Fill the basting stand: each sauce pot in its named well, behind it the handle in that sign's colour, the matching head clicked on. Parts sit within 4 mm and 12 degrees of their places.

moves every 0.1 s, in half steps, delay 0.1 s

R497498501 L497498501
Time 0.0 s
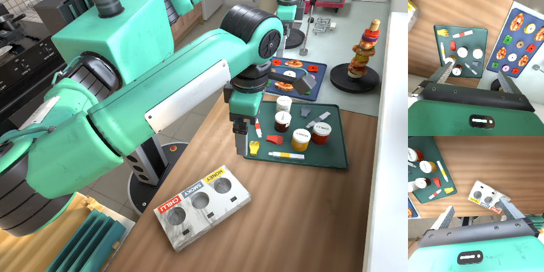C550 R511604337500600500467500406110e432563288 L546607427500600500532500595110e535565519

B500500497
B500501488
B499503475
R497498501 L497498501 B499504462
B498505451
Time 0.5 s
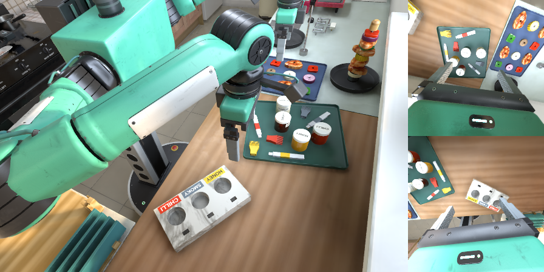C550 R503604331499600500461500408110e422563288 L545607419500600500538500592110e540565511

L497498501 B498505442
B498506435
B498507428
B498508423
B498507422
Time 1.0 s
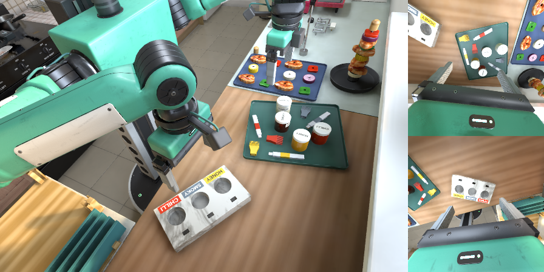C550 R473604314500600500439500421110e383563292 L535607389500600500560500580110e553565479

B498507422
B498507424
B498507429
B498506436
B498505444
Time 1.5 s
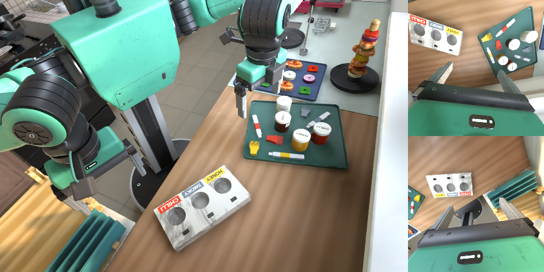C550 R436604304500600500420500440110e344563308 L516607360500600500579500561110e558565442

B499504454
B499503465
B499503477
B499501490
hold
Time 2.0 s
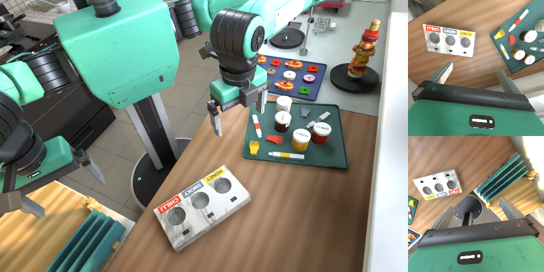C550 R420604303500600500414500449110e330563317 L506607349500600500586500552110e557565427

hold
hold
L508508507500500500460
L519518516
L533532526500498500500
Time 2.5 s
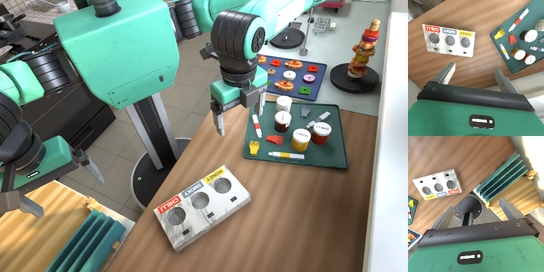C550 R420604303500600500414500449110e329563317 L507609350500600500586500552087e557565427

L545542533500496500500
L561548541500494500500
L575550551500492500500
L583546556500492500500e531532579
L586540560500494500500e527528584
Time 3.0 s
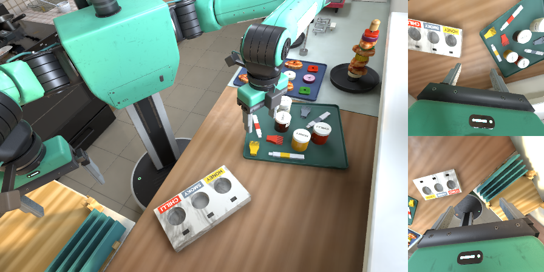C550 R421604303500600500414500449110e329563317 L525622361500600500582500557070e566575445

L586536560500494500500e522528582
L585536557500492500500e517530578
L585538557500492500500e512528578
L581542555500492500500
L577556551501492498500
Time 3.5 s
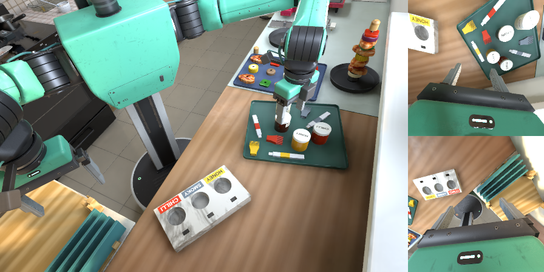C550 R421604304500600500414500449110e329563317 L548633376500600500579500562070e570582467

L568570546501494498500
L549580534500494500500
L534588524500494500500
L516582513500494500500
L506570507e501514498
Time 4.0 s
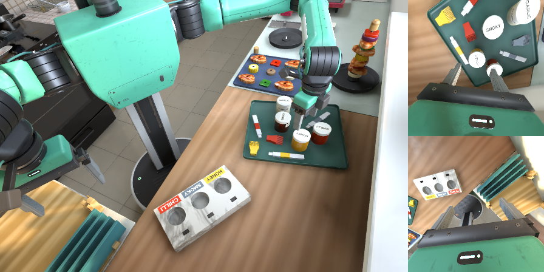C550 R421604304500600500414500449110e330563317 L561654384499600500575500566070e571591477

L501550503499498497500
L499534502
L497518501
L497506501
hold
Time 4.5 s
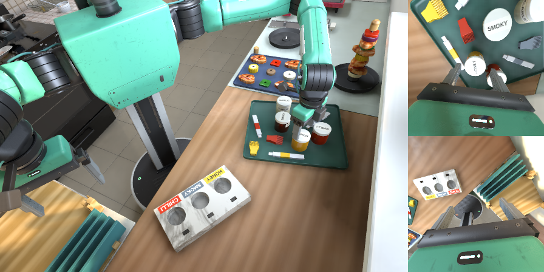C550 R421604304500600500414500449110e330563317 L561663385501600500574500567070e571593476

hold
hold
L499498502
hold
hold
L497496501
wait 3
L499508502
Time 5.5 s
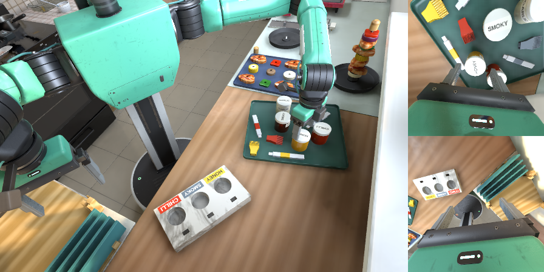C550 R421604304500600500414500449110e330563317 L561663385501600500574500567070e571593476

L497520501
L498530499
L498534499
L497530501
L497520501499500502500
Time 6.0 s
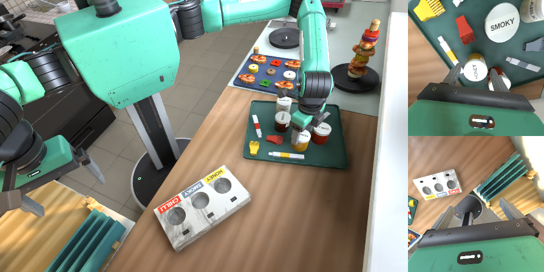C550 R421604304500600500414500449110e330563317 L561670384500600500574500567070e571595475

L499510502
L499502502
hold
L497496501500500500480
hold
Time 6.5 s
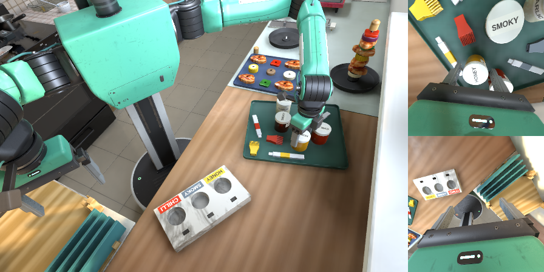C550 R421604304500600500414500449110e330563317 L561672384499600500574500567055e571596475

L499498502
hold
hold
L497498501501498498496
hold
L497498501500500500500
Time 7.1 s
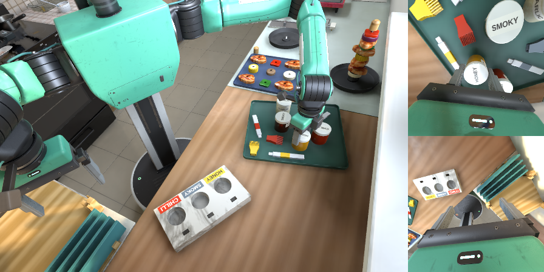C550 R421604304500600500414500449110e330563317 L561672384500600500574500568053e571596475

hold
L499498502
L499496502
L499486502
L496470499
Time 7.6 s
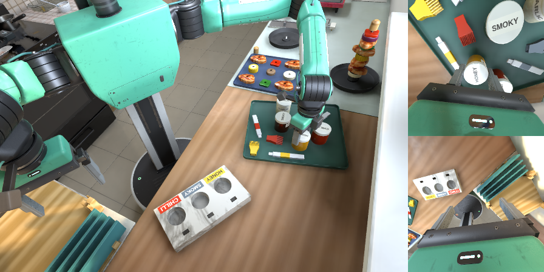C550 R421604304500600500414500449110e330563317 L561671385500600500574500567052e571596475

L487452495500494500500
L477438489500488500500
L456436476500478500500
L437444464500468500500e500474451
L422456457500464500500
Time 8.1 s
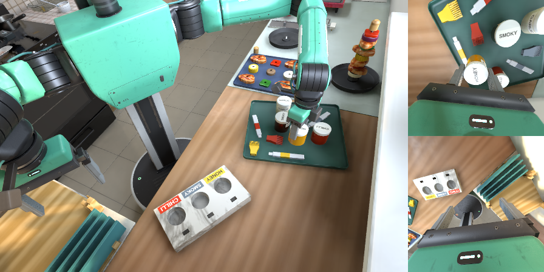C550 R421604304500600500414500449110e330563317 L554659381500600500565500576052e571593473

L415466454500462500500
L413478453500464500500
L411482452500464500500
L409488452499462502500
L412490450499462502500e480488413
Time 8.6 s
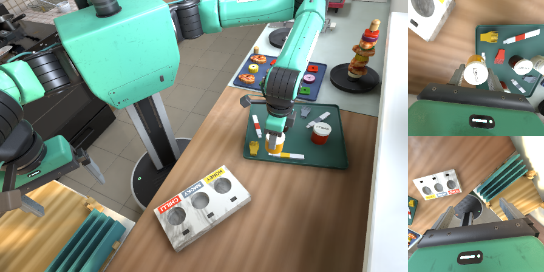C550 R421604303500600500414500449110e330563317 L529652366500600500532500595052e569588450

L412492450500462500500
L410494450500462500500
L411500452500462500500
L411504452499462502500
L415510454497464501500
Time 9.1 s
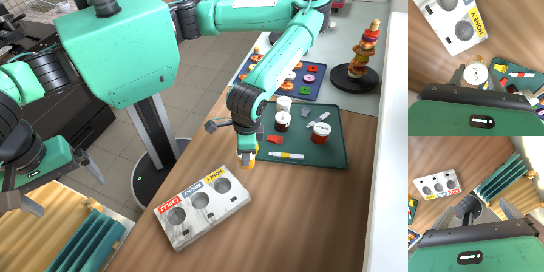C550 R421604303500600500414500449110e330563317 L508651354500600501501499600052e563586431

L422516459498466499500e458502421
L438524467500472500500
L454532475499480502500
L475536488499490502500
L492530499
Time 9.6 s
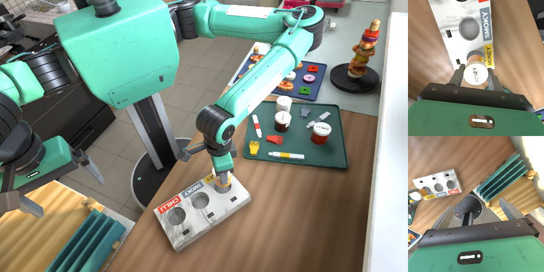C550 R420604303500600500414500449110e329563317 L491659344499600500476500597052e554590412

L499516504
L499506504
hold
hold
hold
L502502501498498499500
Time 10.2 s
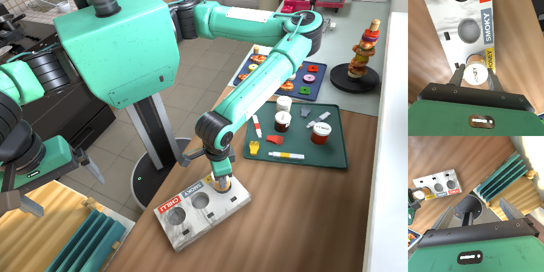C550 R420604303500600500414500449110e329563317 L491662344499600500476500597052e553591412

L502508501
L501512503
L501514503
L501518503
L499524502
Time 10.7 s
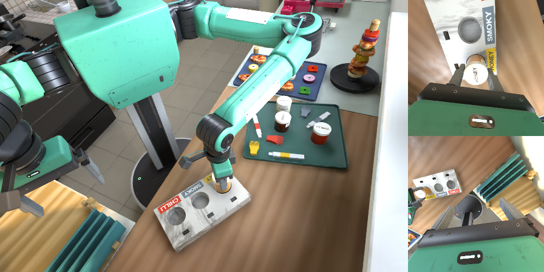C550 R420604303500600500414500449110e329563317 L491665344499600499475501597052e553593412

L499524502
L499520502
L501510503
hold
L501500503
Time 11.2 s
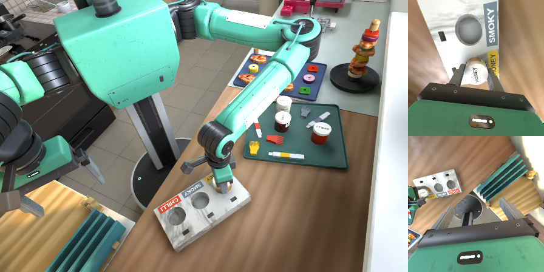C550 R420604303500600500414500449110e329563317 L491670344499600499476501597052e553596412

hold
L501500503501500498518
hold
hold
hold
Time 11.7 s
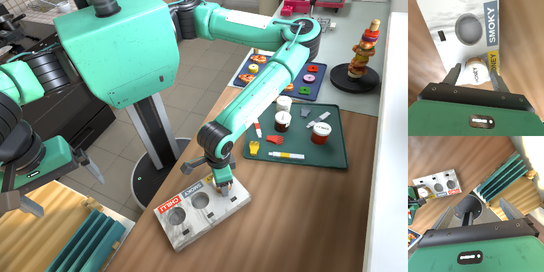C550 R421604303500600500414500449110e329563317 L491671344500600499476501597070e553596411

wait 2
L500486504
L502472505
L510454513500504500500
L520444525500508500500
L538444545499516502500e531466553
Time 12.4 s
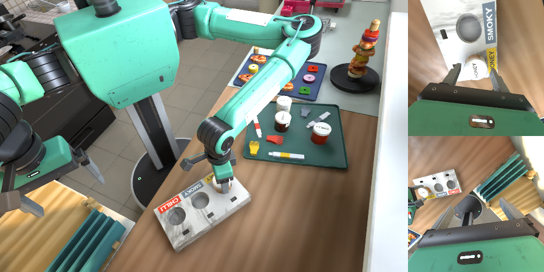C550 R420604303500600500414500449110e329563317 L492664346500600499477500597070e555591415

L557452563500524500500
L568464574500528500500
L571474577500528500500
L572482580500528500500
L572486580500528500500
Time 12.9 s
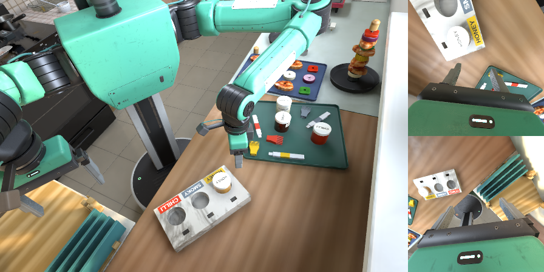C550 R421604304500600500414500449110e329563317 L506654361500600499497501600070e564587433

L572490580503528499500e528500605
L572492580503528499500e519500604
L572496580501528498500e513506608
L570500579500528500500e506510610
L571500577500528500500
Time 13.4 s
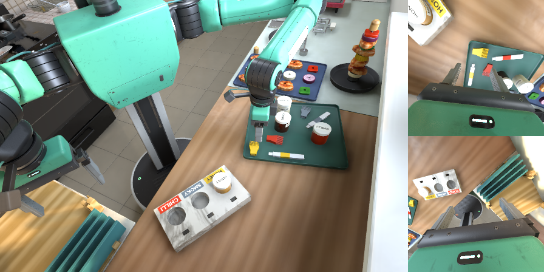C550 R421604304500600500414500449110e329563317 L528652384500600499526501597070e571588470

L571504577501528498500
L568510574501526498500
L563518570501524498500
L549528556500520500500
L534534539500516500500
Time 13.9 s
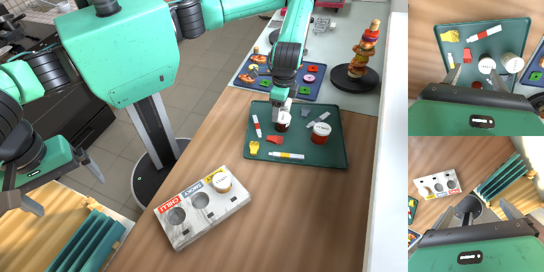C550 R421604304500600500414500449110e330563317 L546656403500600499548501588070e568593495

L519534523
L507528509
L501518503501500498500
hold
L497500501
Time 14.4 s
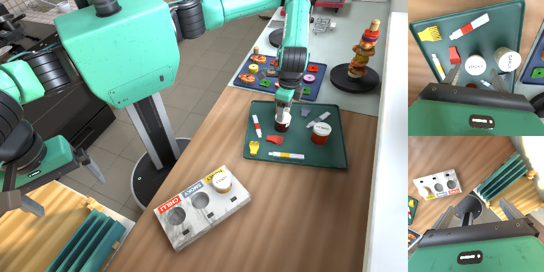C550 R421604304500600500414500449110e330563317 L550663407500600499553501585070e567595498

L497498501
hold
hold
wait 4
L497508501
L497520501
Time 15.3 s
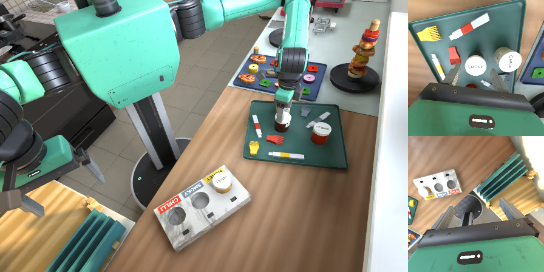C550 R421604304500600500414500449110e330563317 L550663407500600499553500585070e567595498

L497530501
L497532501
L498528499
L497520501
L497510501
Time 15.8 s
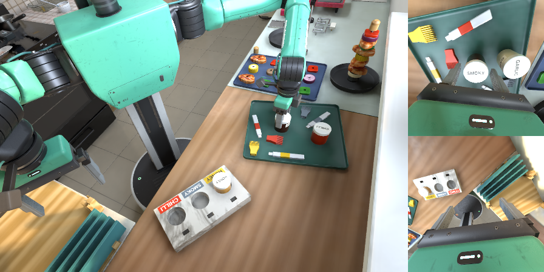C550 R421604304500600500414500449110e330563317 L550672407500600500553500585070e568596496

hold
hold
L497498501500500500479
hold
hold
hold
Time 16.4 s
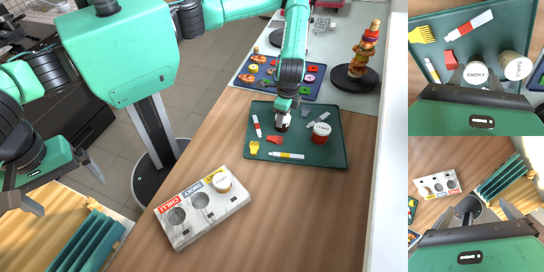C550 R421604304500600500414500449110e330563317 L550672407500600500553500585053e568596496

hold
hold
L497484501500500500496e501490496
L498468499
L495450496500492500500
L488440491500482500500
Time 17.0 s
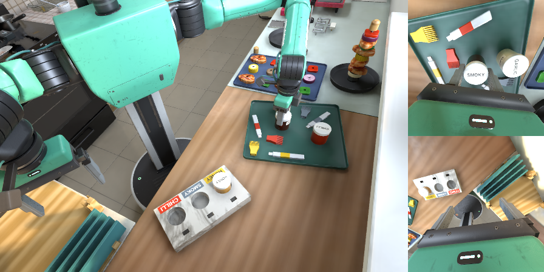C550 R421604304499600500414500449110e329562317 L549667406500600500551500586052e568595497

L482438485500472500500
L476442478500466500500
L470450473500462500500
L464454466500460500500e509480450
L460462465500462500500
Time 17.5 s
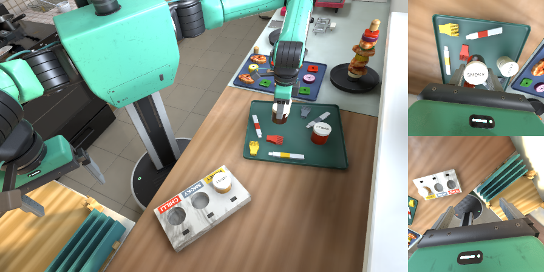C550 R421604304500600500414500449110e330562317 L543653400500600500522500598052e569591489

L459468462500462500500
L456472459500460500500
L454476458500460500500
L454480458500462500500
L454484458500462500500
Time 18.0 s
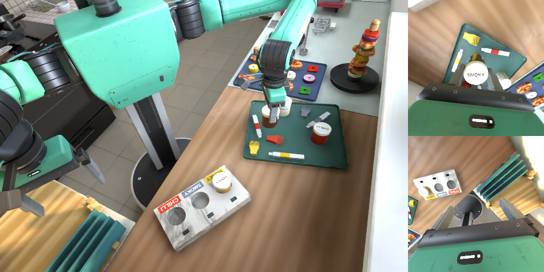C550 R421604304500600500414500449110e330563317 L533646390500600500489500599052e571588477

L453484456500460500500e499480431
L453486456498460499500e495482429
L453488456498460499500e493482431
L452490458500460500500
L452492458500460500500
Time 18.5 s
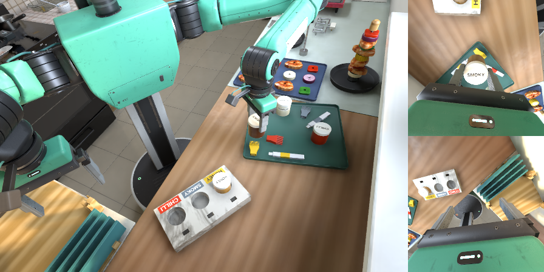C550 R421604304499600500414500449110e330563317 L519643377501600500451500587052e569582455

L455494457500462500500
L455494457498462499500
L454494458498460499500
L452496458500460500500
L453500456499462502500e473490431
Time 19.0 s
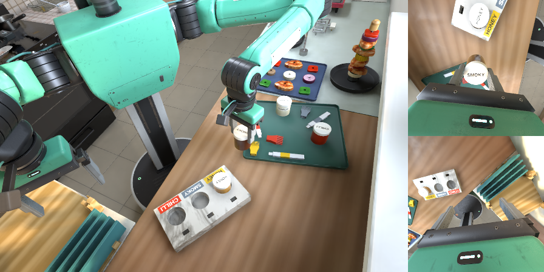C550 R421604303500600500414500449110e330563317 L507642365501600500423501564052e565580437

L453502456497462501500
L454500458498460499500
L454502458500460500500
L452504458500460500500
L455506457498462499500
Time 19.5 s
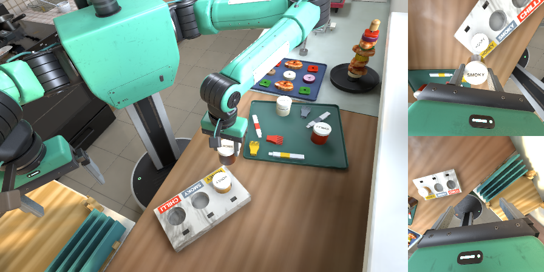C550 R421604303500600500414500449110e329563317 L496643354500600500407500536052e559579424

L454508458498462499500
L454512458500460500500
L456514459500460500500e461500446
L458516460498462499500
L457520462497462501500
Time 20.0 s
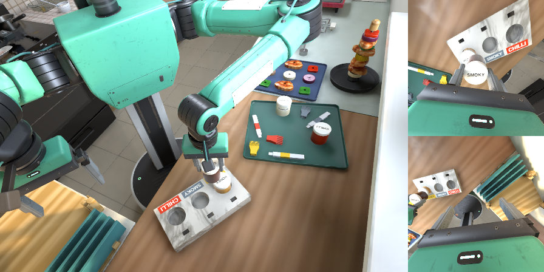C550 R420604303500600500414500449110e329563317 L484647342501600500400501500052e549579409

L462528466499462502500
L467532470500464500500
L473536476498468499500
L481540484498476499500
L490538492500486500500
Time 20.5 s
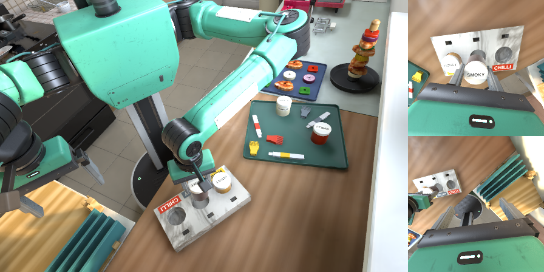C550 R420604303500600500414500449110e329563317 L474657333501600500406501467052e539584397

L496532499
L499518502
L499506502
hold
hold
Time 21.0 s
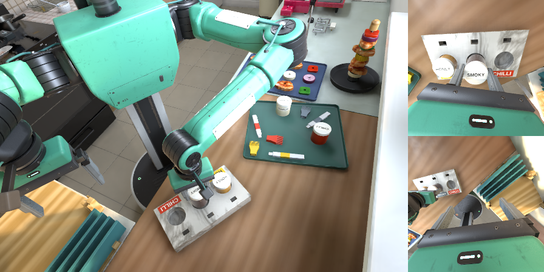C550 R420604303500600500414500449110e329563317 L473662332501600500406501465052e538587395

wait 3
L504498506
hold
L502496505
hold
hold
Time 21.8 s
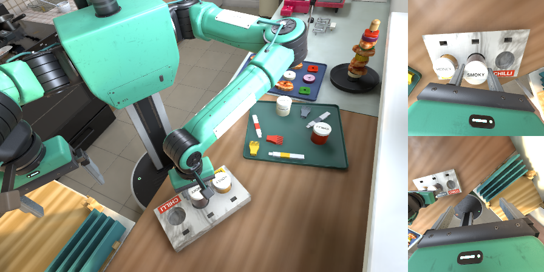C550 R420604303500600500414500449110e329563317 L474662332501600500406501465052e539587396

L499504502
L499510502
L499512504
L501512503
L501518503
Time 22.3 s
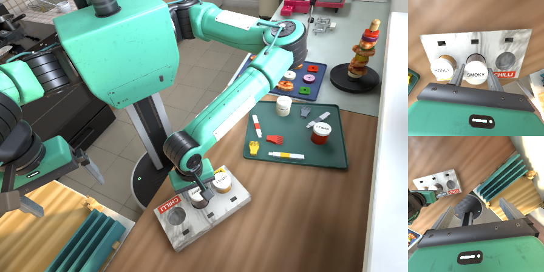C550 R420604303500600500414500449110e329563317 L474665332501600500406501465052e538588395

L501524503
L499524502
L499520504
L500510504
hold
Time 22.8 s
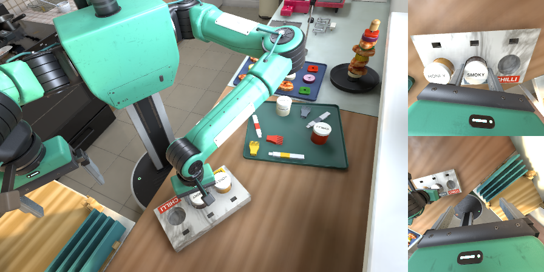C550 R420604303500600500414500449110e329563317 L473670332501600500406501465052e538591395

hold
L501500503498500499519
hold
hold
hold
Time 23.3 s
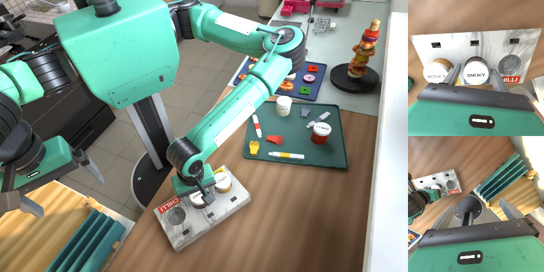C550 R420604303500600500414500449110e329563317 L474671332501600499406501465071e538591395

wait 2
L501484503
L505468504
L512448509500504500500
L524434516500508500500e519462523
L546424526500514500500e535456542
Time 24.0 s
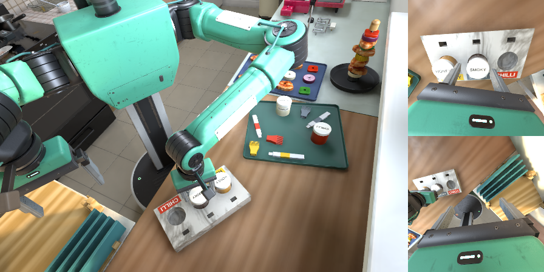C550 R420604303500600500414500449110e329563317 L476661334501600499406501467071e541586398

L566426539502520501500e546460557
L582436547502524501500
L590448550500524500500
L594460552500524500500
L595466554500524500500
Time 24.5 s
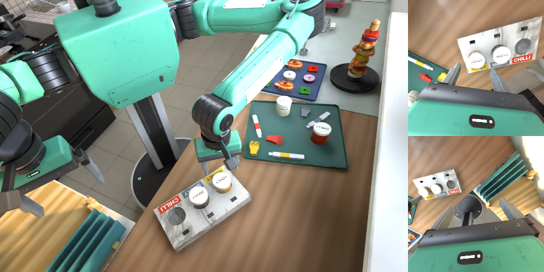C550 R421604303500600500414500449110e329563317 L497646345501600499401500487071e555578417

L597472555500524500500
L597478555500524500500
L598484556502524501500e536502589
L598490556502524501500
L600492556501524498500
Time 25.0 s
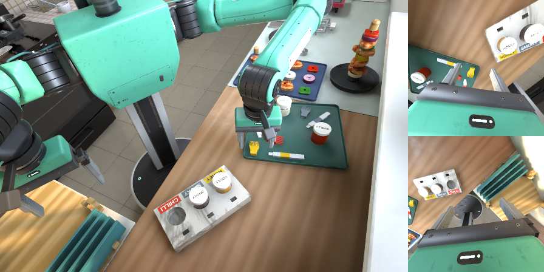C550 R421604303500600500414500449110e329563317 L523640360500600499400500510071e566579442

L600496556501524498500
L599500554500524500500
L598504556500524500500e512514580
L598510556500524500500e506512571
L597514555501524498500
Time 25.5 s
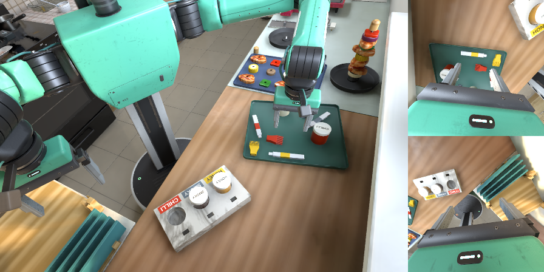C550 R421604304500600500414500449110e329563317 L550641374500600499405500532071e571583466

L597522555501524498500
L594528552500524500500
L587540547500524500500
L576552543501522498500
L554558532501518498500
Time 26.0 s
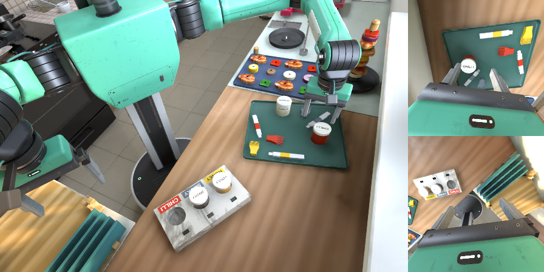C550 R421604304500600500414500449110e330563317 L574651387500600500414500551071e571589480

L534558522498514499500e500512506
L517550511498508499500
L505536504
L497520501
L497506501
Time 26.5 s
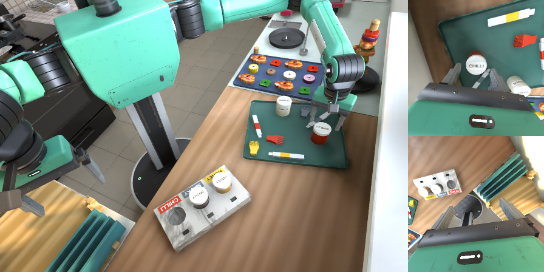C550 R421604304500600500414500449110e330563317 L579663390500600499418500557071e570592482

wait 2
L497498501
hold
L496498499
L494498498
hold
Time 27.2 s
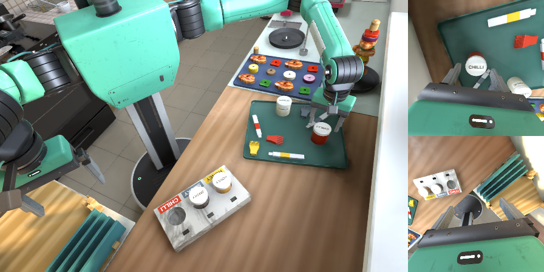C550 R421604304500600500414500449110e330563317 L579663390500600499418500557071e571592482

hold
hold
L499508502
L499520502
L499528502
L499532502
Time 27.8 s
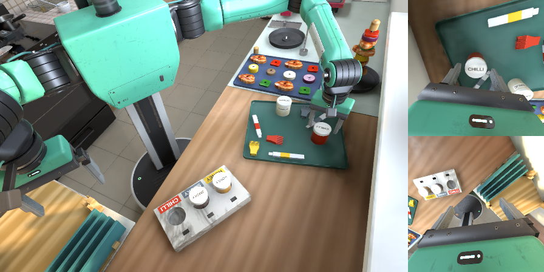C550 R421604304500600500414500449110e330563317 L579667390500600499418500557071e571593481

L497528501
L497518501
L497508501501502498500
hold
L497498501500500500500
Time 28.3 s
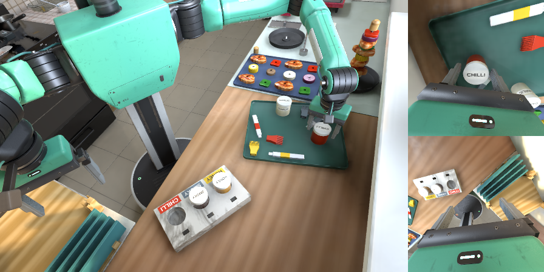C550 R421604304500600500414500449110e330563317 L579672390501600500418501558071e571594480

L497498501500500500478
L499498502500500500500
hold
hold
hold
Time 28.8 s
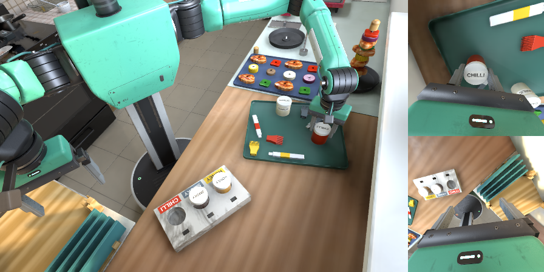C550 R421604304500600500414500449110e330563317 L579672390500600500418500557052e571594480

hold
L497484501
L496468499
L490448494500496500500
L478434489500492500500
L457424479500486500500e501476481
L438426467500482500500e502472468
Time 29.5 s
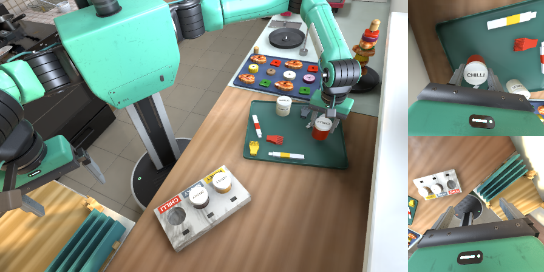C550 R421604304499600500414500449110e329563317 L576661388500600500416500554052e571591480

L422438457500480500500e502474451
L413452453500480500500
L408462451500478500500
L406470450500478500500
L403474447500478500500e495482421
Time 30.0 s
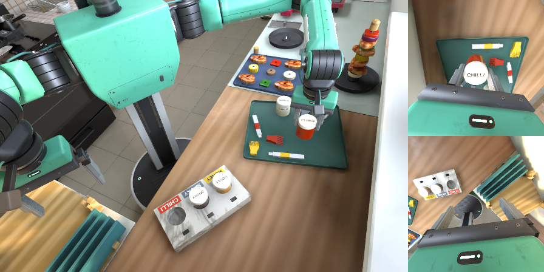C550 R421604303499600500414500449110e330563317 L557648377501600500408501539052e571586470

L403478447500478500500e491478419
L402484449500478500500e486478415
L404488449499480502500
L404490449499480502500
L402492449500478500500
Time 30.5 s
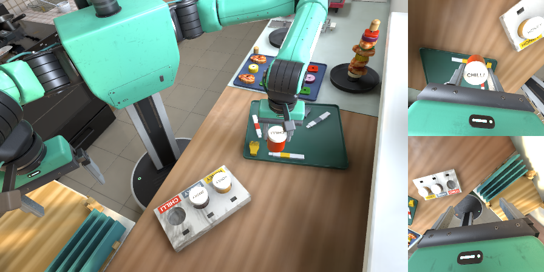C550 R421604303500600500414500449110e330563317 L529643361500600500402500518052e567580444

L404494449500478500500
L403494447498478499500e461486407
L405498448498478499500e456484410
L404500449500480500500
L404504449499480502500
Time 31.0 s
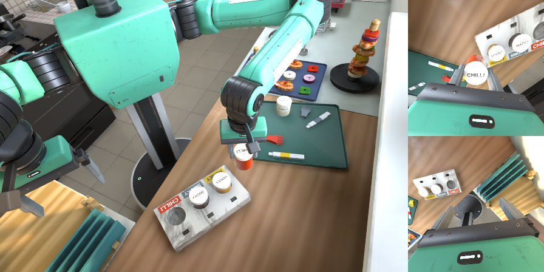C550 R421604303500600500414500449110e329563317 L503643347501600500400501498052e556577419

L406506450499478502500
L406508448498478499500
L406510450498478499500
L404516449498480499500
L408522451499480502500e425512428
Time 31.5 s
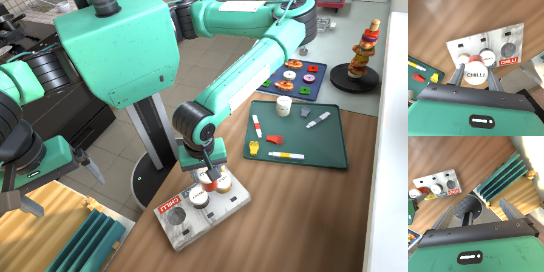C550 R420604303500600500414500449110e329563317 L478646333501600500403501478052e539579398

L413530453499480502500
L424536459498480499500
L441546470498484499500
L460548480498488499500
L480542490
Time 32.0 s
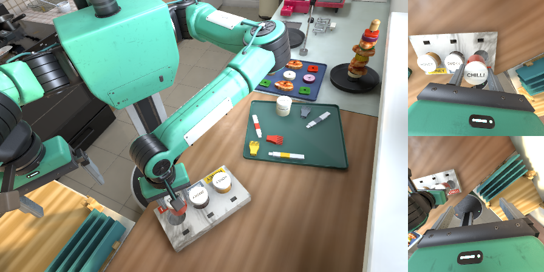C550 R420604303500600500414500449110e330563317 L458655322501600500407501463052e524583385

L493530497499498502500
L499516502
L500506504
hold
hold
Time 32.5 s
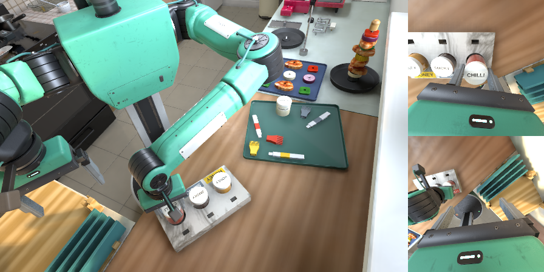C550 R421604303500600500414500449110e330563317 L455662320500600500408500460052e522587383

hold
hold
L503496503
L505496504
hold
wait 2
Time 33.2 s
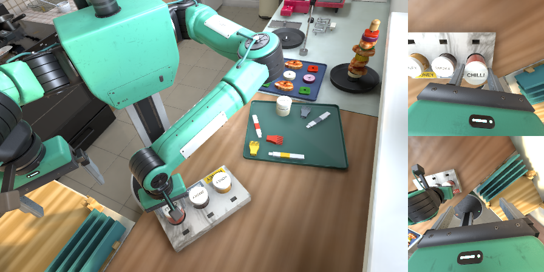C550 R420604303500600500414500449110e330563317 L456662320500600500408500460052e522587383

L500502504
L500508504
L500512504
L501514503
L501518503
L501522503
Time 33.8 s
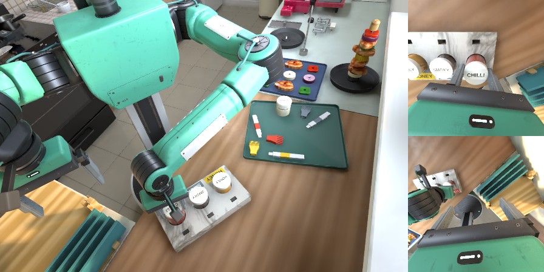C550 R420604303500600500414500449110e330563317 L456666321500600500408500460052e522589383

L500524504
L500520504
L499510502
hold
hold
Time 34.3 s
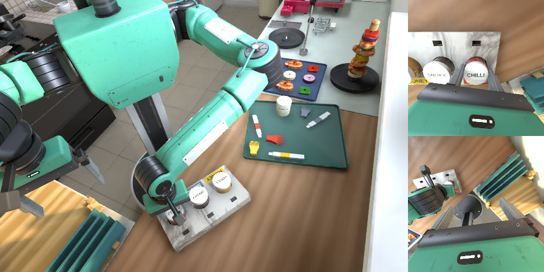C550 R420604303500600500414500449110e330563317 L456671321500600500408500460052e522592383

hold
L499500502500500500519
hold
hold
L501498503
hold
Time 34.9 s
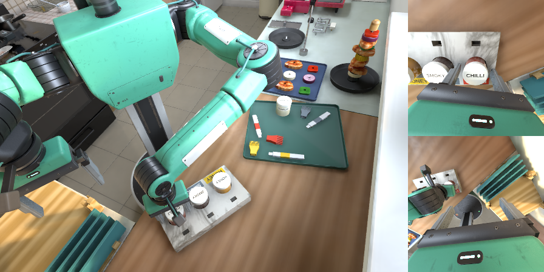C550 R420604303500600500414500449110e330563317 L456671321500600500408500460071e521592383

hold
hold
L501484503
L505468504
L516450513501504498500
L531440525503510499462
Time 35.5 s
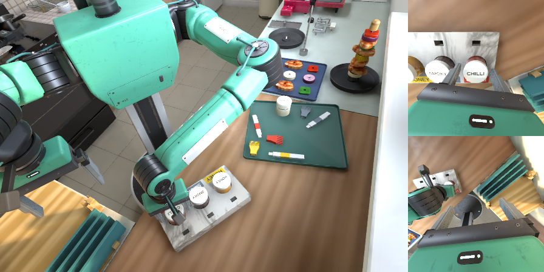C550 R420604303500600500414500449110e330563317 L457667321500600500408500460071e523589384

L553438540507518498500
L573442554512524496500
L585452563515528495500
L590464565514528497500
L595472570514530497500e560476560
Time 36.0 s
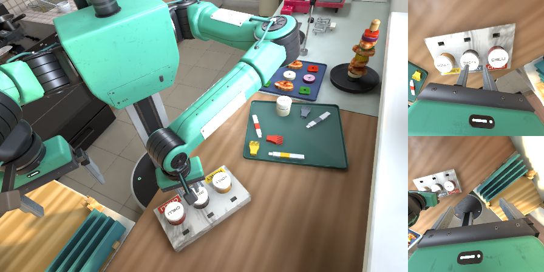C550 R421604303500600500414500449110e330563317 L473652333504600508402506480033e538581396

L595480570515528495500e556480561
L595484570515528495500
L595486570515528495500
L597490570513530494500
L599492571513530494500
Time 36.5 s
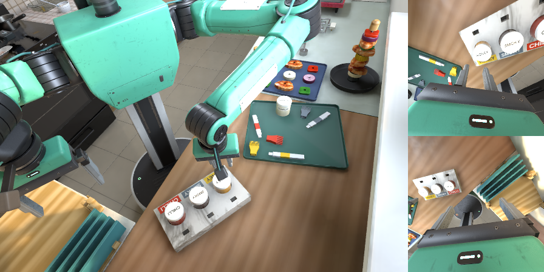C550 R420604303500600500414500449110e329563317 L499648351511598518401510507033e552577413

L596496572514528497500
L594498571514528497500e537494570
L595500570513528494500
L595502570513528494500
L593506569515528495500
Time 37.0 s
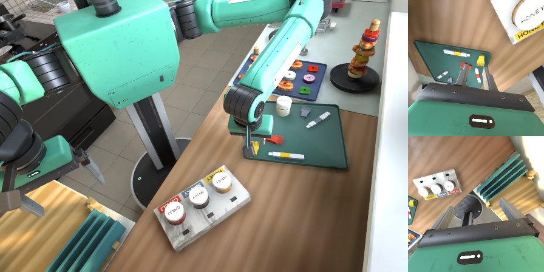C550 R421604303500600500414500449110e329563317 L524647369521594525407512534033e563576434

L595506570515528495500
L593510569512530496500
L594512567512530496500e519504578
L592516566513528494500
L592520566513528494500
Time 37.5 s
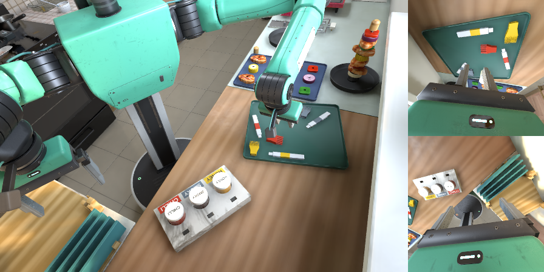C550 R421604304500600500414500449110e329563317 L550650387532590530419509558033e569578456

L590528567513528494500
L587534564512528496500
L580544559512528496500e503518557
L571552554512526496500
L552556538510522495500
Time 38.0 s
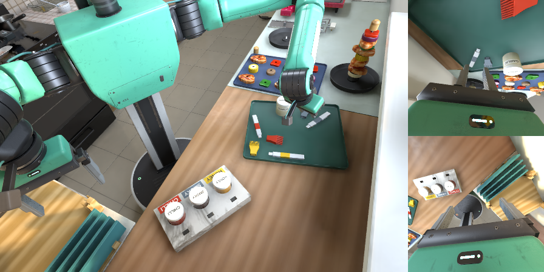C550 R421603304500600500414500449110e330563317 L573660404543585530437504578033e571584474

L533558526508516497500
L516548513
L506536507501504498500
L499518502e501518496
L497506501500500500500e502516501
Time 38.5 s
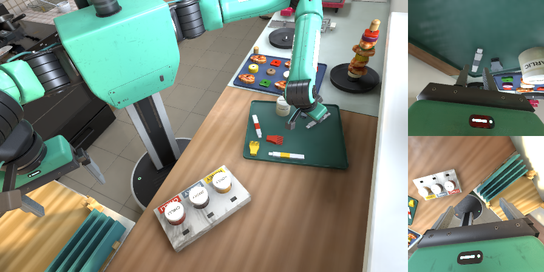C550 R421604303500600500414500449110e330563317 L580673408547583530446501584033e571589475

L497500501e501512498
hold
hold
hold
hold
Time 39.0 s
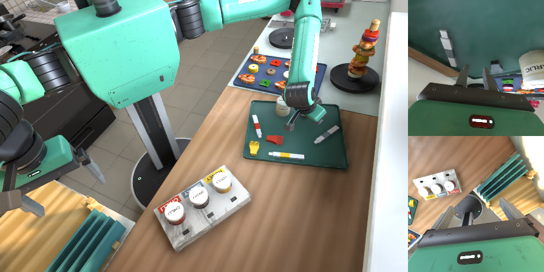C550 R421604304500600500414500449110e330563317 L580674408547583530445501584033e571590475

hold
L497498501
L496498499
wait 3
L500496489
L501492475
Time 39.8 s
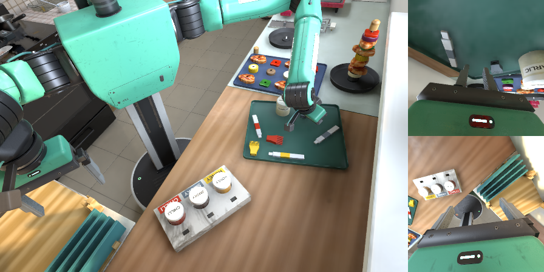C550 R421604304500600500414500449110e330563317 L579674408547583530445501584033e571590475

L504486457
L506482442500498500500
L507484434
L505490438
L503506460
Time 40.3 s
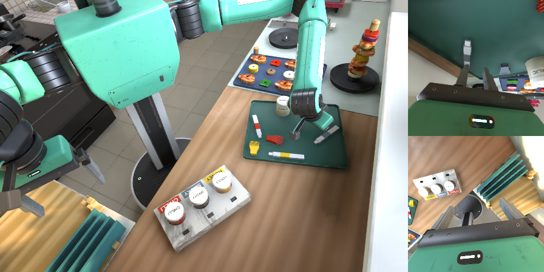C550 R421604303500600500414500449110e330563317 L581671394547583531444500583033e571589460

L501516481
L500514496
L500506500
L499500502
hold
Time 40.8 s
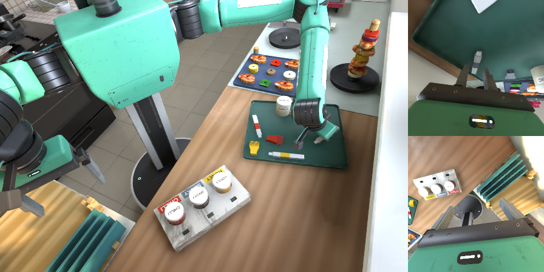C550 R421604304500600500414500449110e329563317 L582673390547583531444500583033e571590457

hold
hold
L499506502
L499514502
L499522502500498500500
L497524501
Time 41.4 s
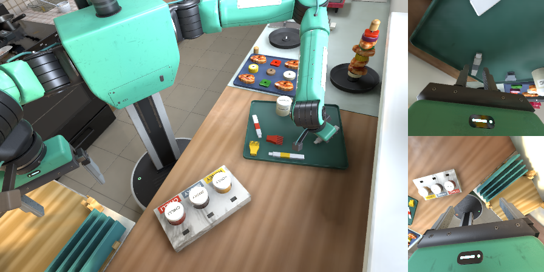C550 R421604304500600500414500449110e329563317 L582676390547583531444501583033e570592456

L497520501e498502484
L497512501e499500491
L499504502
hold
L499500502
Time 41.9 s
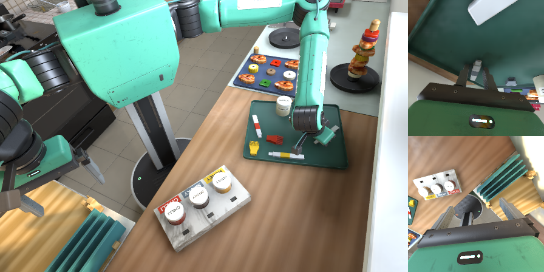C550 R421604304500600500414500449110e329562317 L582680390546583531444501583033e570592455

L497498501500500500467
hold
hold
hold
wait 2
L500484500
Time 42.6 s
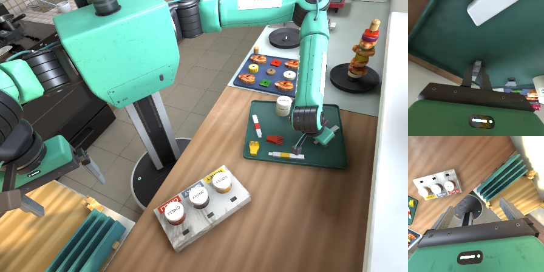C550 R421604304500600500414500449110e329562317 L581680390546583531444500583017e570593455

L498470499498500499500
L491452496494496500500
L482440491489492502500
L472434483481486503500
L462436477474482505500
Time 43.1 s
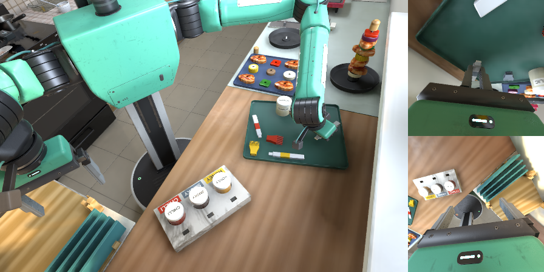C550 R421604304500600500414500449110e329562317 L579669388545585528440505580017e571588459

L454442469472478506500
L447448464470478505500
L442454462469478507500e498484499
L440460461469478507500
L438464461470478505500
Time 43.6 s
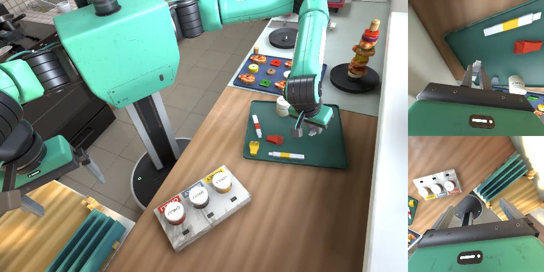C550 R421604304500600500414500449110e330563317 L566656379536593511425521563017e570585461

L435468457470478505500
L435472457469478507500
L435474457469480507500
L435476457470480505500e497494475
L433480457470478505500e496494471
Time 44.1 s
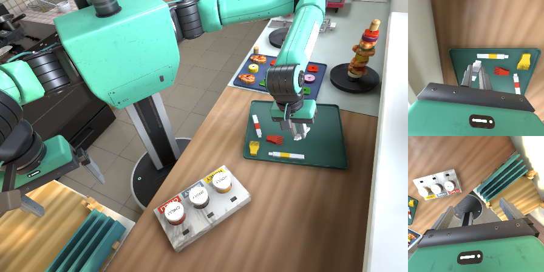C550 R421604304500600500414500449110e330563317 L549648367530595491414531540017e570584456

L431482456469478507500e495498468
L433484457469478507500
L434484455467478507500
L433486457468478505500
L431486456470478505500
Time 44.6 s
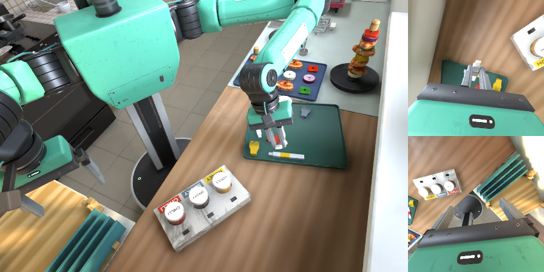C550 R421604303500600500414500449110e330563317 L532644355529591470406533512017e568584446

L431488456469480507500
L433492457469480507500e483506444
L433492457467478507500
L433492457470478505500
L431494456470478505500
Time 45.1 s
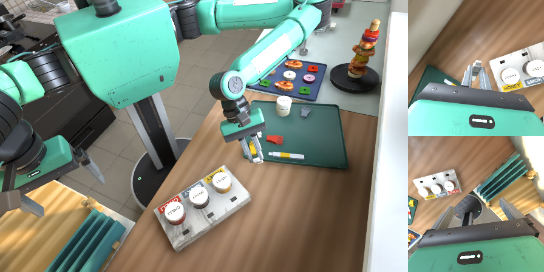C550 R421604303500600500414500449110e330563317 L514641343532581451405527484017e563587430

L431496456470478505500
L433498457467478507500e459524424
L434502455467478507500
L433504457470478505500
L437508458470480505500
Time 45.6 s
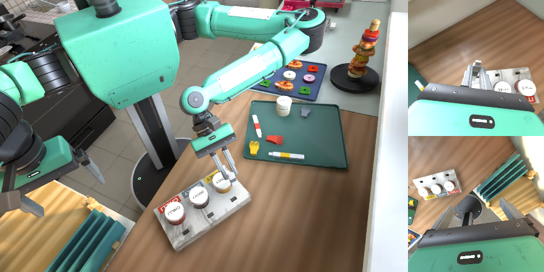C550 R420604303500600500414500449110e330563317 L496642330539568437410514459017e552594410

L440514461472482506500
L450522468476484506500e450536446
L460528476481488503500e455516455
L475530486e466494467
L489528496497498501500e479492481
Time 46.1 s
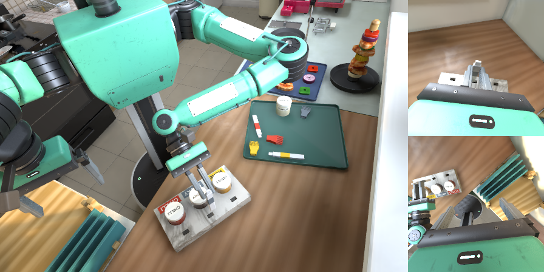C550 R420604303500600500414500449110e329563317 L482648321546555431417500445017e539600396

L497516501e495500496
L500508504500500500500
hold
hold
hold
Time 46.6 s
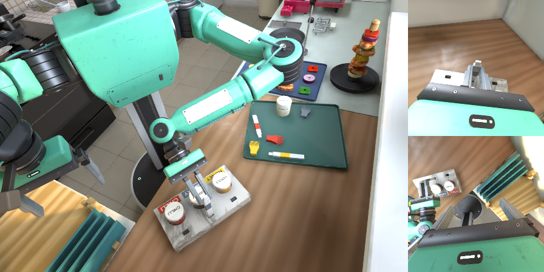C550 R420604303500600500414500449110e329562317 L481651320546555431417500445017e539600395

hold
L501498503
hold
L503498503
hold
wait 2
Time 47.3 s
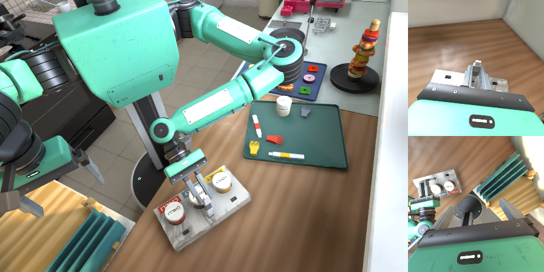C550 R420604303500600500414500449110e329562317 L482651320546555431417500445017e539600396

L500504504
L500510504
L501512503
L501514503
L501520503
L501524503
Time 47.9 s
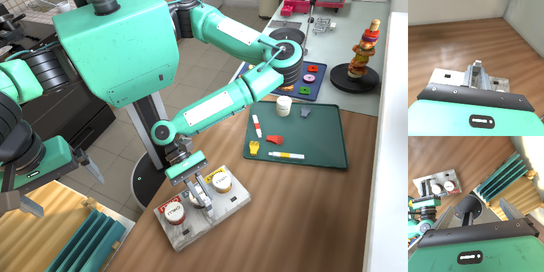C550 R420604303500600500414500449110e329562317 L482654321546555430417500445017e539603396

L501524503e493506495
L500520504e492494493
L500510504e497496497
L501502503e498500499
Le498502499
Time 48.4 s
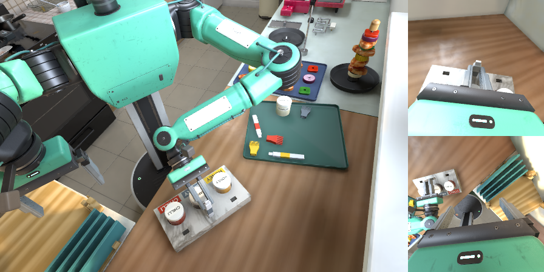C550 R420604303500600500414500449110e329562317 L481659321546555430417500445017e538603395

hold
hold
L501502503500500500516
hold
hold
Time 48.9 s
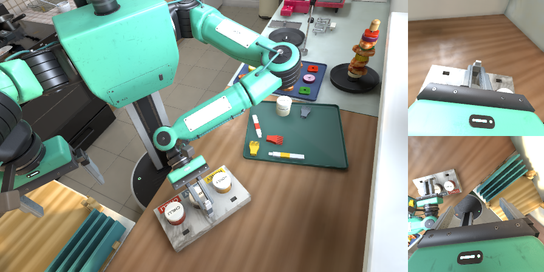C550 R420604303500600500414500449110e329562317 L481659321546555430417500445025e538603395

hold
hold
hold
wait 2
L496488511
L493476523502500501500e499470497
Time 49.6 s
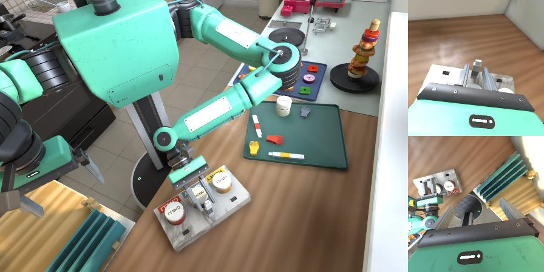C550 R420604303500600500414500449110e329562317 L482659321546555430417500444033e538603395

L497468542506502502500e507444503
L503464557513504505500e523446518
Re504504500 L517472571522506509500e543460543
L531476579530510512500
L541486583536512512500
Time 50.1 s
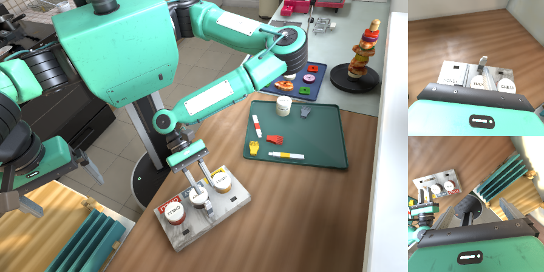C550 R420604303500600500414500449110e329562317 L483652334541565436415502448033e546590403

L543490581536512512500e564486583
L545496582536512512500e560498588
L548500581536512512500e555492590
L548502579536512512500
L549502577536512512500
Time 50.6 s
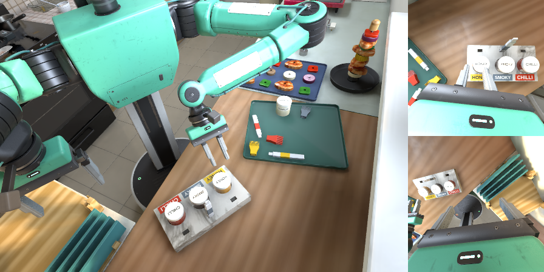C550 R420604303500600500414500449110e329561317 L495651355527586457409508460033e561587426

L549506577536510512500
L549508577536510512500
L549510577536512512500
L550512575536512512500e520498575
L550516575536512512500e516500569
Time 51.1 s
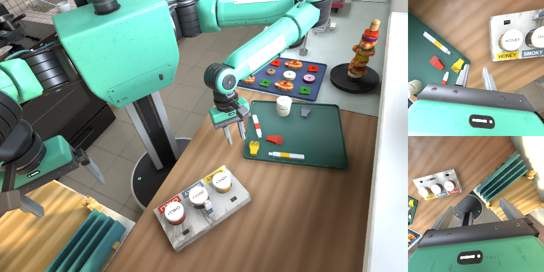C550 R421604303500600500414500449110e329562317 L508653376513598486404509473033e569586448

L550518575536512512500e511506560
L550524575536512512500
L549530573536512512500
L543536566535510509500
L539542560533510509500
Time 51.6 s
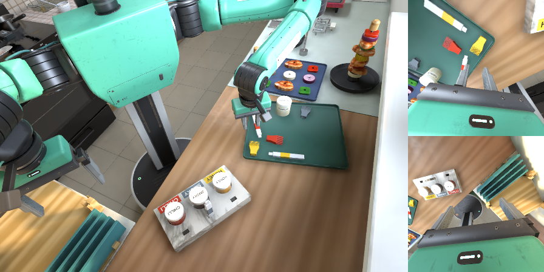C550 R421604304500600500414500449110e329562317 L521660395502598518401504486033e571590462

L531546547529510509500
L521548534523508507500
L512544520514504503500
L503534510e500508489
L500518504
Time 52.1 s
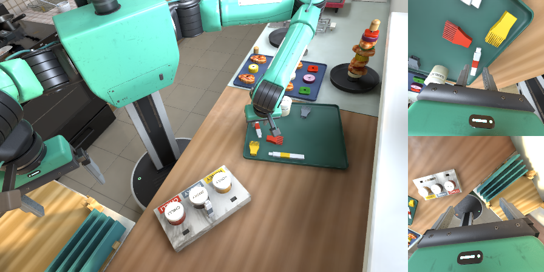C550 R421604303500600500414500449110e329562317 L528672404497593537400500493033e571594462

L499506502
hold
hold
hold
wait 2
L496498499
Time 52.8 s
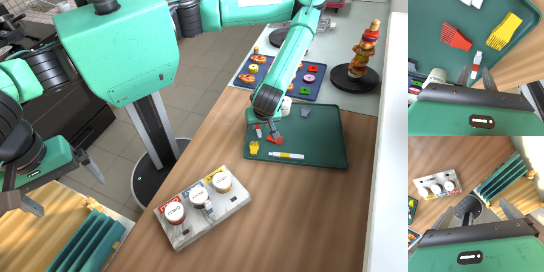C550 R421604304500600500414500449110e329561317 L528674404498593537400500493033e571594462

hold
hold
hold
L499506502
L499514502
L499522502
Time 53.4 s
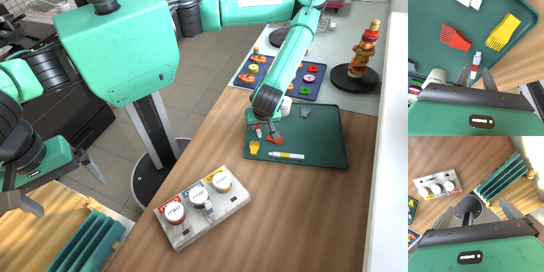C550 R421604304500600500414500449110e329561317 L527675404498593537400500493033e571595461

L499526502
L499522504
L499514502
L499506502
L499502502
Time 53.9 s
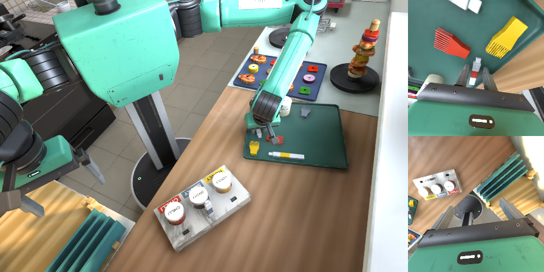C550 R421604304500600500414500449110e329561317 L528680404498593537400500493033e571597460

hold
L499498502500502500467
hold
hold
hold
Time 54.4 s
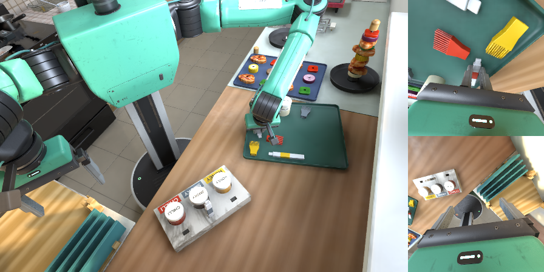C550 R421604304500600500414500449110e329561317 L528681404498593537400500494017e571597460

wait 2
L499486502
L498470499
L495450496494498498500
L491434490489496496500
L484418481479494494500
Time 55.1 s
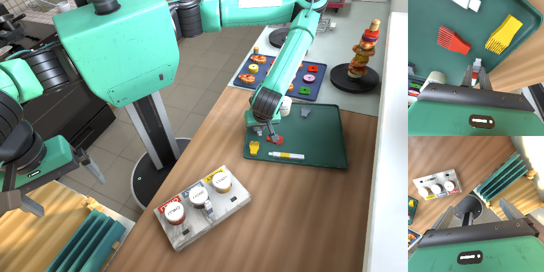C550 R421604303500600500414500449110e329561317 L527673403498594534400501493017e571594463

L476410467471492491500e499462513
L468414455468490489500e499460497
L460420443466492489500e496462477
L453428432464492488500
L450440429466490489500
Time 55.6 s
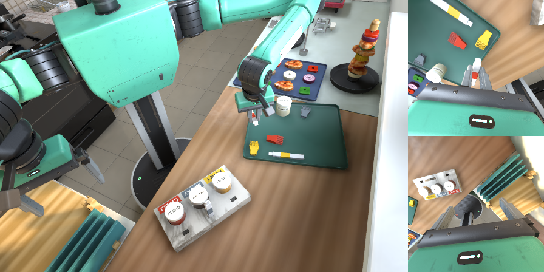C550 R421604304500600500414500449110e329562317 L519651392506600507402507484017e571584461

L448446424466490489500
L444456422466490489500
L443462420466490489500
L442466417464492488500e472474412
L443472415464492488500
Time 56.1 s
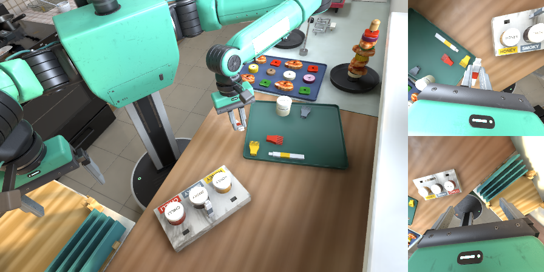C550 R421604303500600500414500449110e329562317 L505639371517596478405511472017e566577440

L441476415464490488500
L441482415466490489500
L441486415466492489500
L439490414464492488500e438498401
L441494415464492488500e434500405
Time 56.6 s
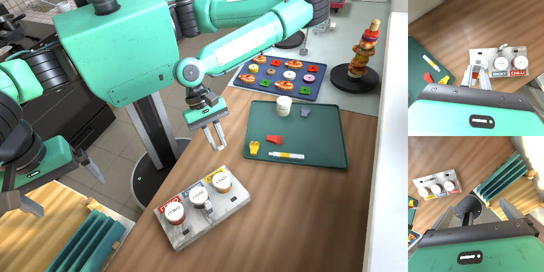C550 R421604303500600500414500449110e329562317 L489634347530582451409510461017e552575414

L441500415464490488500e429510408
L441506415464490488500e424522410
L443512415464492488500e419524417
L445518416466492489500
L448530424466490489500e414534430
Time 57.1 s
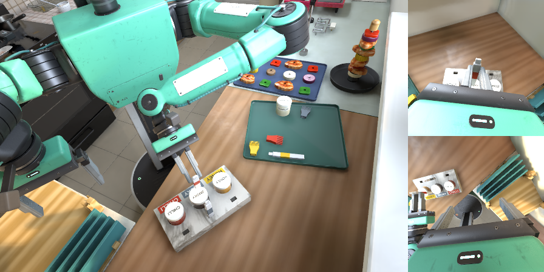C550 R420604303500600500414500449110e329562317 L473635323543558431413505451017e531580391

L455540433468492488500e405514435
L468548451476494491500e408488449
L480548469483496493500e430498464
L492544486491498496500e465520480
L501534496e485524490
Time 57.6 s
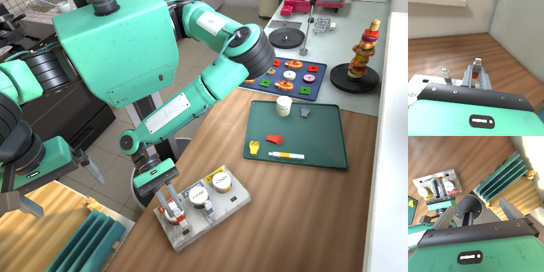C550 R420604303500600500414500449110e329561317 L463647309551538423417500445017e512582378

L504520501
hold
hold
hold
hold
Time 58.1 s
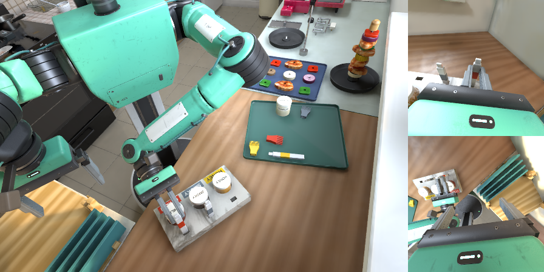C550 R420604303500600500414500449110e329561317 L463651309551537423417500445017e511584378

hold
hold
hold
L502500505
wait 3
L501502503
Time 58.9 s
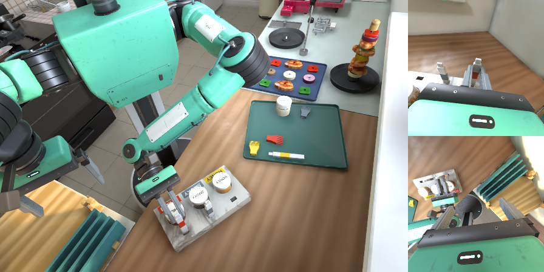C550 R420604303500600500414500449110e329561317 L464651309551537423417500445017e511584378

L501508503498498499500
L501512503
L499514502
L499518502
L501524503
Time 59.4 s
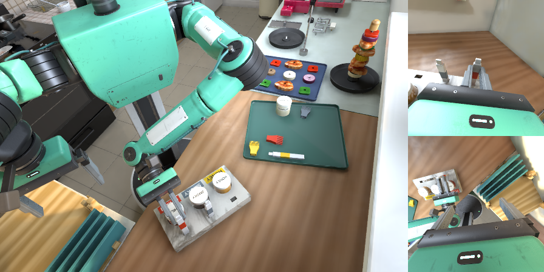C550 R420604303500600500414500449110e329561317 L464655309552537423417500444017e510587377

L501524503
L500520504
L499510504
hold
L501500503
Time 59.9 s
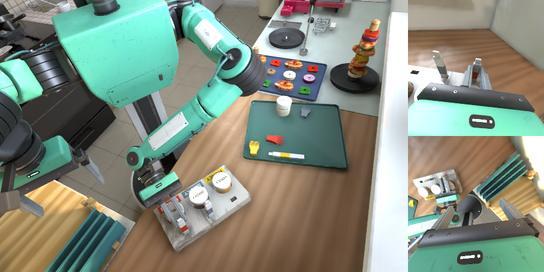C550 R420604303500600500414500449110e329561317 L464659309552536423417500444017e510590377

hold
L501500503501500503516
hold
hold
hold
hold
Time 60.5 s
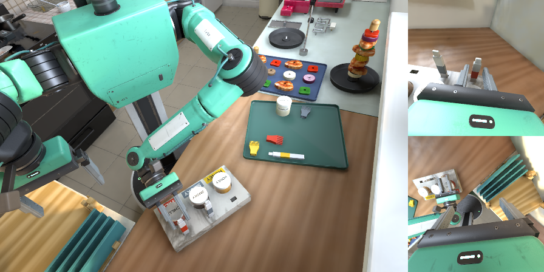C550 R420604303500600500414500449110e329561317 L464659309552537423417500444033e510590377

hold
hold
hold
hold
hold
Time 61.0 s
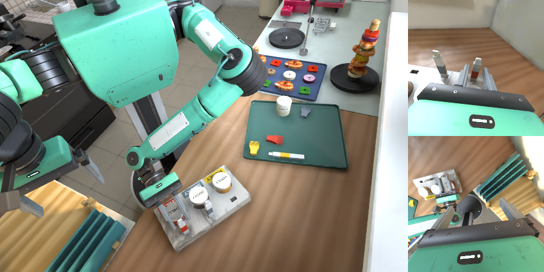C550 R420604303500600500414500449110e329561317 L464659309552537423417500444033e510590377

hold
hold
hold
L496490511
L493482523
L499474540500498500500e499470502
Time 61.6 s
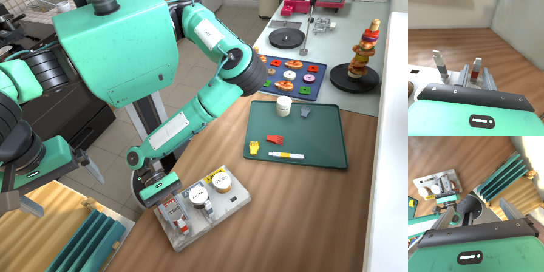C550 R420604303500600500414500449110e329561317 L463658310552537423417500444033e510589377

L513470555501494503500e502446505
L538470568504486506500e524452516
L563478576505480509493e549476528
L582488577507476509500e567490537
L591494574507474509500e576494543
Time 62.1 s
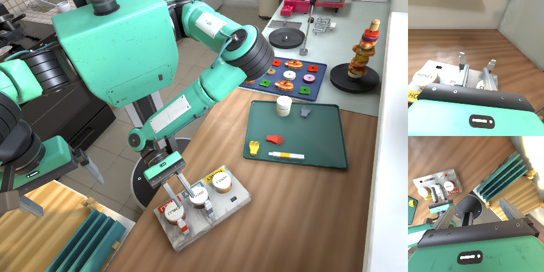C550 R420604303500600500414500449110e330562317 L472652326558542430423498436026e519580383

L593496571507474509500e576498547
L591500570506476511500e576500553
L591504570506476511500e575500560
L590506567507476509500e572502563
L592508566507476509500e570502568
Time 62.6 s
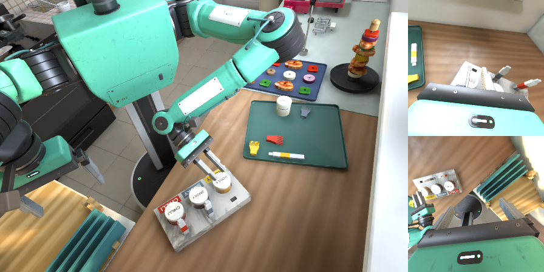C550 R420604303500600500414500449110e329562317 L496653344567552447440496420026e539579397

L593508564507476509500e568500574
L592512566507474509500e564502577
L590516565507476509500e562506582
L589520563506476511500e557508585
L585526561506476511500e550508582
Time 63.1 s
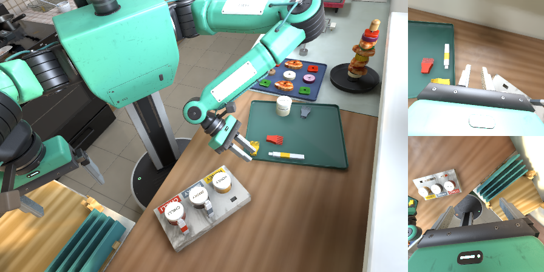C550 R420604303500600500414500449110e329562317 L521656361571561465459497409026e557580419

L583532558507476509500
L575540551506480507500
L557546540504484506500
L537546527502488505500
L519542516503492503500e503518503
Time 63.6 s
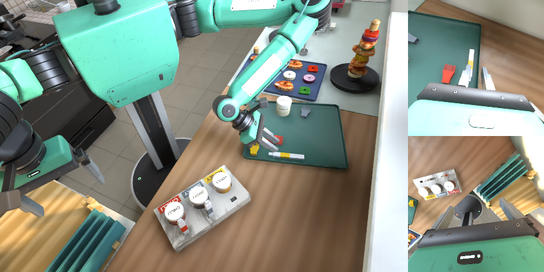C550 R421604304500600500414500449110e329562317 L539665373571568481475498403026e564584433

L508532507
L501518503
hold
L499500502
hold
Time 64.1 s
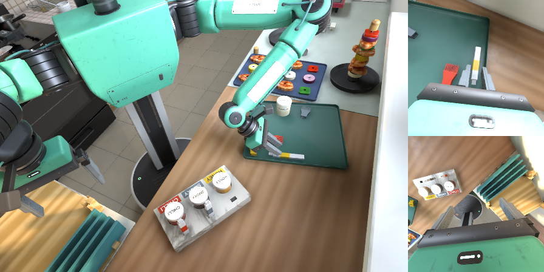C550 R421604303500600500414500449110e329561317 L541673375571569484479500402026e565588434

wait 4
L497498501
hold
hold
hold
Re504508500 L500506500
L500514500
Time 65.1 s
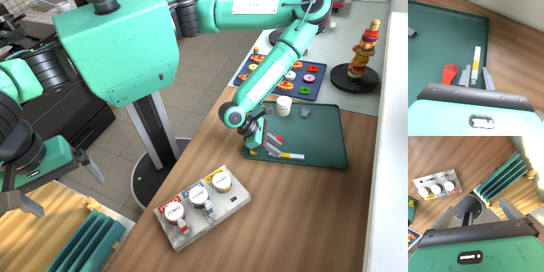C550 R421604304500600500414500449110e329562317 L541674375571569484479499402026e565588433

L499522502
L499524502
L499522504
L499514502
L499506502
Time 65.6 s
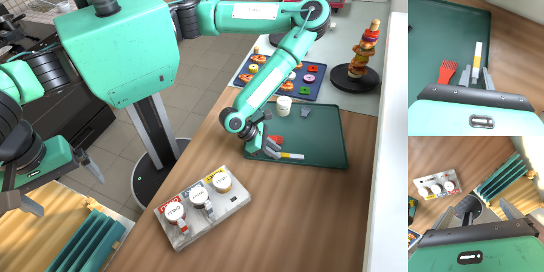C550 R421604303500600500414500449110e329562317 L541679375571569484479499402026e564592432

hold
hold
L499498502500500500474
hold
hold
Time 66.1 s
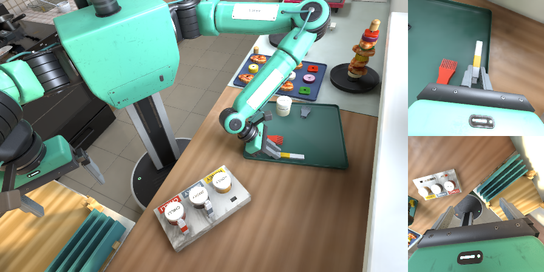C550 R421604303500600500414500449110e329562317 L541679375571569484479500402017e564593432

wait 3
L497486501
L498470499
L496454499504502506500e505464515
L495444496508506514500
L490440492514508520500
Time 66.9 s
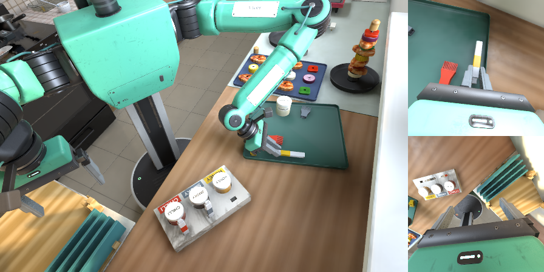C550 R421604303500600500414500449110e329562317 L541673374568571485477501403017e565586436

L487442489518512526500
L484446485519514529500
L479448481521514530500
L477452476521512530500
L472456472521514530500e493474491
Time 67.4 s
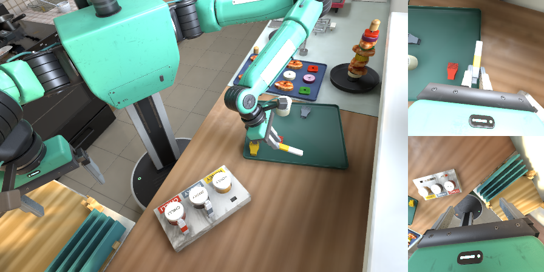C550 R421604304500600500414500449110e329562317 L537658370547588492465510407017e566577442

L470460471519514529500
L467462470519514529500
L467466468521512530500
L466468465521512530500
L464472465521514530500
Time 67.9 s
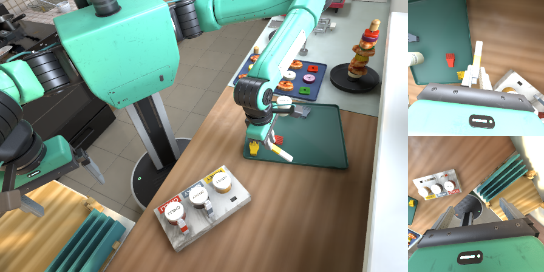C550 R421604304500600500414500449110e329562317 L528648361521598505451515414017e563574435

L463476464521514530500
L461480463521514530500
L461482461519514529500
L461484461518512531500
L461486461521512530500
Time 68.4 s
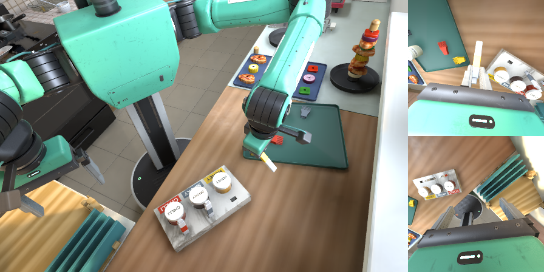C550 R421604303500600500414500449110e329562317 L518643351496597523436515425017e557577421

L460490461521514530500
L460492461519514529500
L459496462519512529500
L461500463521512530500
L463508464519514529500
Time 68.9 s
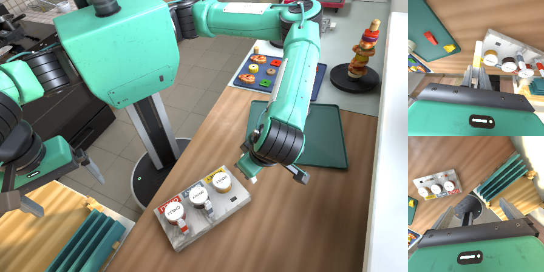C550 R420604303500600500414500449110e329562317 L508641340474587542424509436017e547586404

L464514465518514526500e438538433
L470524473517510524500e441530442
L478530480512508518500e446522451
L488532491507504509500
L494530498501502503500
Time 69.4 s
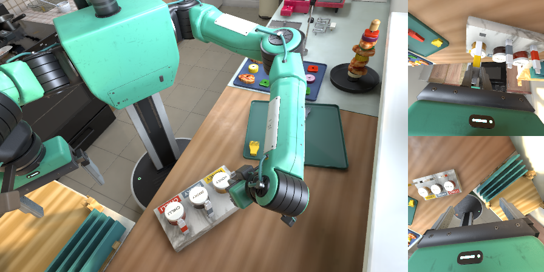C550 R420604303500600500414500449110e329562317 L500647332462572558417501445017e534593391

L499520502
L501508503
hold
hold
hold
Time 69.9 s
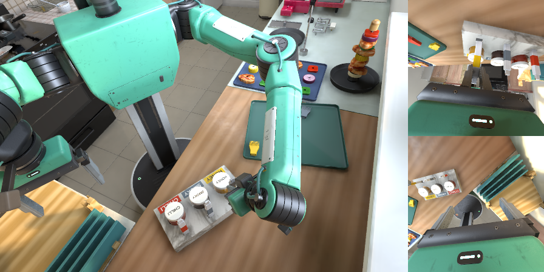C550 R420604303500600500414500449110e329562317 L500651331462572558417500445017e533594391

hold
hold
L502498505
hold
L500498504
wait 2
L500504504
L500510504499498502500
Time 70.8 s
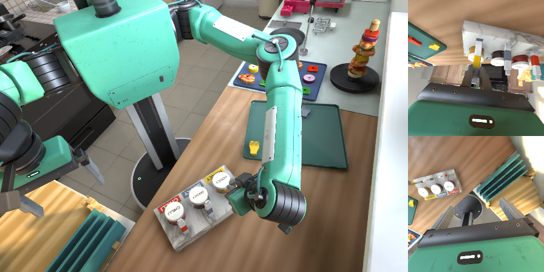C550 R420604303500600500414500449110e329562317 L500651331462572558417500445017e534595391

L500512504
L499514504
L499520504
L499526502
L501524503
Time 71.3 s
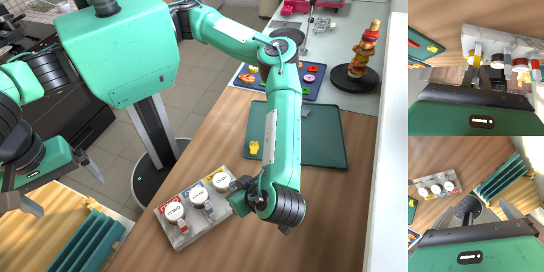C550 R420604303500600500414500449110e329562317 L500655332461572557417500444017e534597391

L501520503
L501512503
hold
L500500504
hold
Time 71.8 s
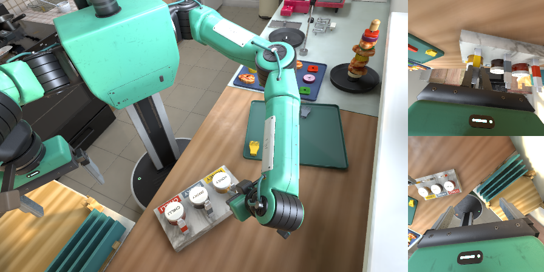C550 R420604303500600500414500449110e329562317 L500659331461572557417500444017e533599391

hold
hold
hold
hold
L500500504500500500516
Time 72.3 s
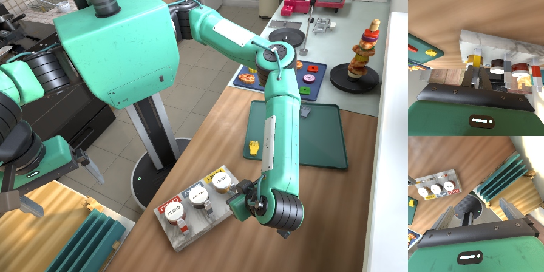C550 R420604303500600500414500449110e329562317 L500659331461572557417499444017e533599391

hold
hold
hold
hold
hold
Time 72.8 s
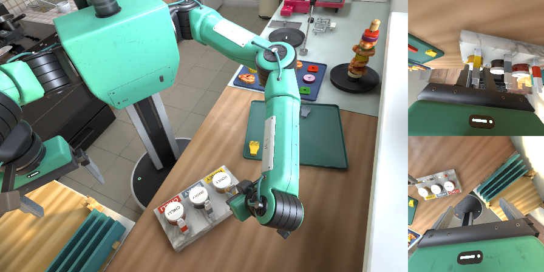C550 R420604303500600500414500449110e329562317 L500659332461572557417500444033e533599391

hold
hold
hold
hold
L503486497
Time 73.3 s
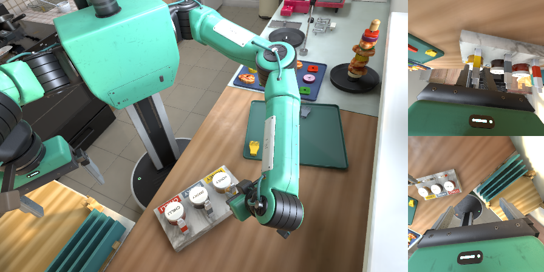C550 R420604303500600500414500449110e329562317 L500659332461572557417500444033e533599391

L509474493498500499500
L514458491493504497500
L519446495486506497508
L522442509478508496500
L523448524470512495500
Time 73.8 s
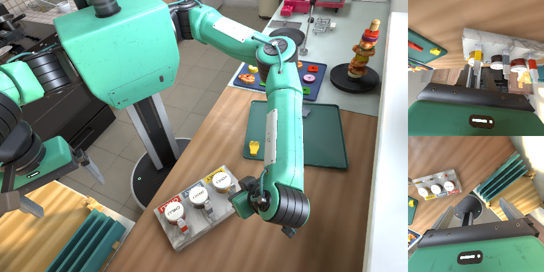C550 R420604303500600500414500449110e329562317 L503650329464576553415497447041e537591393

L521456538466514493500
L522464547466514493500
L522474554465514495500
L520482557465514495500
L519488561466514493500e554476588
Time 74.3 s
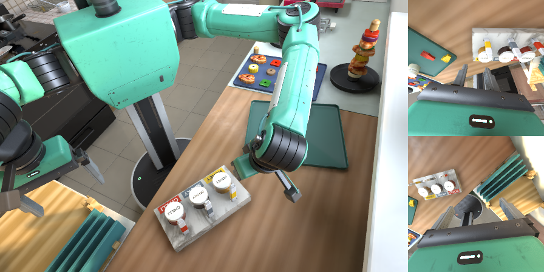C550 R420604303500600500414500449110e329562317 L509641340475592531409488460041e554581414

L517492560466514493500
L517498560464514492500
L517504560465514495500
L517508560465514495500
L517512560466514493500
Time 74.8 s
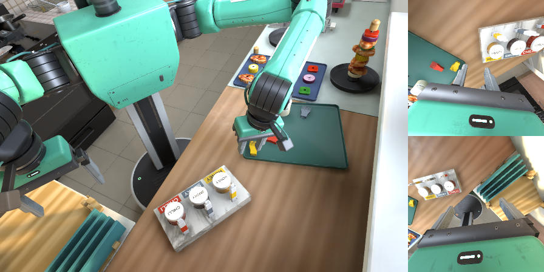C550 R420604303500600500414500449110e329562317 L514641356483599502404484477041e566580441

L516518558466514493500
L514522557466514493500
L513526555466514493500
L512530552466514493500
L511536547466514493500
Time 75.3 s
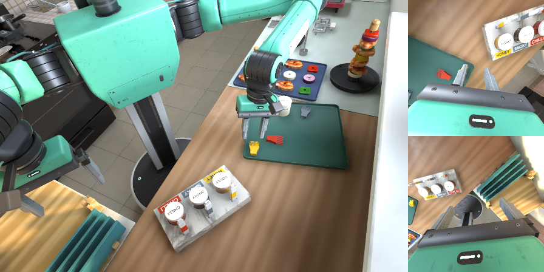C550 R421604304500600500414500449110e329562317 L518646371488595472401486495041e571587469

L510540545466514493500
L508546540466514493500
L506550534465514495500
L505550526466514493500
L505552521468512494500
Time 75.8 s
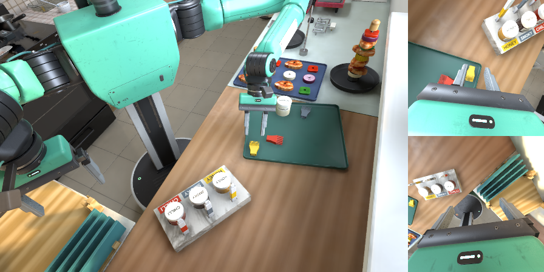C550 R421604304500600500414500449110e329562317 L521659381488583446401493512041e568597494

L503550514472510495500
L500546511478508496500
L500538506488506497500
L499532504496502499500
L499520502
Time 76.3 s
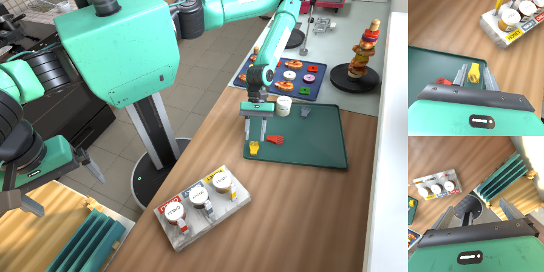C550 R421604304500600500414500449110e330562317 L521671384486572432402500520041e566601500

hold
hold
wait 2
L498500499
L496500499
hold
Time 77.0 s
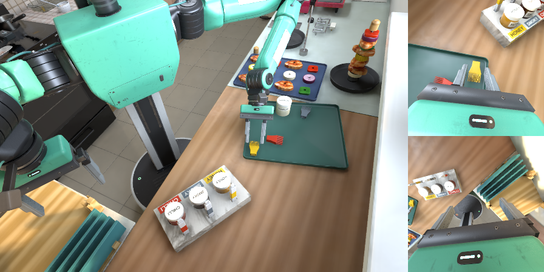C550 R421604304500600500414500449110e330562317 L521673384487572432402501520041e566602500

hold
hold
L498506499
L498514499e505500487
L497522501
L499524502
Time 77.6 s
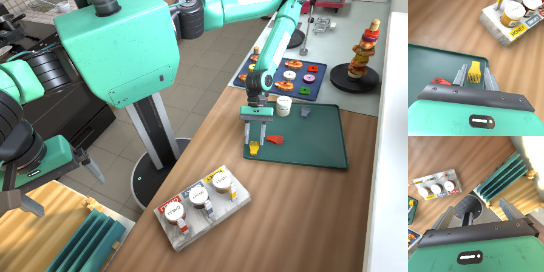C550 R421604304500600500414500449110e330563317 L521676383487572432402501520041e567602498

L497522501
L497514501
hold
L499500502
hold
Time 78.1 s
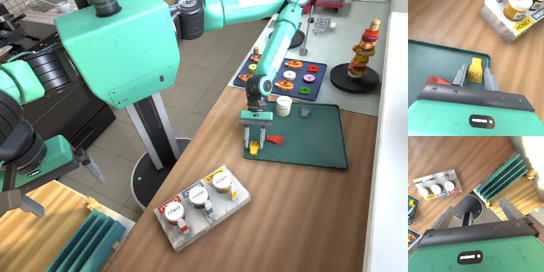C550 R421604304500600500414500449110e330562317 L521680383487572432402501520041e567603497

L499500502500500500460
hold
hold
hold
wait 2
L498486499
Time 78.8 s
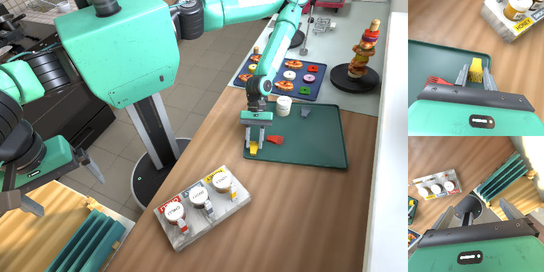C550 R421604304500600500414500449110e330563317 L521680383487572432402501520034e567603497

L498470499
L497452497506498502500
L496442494514496508500
L495438491523494511500
L494440489531492514500e513468456
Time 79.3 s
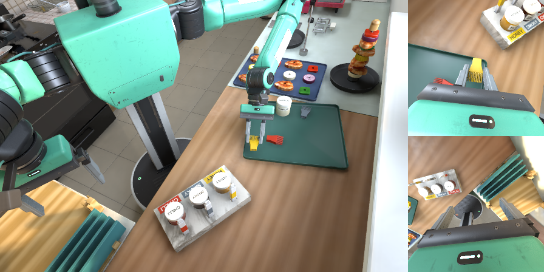C550 R421604304500600500414500449110e330562317 L521668382485577438402494517034e568599496

L491442484535492516500
L490444481535490516500
L487446478535490514500
L486448475536490512500
L484448470536490512500
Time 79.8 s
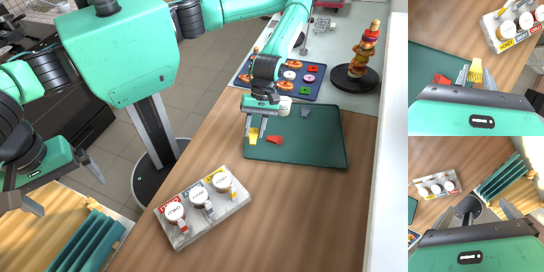C550 R421604304499600500414500449110e330562317 L518653376478591464403478503034e571591479

L483452466536488512500
L482456463537488510500e496460402
L481458460535488509500
L480460458536488508500
L480464458536488508500
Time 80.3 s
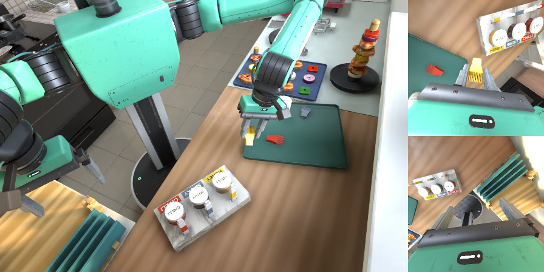C550 R421604303500600500414500449110e330563317 L514642366471595493406470483034e569581454

L479468455536488506500
L480470453536488506500
L478474453535490503500
L478478451535490503500
L478484451536488501500
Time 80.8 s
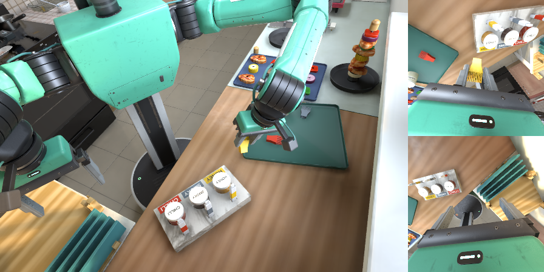C550 R421604303500600500414500449110e329562317 L508635353466591522410475464034e560577428

L477486448536488501500
L475490447538490502500
L477494448538490502500
L478504451535492499500
L479510455533492498500
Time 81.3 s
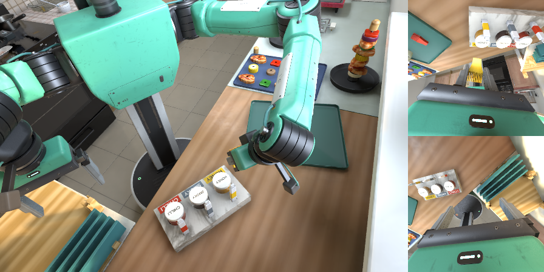C550 R421604303500600500414500449110e329562317 L502633338461579548415489449034e545579403

L482522463529494498500
L488530471522494498500
L492536486513498499500
L497532497
L501520503500500500500
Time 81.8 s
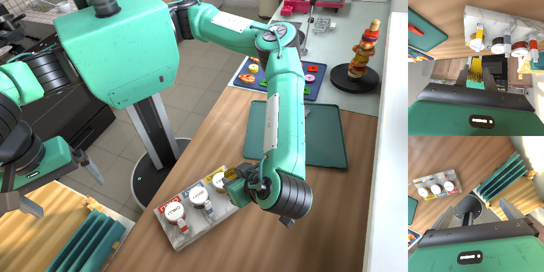C550 R420604303500600500414500449110e329562317 L499641331460570560416499445034e533588391

hold
L501500503
hold
hold
hold
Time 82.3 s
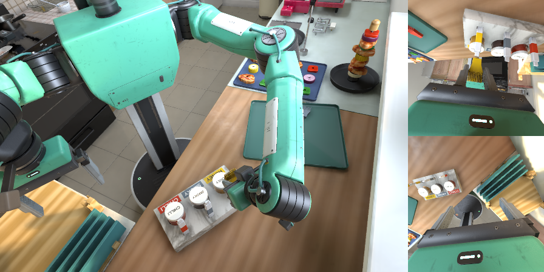C550 R420604303500600500414500449110e329562317 L499642331460570560416499445034e533588390

hold
hold
L500498504
L502498507
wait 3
L501502503
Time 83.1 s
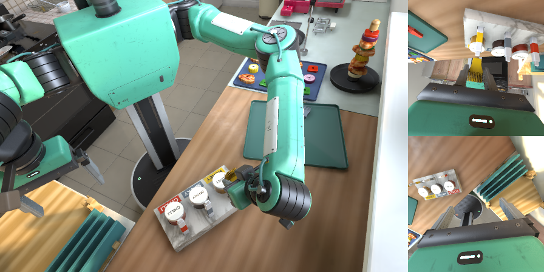C550 R420604303500600500414500449110e329562317 L499642332460570560416499445034e533588391

L501506503
L501508503
L501508503
L500510504
L500510504
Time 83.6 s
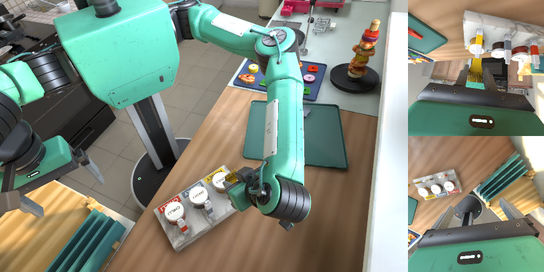C550 R420604303500600500414500449110e329562317 L499644332460570560416499445034e533589391

Le493502495
hold
hold
hold
L500510504499500497500
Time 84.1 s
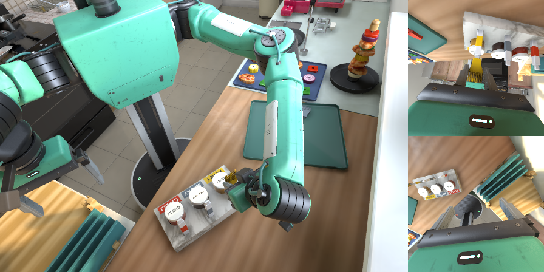C550 R420604303500600500414500449110e329562317 L499645332460569560416499445034e533589390

L501518503
L501524503497498497500
L501528503495498496500
L500532504
L501536503495500496500
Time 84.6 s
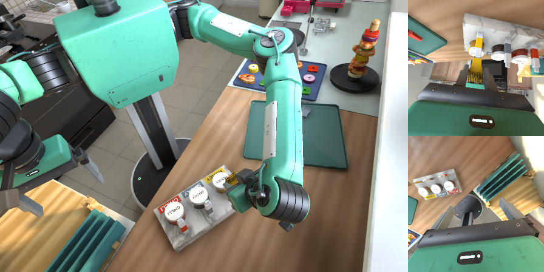C550 R420604304500600500414500449110e329562317 L499647332460570559417499445034e532590390

hold
hold
L500528504
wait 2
L500522504
L500514506496500499500
L500508506500500500500
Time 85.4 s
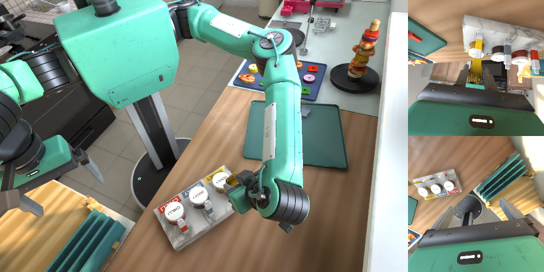C550 R420604304500600500414500449110e330562317 L499647331460570559417499445034e532591390

L500500506
L498498506500500500500
L498498506500500500517
hold
hold
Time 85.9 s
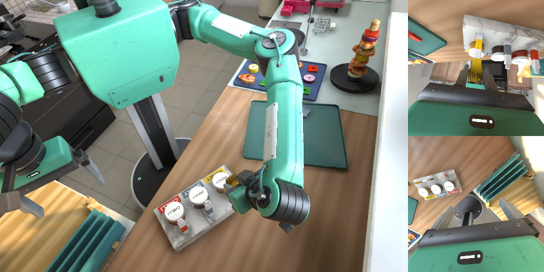C550 R421604303500600500414500449110e329562317 L499647332460570559417499445038e533590390

L500498504
hold
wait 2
L505486498
L513472494
L525456497496504500500
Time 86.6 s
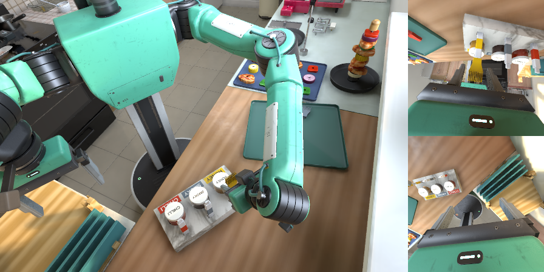C550 R420604303500600500414500449110e329562317 L500645331460570559417499445051e532589390

L536444508489508500500
L553440534481512499500
L565448560475518499500e567444571
L571460575470520499500
L570470583469520497500
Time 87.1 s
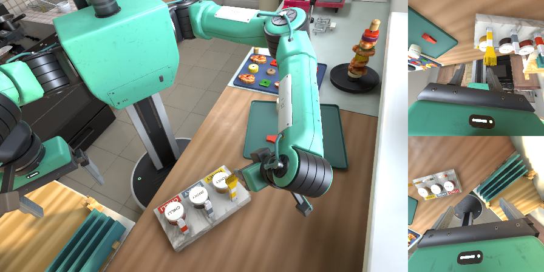C550 R421604303500600500414500449110e329562317 L513632339467579552411492455051e546577405

L567482586471520497500
L566488588470522499500
L566496588470522499500
L566500590470520499500
L565506592471520497500e544510624
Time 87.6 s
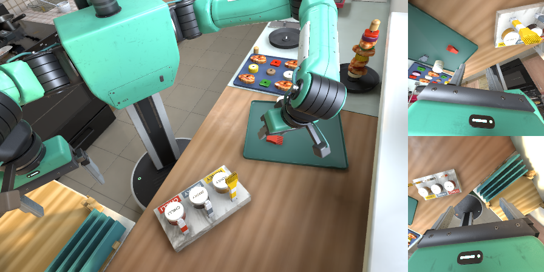C550 R421604303500600500414500449110e329562317 L531629361477591533404484476051e564574438

L564510589471520497500e535516630
L564514589470520499500e526524631
L563518587470520499500
L561522586471520497500
L559526585473520498500
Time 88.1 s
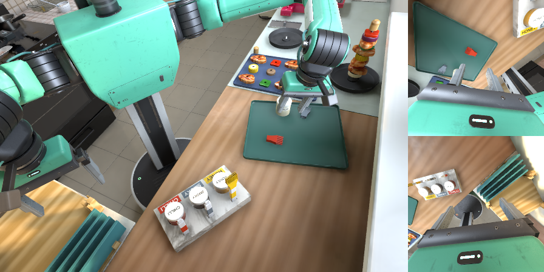C550 R421604304500600500414500449110e329562317 L548633385483598510402483499051e570581475

L557534585473520498500
L556540582471522497500
L555544579471522497500
L553550579470520499500
L549560573470520499500
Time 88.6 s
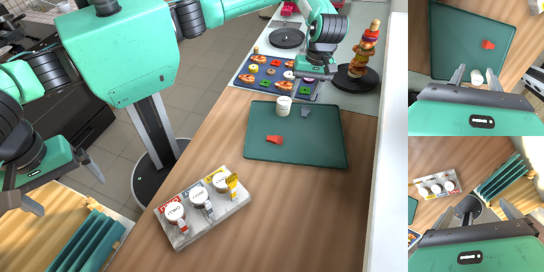C550 R421604304500600500414500449110e329562317 L564643406484598487403487522051e563593510

L545566567471520497500
L538574558471520497500
L529576546473518498500e462518554
L522574532477514498500e476514534
L514564520484512498500e488510515
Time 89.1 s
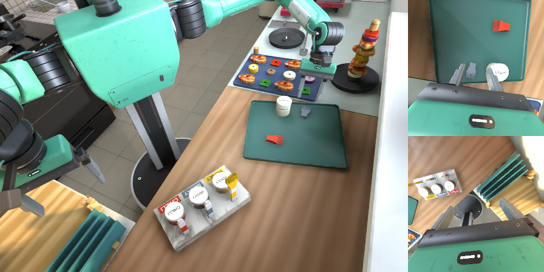C550 R421604304500600500414500449110e330562317 L574663422481592465409497541051e552599528

L505552510492506499500
L500536504496502499500
L497518501
L497506501
hold
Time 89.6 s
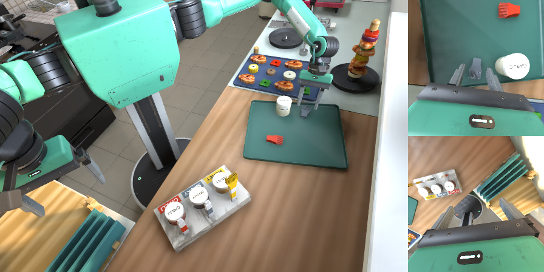C550 R421604304499600500414500449110e330562317 L576674423481590461411500545051e552599528

hold
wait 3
L496496499
L495496496
hold
hold
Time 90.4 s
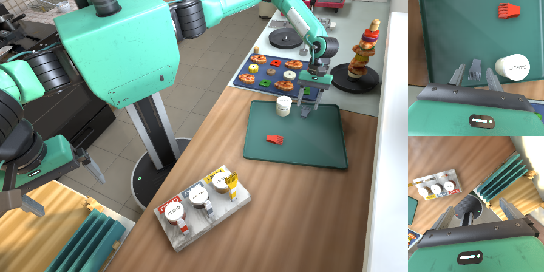C550 R421604304500600500414500449110e330562317 L576674423481590461411500545051e552599528

hold
L499506502
L499514504
L497522503
L497524501
L497522501
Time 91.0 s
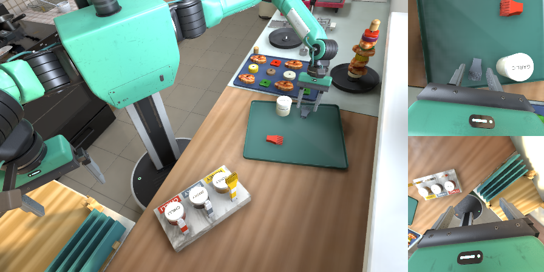C550 R421604304500600500414500449110e330562317 L576678423481590461411500545051e553599527

L498514499500498500500
L497506501
hold
hold
L497498501500500500460
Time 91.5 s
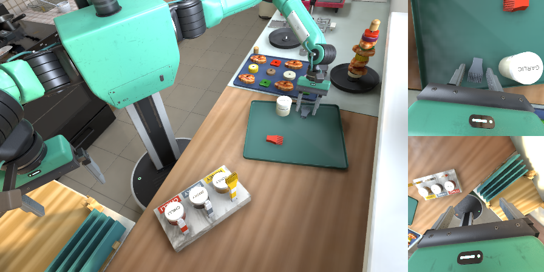C550 R421604304499600500414500449110e330562317 L576680423481590461410500544051e553599526

L497498501500500500460
L497498501500500500460
L499498502500500500490
L499498502500500500490
L498498499500500500490
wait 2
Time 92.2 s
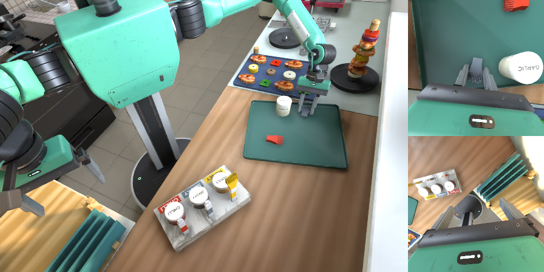C550 R421604304500600500414500449110e330562317 L576680423480590461410500544035e554599526

hold
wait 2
L497484501
L497468501499502497500
L495448496500506494500
L488434491500510489500
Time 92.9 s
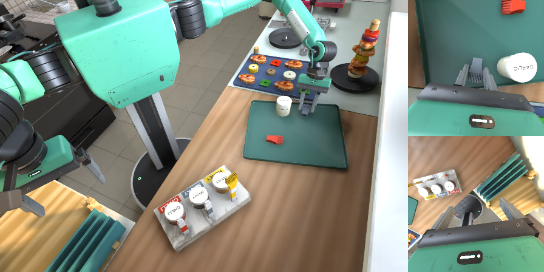C550 R421604304499600500414500449110e330562317 L575675423482590461411502546035e552599528

L481424482501516481500
L475420475501522475500
L469422469502524473500
L463428462501526470500
L457434455501526470500
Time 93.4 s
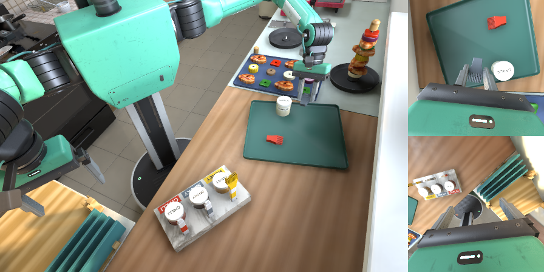C550 R421604304499600500414500449110e330562317 L569655416495593464424520562035e553598527

L454438452502526473500
L451442451502526473500
L448448447501524470500
L446454445501524470500
L445458442501526470500
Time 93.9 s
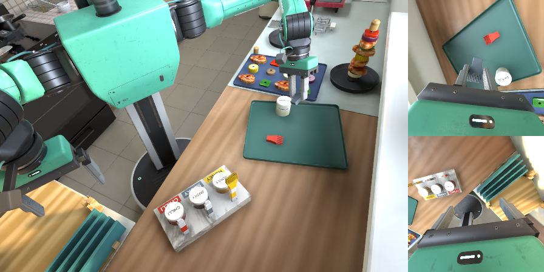C550 R421604304499600500414500449110e330562317 L556641402512593465448536577035e561594513

L445462442503526471500e534466414
L443464441501526470500
L443466441500524472500
L442472441502526473500
L440474438501526470500
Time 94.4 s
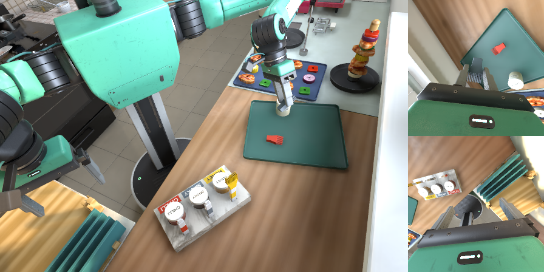C550 R421604304500600500414500449110e330562317 L542632386528588462478544587035e569585489

L439476437501526470500e509456383
L440480438500524472500
L440482438501526470500
L440486438503526471500
L440486438502524473500e479464384
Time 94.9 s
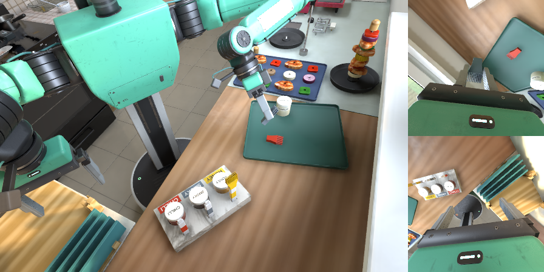C550 R421604304500600500414500449110e330562317 L526627368542579455512544589035e569575458

L440488438500524472500
L439490437501526470500
L440494438501526470500
L440496438500526472500
L440498438500526472500e448478407
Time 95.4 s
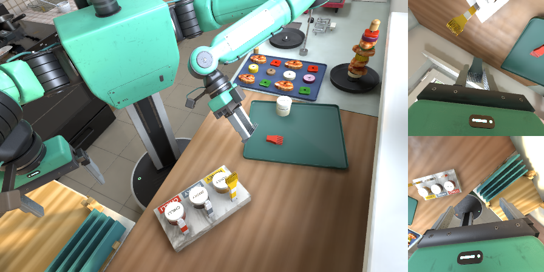C550 R421604303500600500414500449110e330562317 L512625353549569447540537584035e561569435

L440500438501526470500
L440504438501526470500
L440508438501526470500
L442512439501526470500
L443516441500524472500
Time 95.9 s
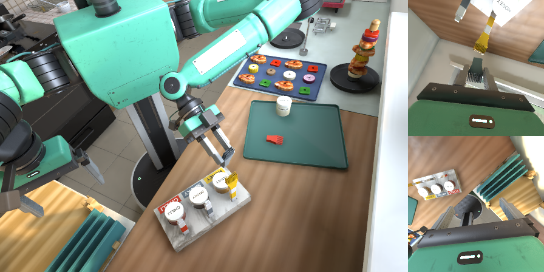C550 R420604303500600500414500449110e329562317 L494627334553554434568519570035e543564407

L446524445501524475500
L451534451501524475500
L461540461501520477500
L474544473500514483500
L486540486501508492500
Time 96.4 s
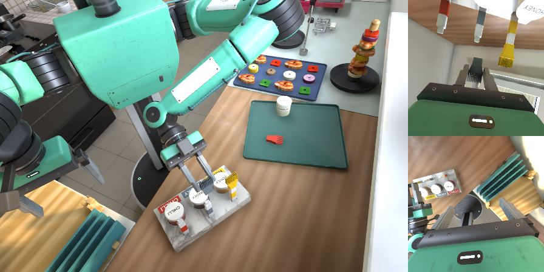C550 R420604303500600500414500449110e329562317 L482637321551544425582502557035e530568393

L493532497501504498500
L499518502
L501508503
hold
hold
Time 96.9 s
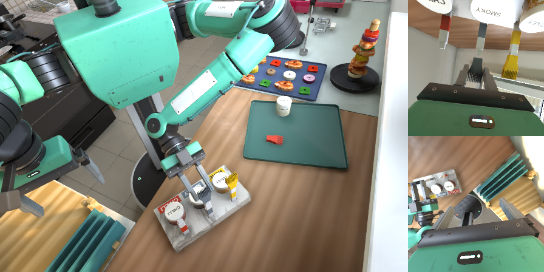C550 R420604303500600500414500449110e329562317 L482642320550543425583500555035e529571391

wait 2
L500498504
L502498505
L502498505
L502498505
hold
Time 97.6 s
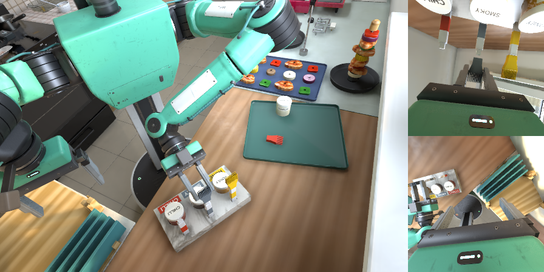C550 R420604303500600500414500449110e329562317 L482642321550543425583501555035e529570391

hold
L499502502
L499506502
L501508503
L501508503
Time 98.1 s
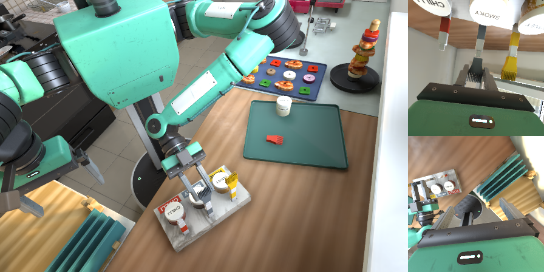C550 R420604303500600500414500449110e329562317 L482643320550543425583500555035e529571391

L501510503
L499508502
L499504504
L500504504
hold
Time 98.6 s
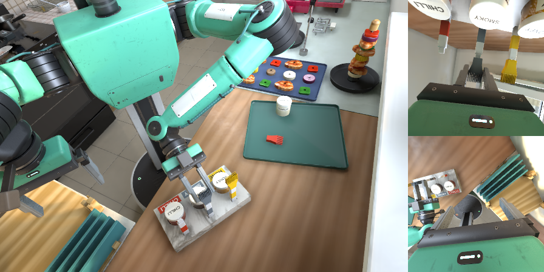C550 R420604303500600500414500449110e329562317 L482644320550543425583501555035e528572390

hold
L501510503501500503500
L501518503503500503500
L500524504
L500528504506500502500
L500532504507500503500
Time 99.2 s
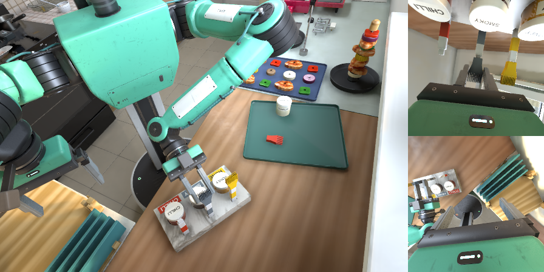C550 R420604304500600500414500449110e330562317 L481646320550542424583502555035e528574390

L502536505510500506500
L505536504
hold
hold
L500522504507500503500
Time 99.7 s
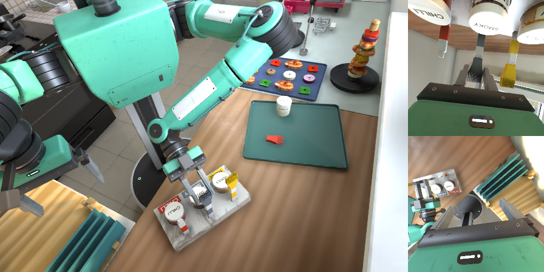C550 R420604304500600500414500449110e330562317 L482647320550543424583502556035e528575389

L501516503506500502500
L503508503504500501500
L503502503
L503498503502500501500
L502498505500500500516
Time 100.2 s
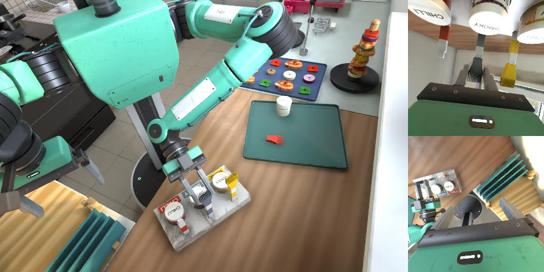C550 R420604303500600500414500449110e330563317 L482647320550543425583501556035e528574389

hold
hold
hold
hold
hold
L496488511
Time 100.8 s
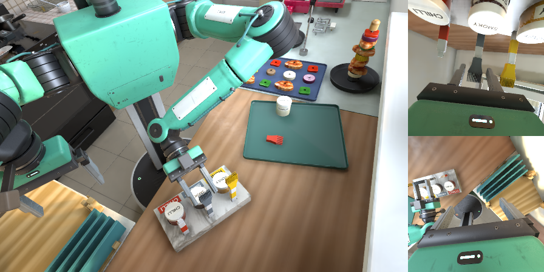C550 R420604303500600500414500449110e329562317 L482647321550543425583501556051e528574390

L493480523
L497472542502500505500
L507468559506498513500
L528472571511494521500
L545482576517492528500
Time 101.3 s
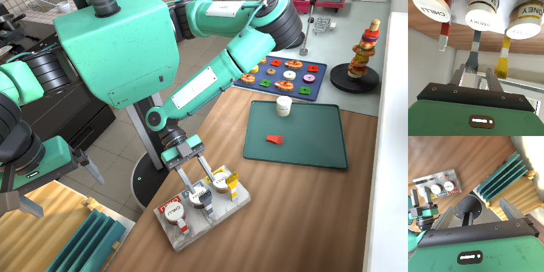C550 R420604303500600500414500449110e329562317 L481642328548547426583503556051e532570394

L558492576519490533500
L561498573519490533500
L564504572520490531500
L565506570520488531500e571504616
L565510569521486530500
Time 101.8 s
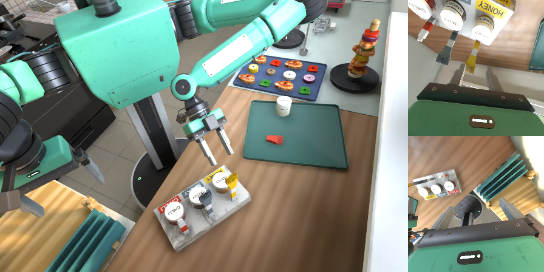C550 R420604303500600500414500449110e329562317 L498640349536572441574517565051e557569425

L565512569523486530500
L565516569523486530500
L567520565521484528500
L567524565524484527500e526524603
L565526564524484527500e516520592
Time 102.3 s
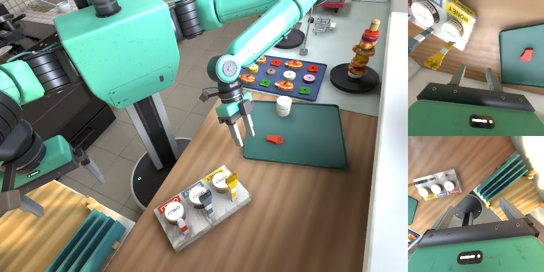C550 R421604304500600500414500449110e329562317 L514644365522588459561521577051e567573450

L562530561525484525500
L562536561525484525500
L560542560525484523500
L557548557527482524500
L551556550528482522500
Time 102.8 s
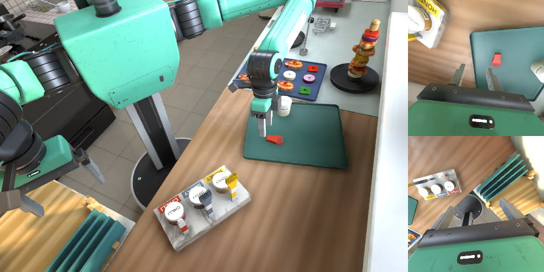C550 R421604304500600500414500449110e330562317 L532654383502599484543514589051e570582475

L542560540525484518500
L531562531522488515500e503516497
L519556523517490511500e502512484
L510546513510494506500e502510479
L504534506
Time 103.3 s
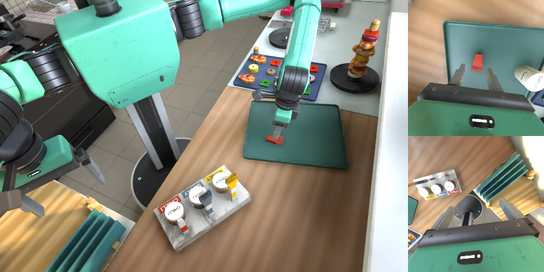C550 R421604304500600500414500449110e330562317 L541669391488599502531502595051e571587476

L501518503
L499508502
hold
hold
hold
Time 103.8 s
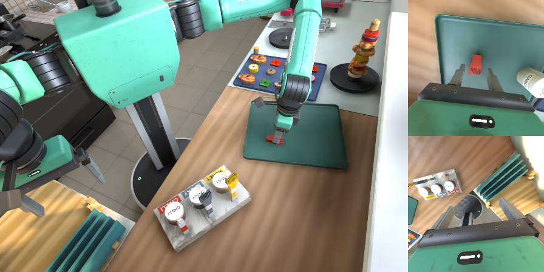C550 R421604304500600500414500449110e330562317 L542674392487599504530500595051e571588474

hold
hold
L496498500
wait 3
L499506502
L501514503500498500500
L501522503
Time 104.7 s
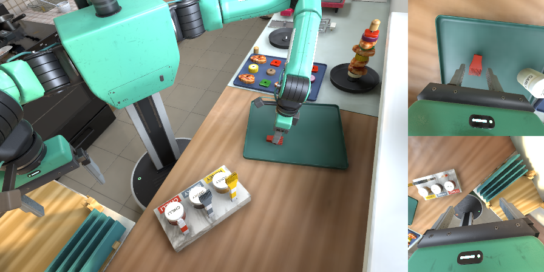C550 R421604304500600500414500449110e330562317 L541675391487599504530500595051e571589474

L499526502498498499500
L499522502
L499514502500498500500
L497506501
L497502501
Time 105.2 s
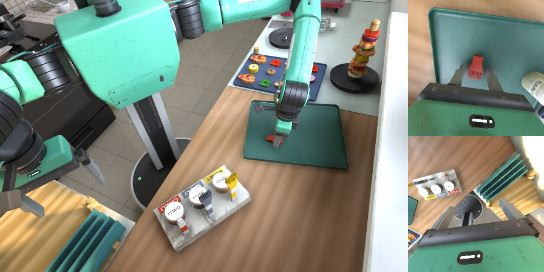C550 R421604304500600500414500449110e330562317 L542681392487599504528500596051e571590473

hold
L500498500501500498460
L500498500501500498460
L499498502500500500460
L497498501500500500490
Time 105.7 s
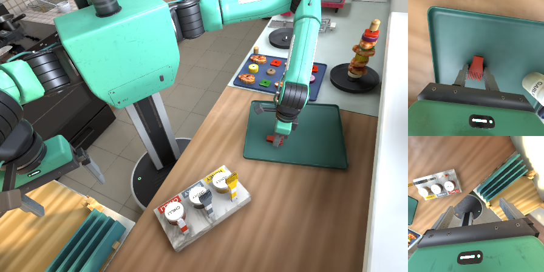C550 R421604304500600500414500449110e330562317 L542681391487599504528500596035e571590472

L497498501500500500490
L499498502500500500490
L499498502
hold
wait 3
L498484499
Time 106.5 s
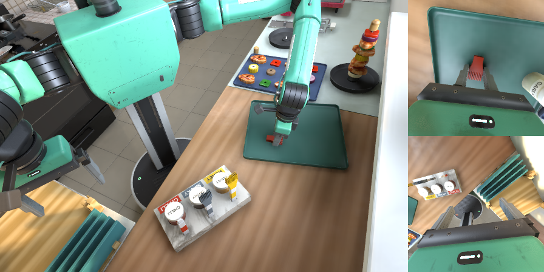C550 R421604304500600500414500449110e330562317 L542681392487599504528500596034e571590472

L498468499498500499500
L494448498495502496500
L490430494493506491500
L482414485486508482500e496464505
L473404475482510474500
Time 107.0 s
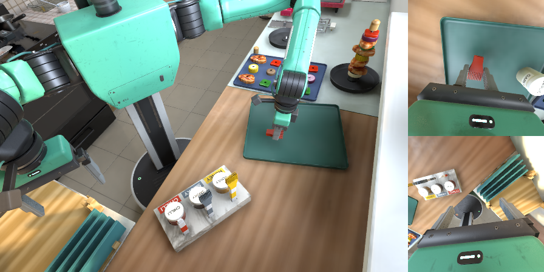C550 R421604304500600500414500449110e329562317 L541669390492600500530502595034e571588475

L463404464479512470500
L457410455479514470500
L451418449479514470500
L445426442477512472500e488450427
L439434437477512472500e481446411
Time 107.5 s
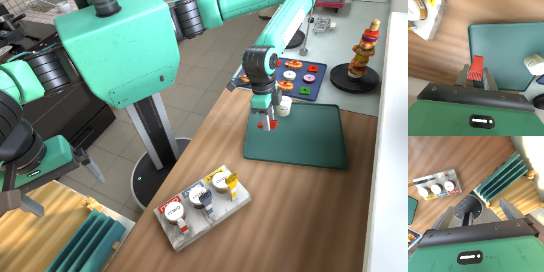C550 R421604304499600500414500449110e330562317 L528643377520595478544511589034e569574464

L436440434477512470500e475448400
L433448431479512470500e469450393
L430454427479514472500e458454387
L430460425477514472500e448460385
L430466425477512470500
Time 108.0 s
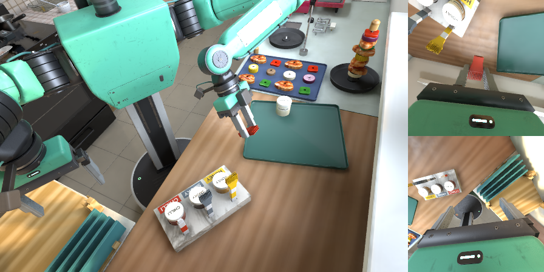C550 R421604303500600500414500449110e330562317 L512631360539583459556514582034e562563442

L429472425477512470500
L427476424479514472500
L427482424479514472500
L427488424477512470500e410490396
L427494424477512470500e403496402
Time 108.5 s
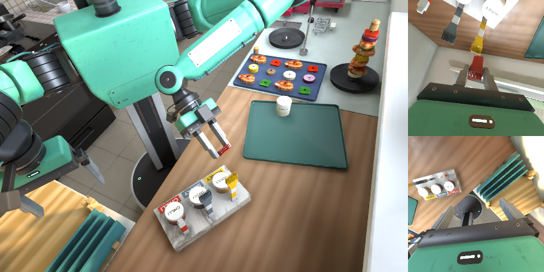C550 R420604303500600500414500449110e329562317 L493625339552560439569512572034e543556412

L427498424477514470500e403502413
L429506425477514472500
L429516425477514472500
L433528429479512472500
L441538436480512473500
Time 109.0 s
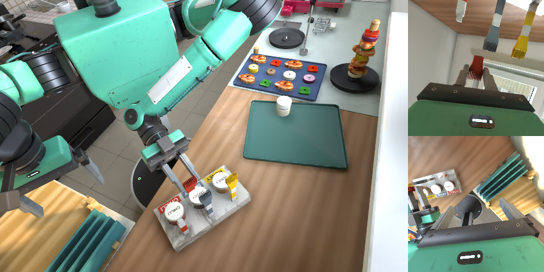C550 R420604303500600500414500449110e330562317 L471628316557528423580505560034e511559385

L456546453485510479500
L472550472489508485500
L488544487493504491500
L497534497
L499520502
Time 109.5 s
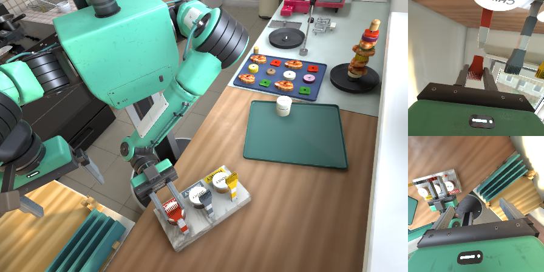C550 R420604303500600500414500449110e330562317 L464640308555513417583500556034e498570376

L501508503
hold
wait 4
L502498505
hold
L503498503
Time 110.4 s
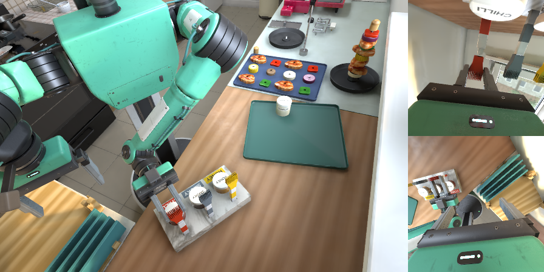C550 R420604303500600500414500449110e330562317 L464641308555513418583500556034e498570376

hold
hold
L500500504499500502500
L500502504500502504500
L500504504
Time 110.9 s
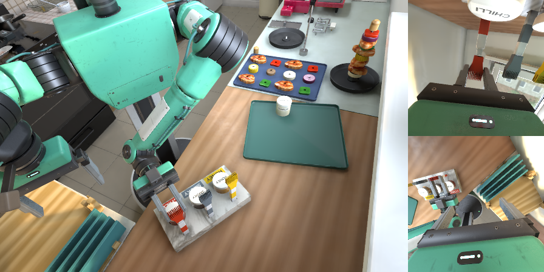C550 R420604303500600500414500449110e330562317 L464641308555513418583501555034e498571376

L501506503
L501508503
L501508503
hold
L501502503
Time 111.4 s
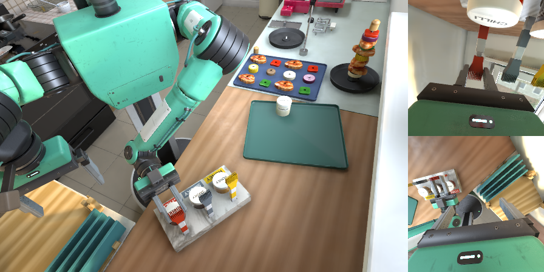C550 R420604303500600500414500449110e330562317 L464643308554514417584501555034e498572376

L501502503499500502500
hold
hold
L501508503502500501500
L500516504504500501500
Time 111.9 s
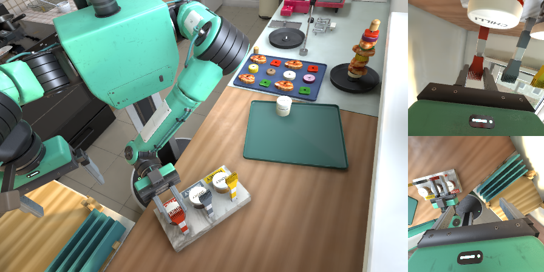C550 R420604303500600500414500449110e330562317 L464644308554514417584502555034e498572376

L500522504506500502500
L500526504
L501530503507500505500
L501530503
L500530504
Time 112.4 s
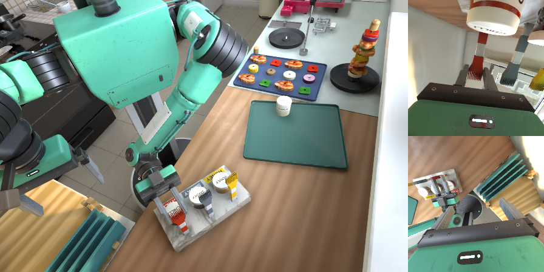C550 R420603304500600500414500449110e330562317 L464645308554513417583503555034e498574375

hold
hold
hold
L501524503
L500516504507502503500
L500508504506500502500
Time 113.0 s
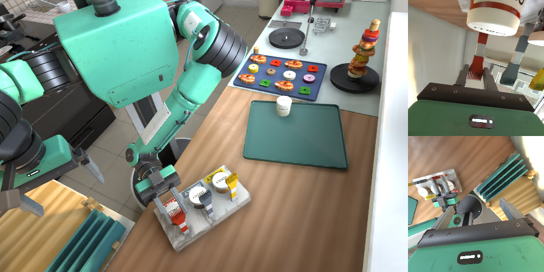C550 R420604304500600500414500449110e330563317 L464645308554513417583502555034e498574375

L500502504504500501500
L500500504
L500498506502500501517
hold
L500498504
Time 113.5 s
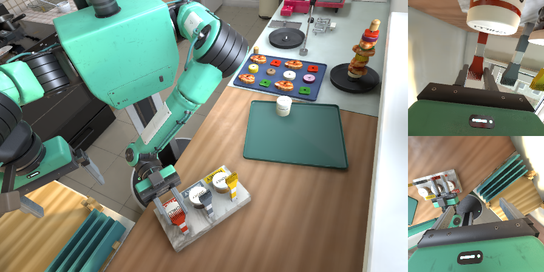C550 R420604303500600500414500449110e330562317 L464645308554514417584502555051e498573375

hold
L500498504
L495492513
L488482521
L481466533
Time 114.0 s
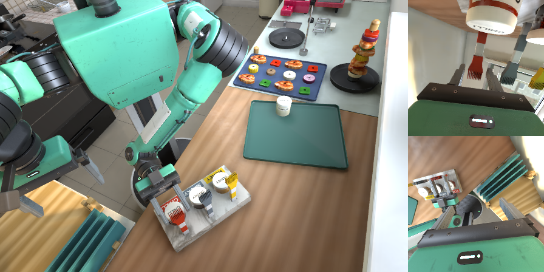C550 R420604303500600500414500449110e330562317 L464645310554514417583502555051e498572375

L474450544
L470438548e503468510
L470432548
L474438544e487456512
L479448537e471442514
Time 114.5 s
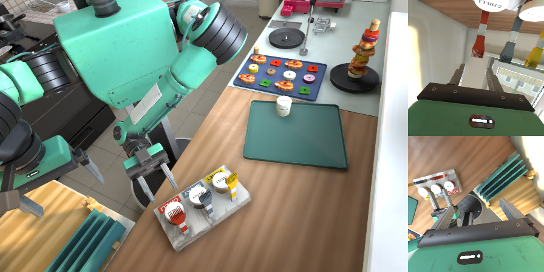C550 R420604303500600500414500449110e330562317 L457632319554515417584502555051e497565378

L485462526e476454512
L492472516
L499486508
hold
hold
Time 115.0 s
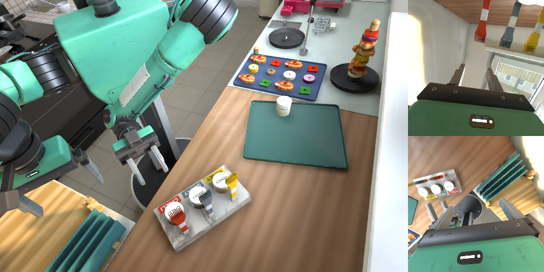C550 R420604303500600500414500449110e330562317 L453623325554515417584502555051e494555380

L499498502
hold
hold
hold
hold
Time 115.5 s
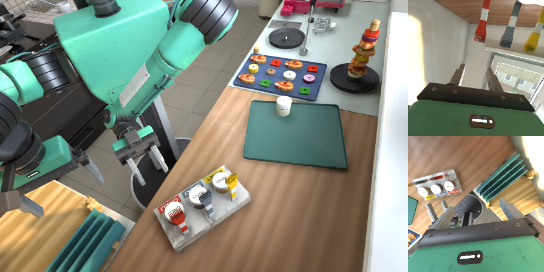C550 R420604303500600500414500449110e330562317 L453623325554514417584502555051e493555380

hold
hold
hold
hold
hold
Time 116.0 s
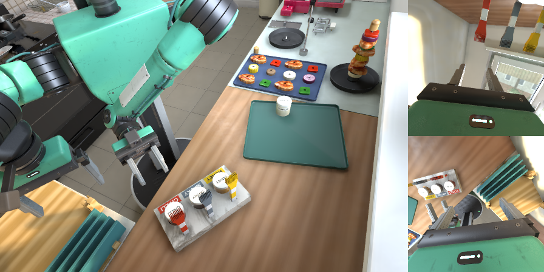C550 R420604303500600500414500449110e330562317 L453623325554514417583502555051e493555380

done
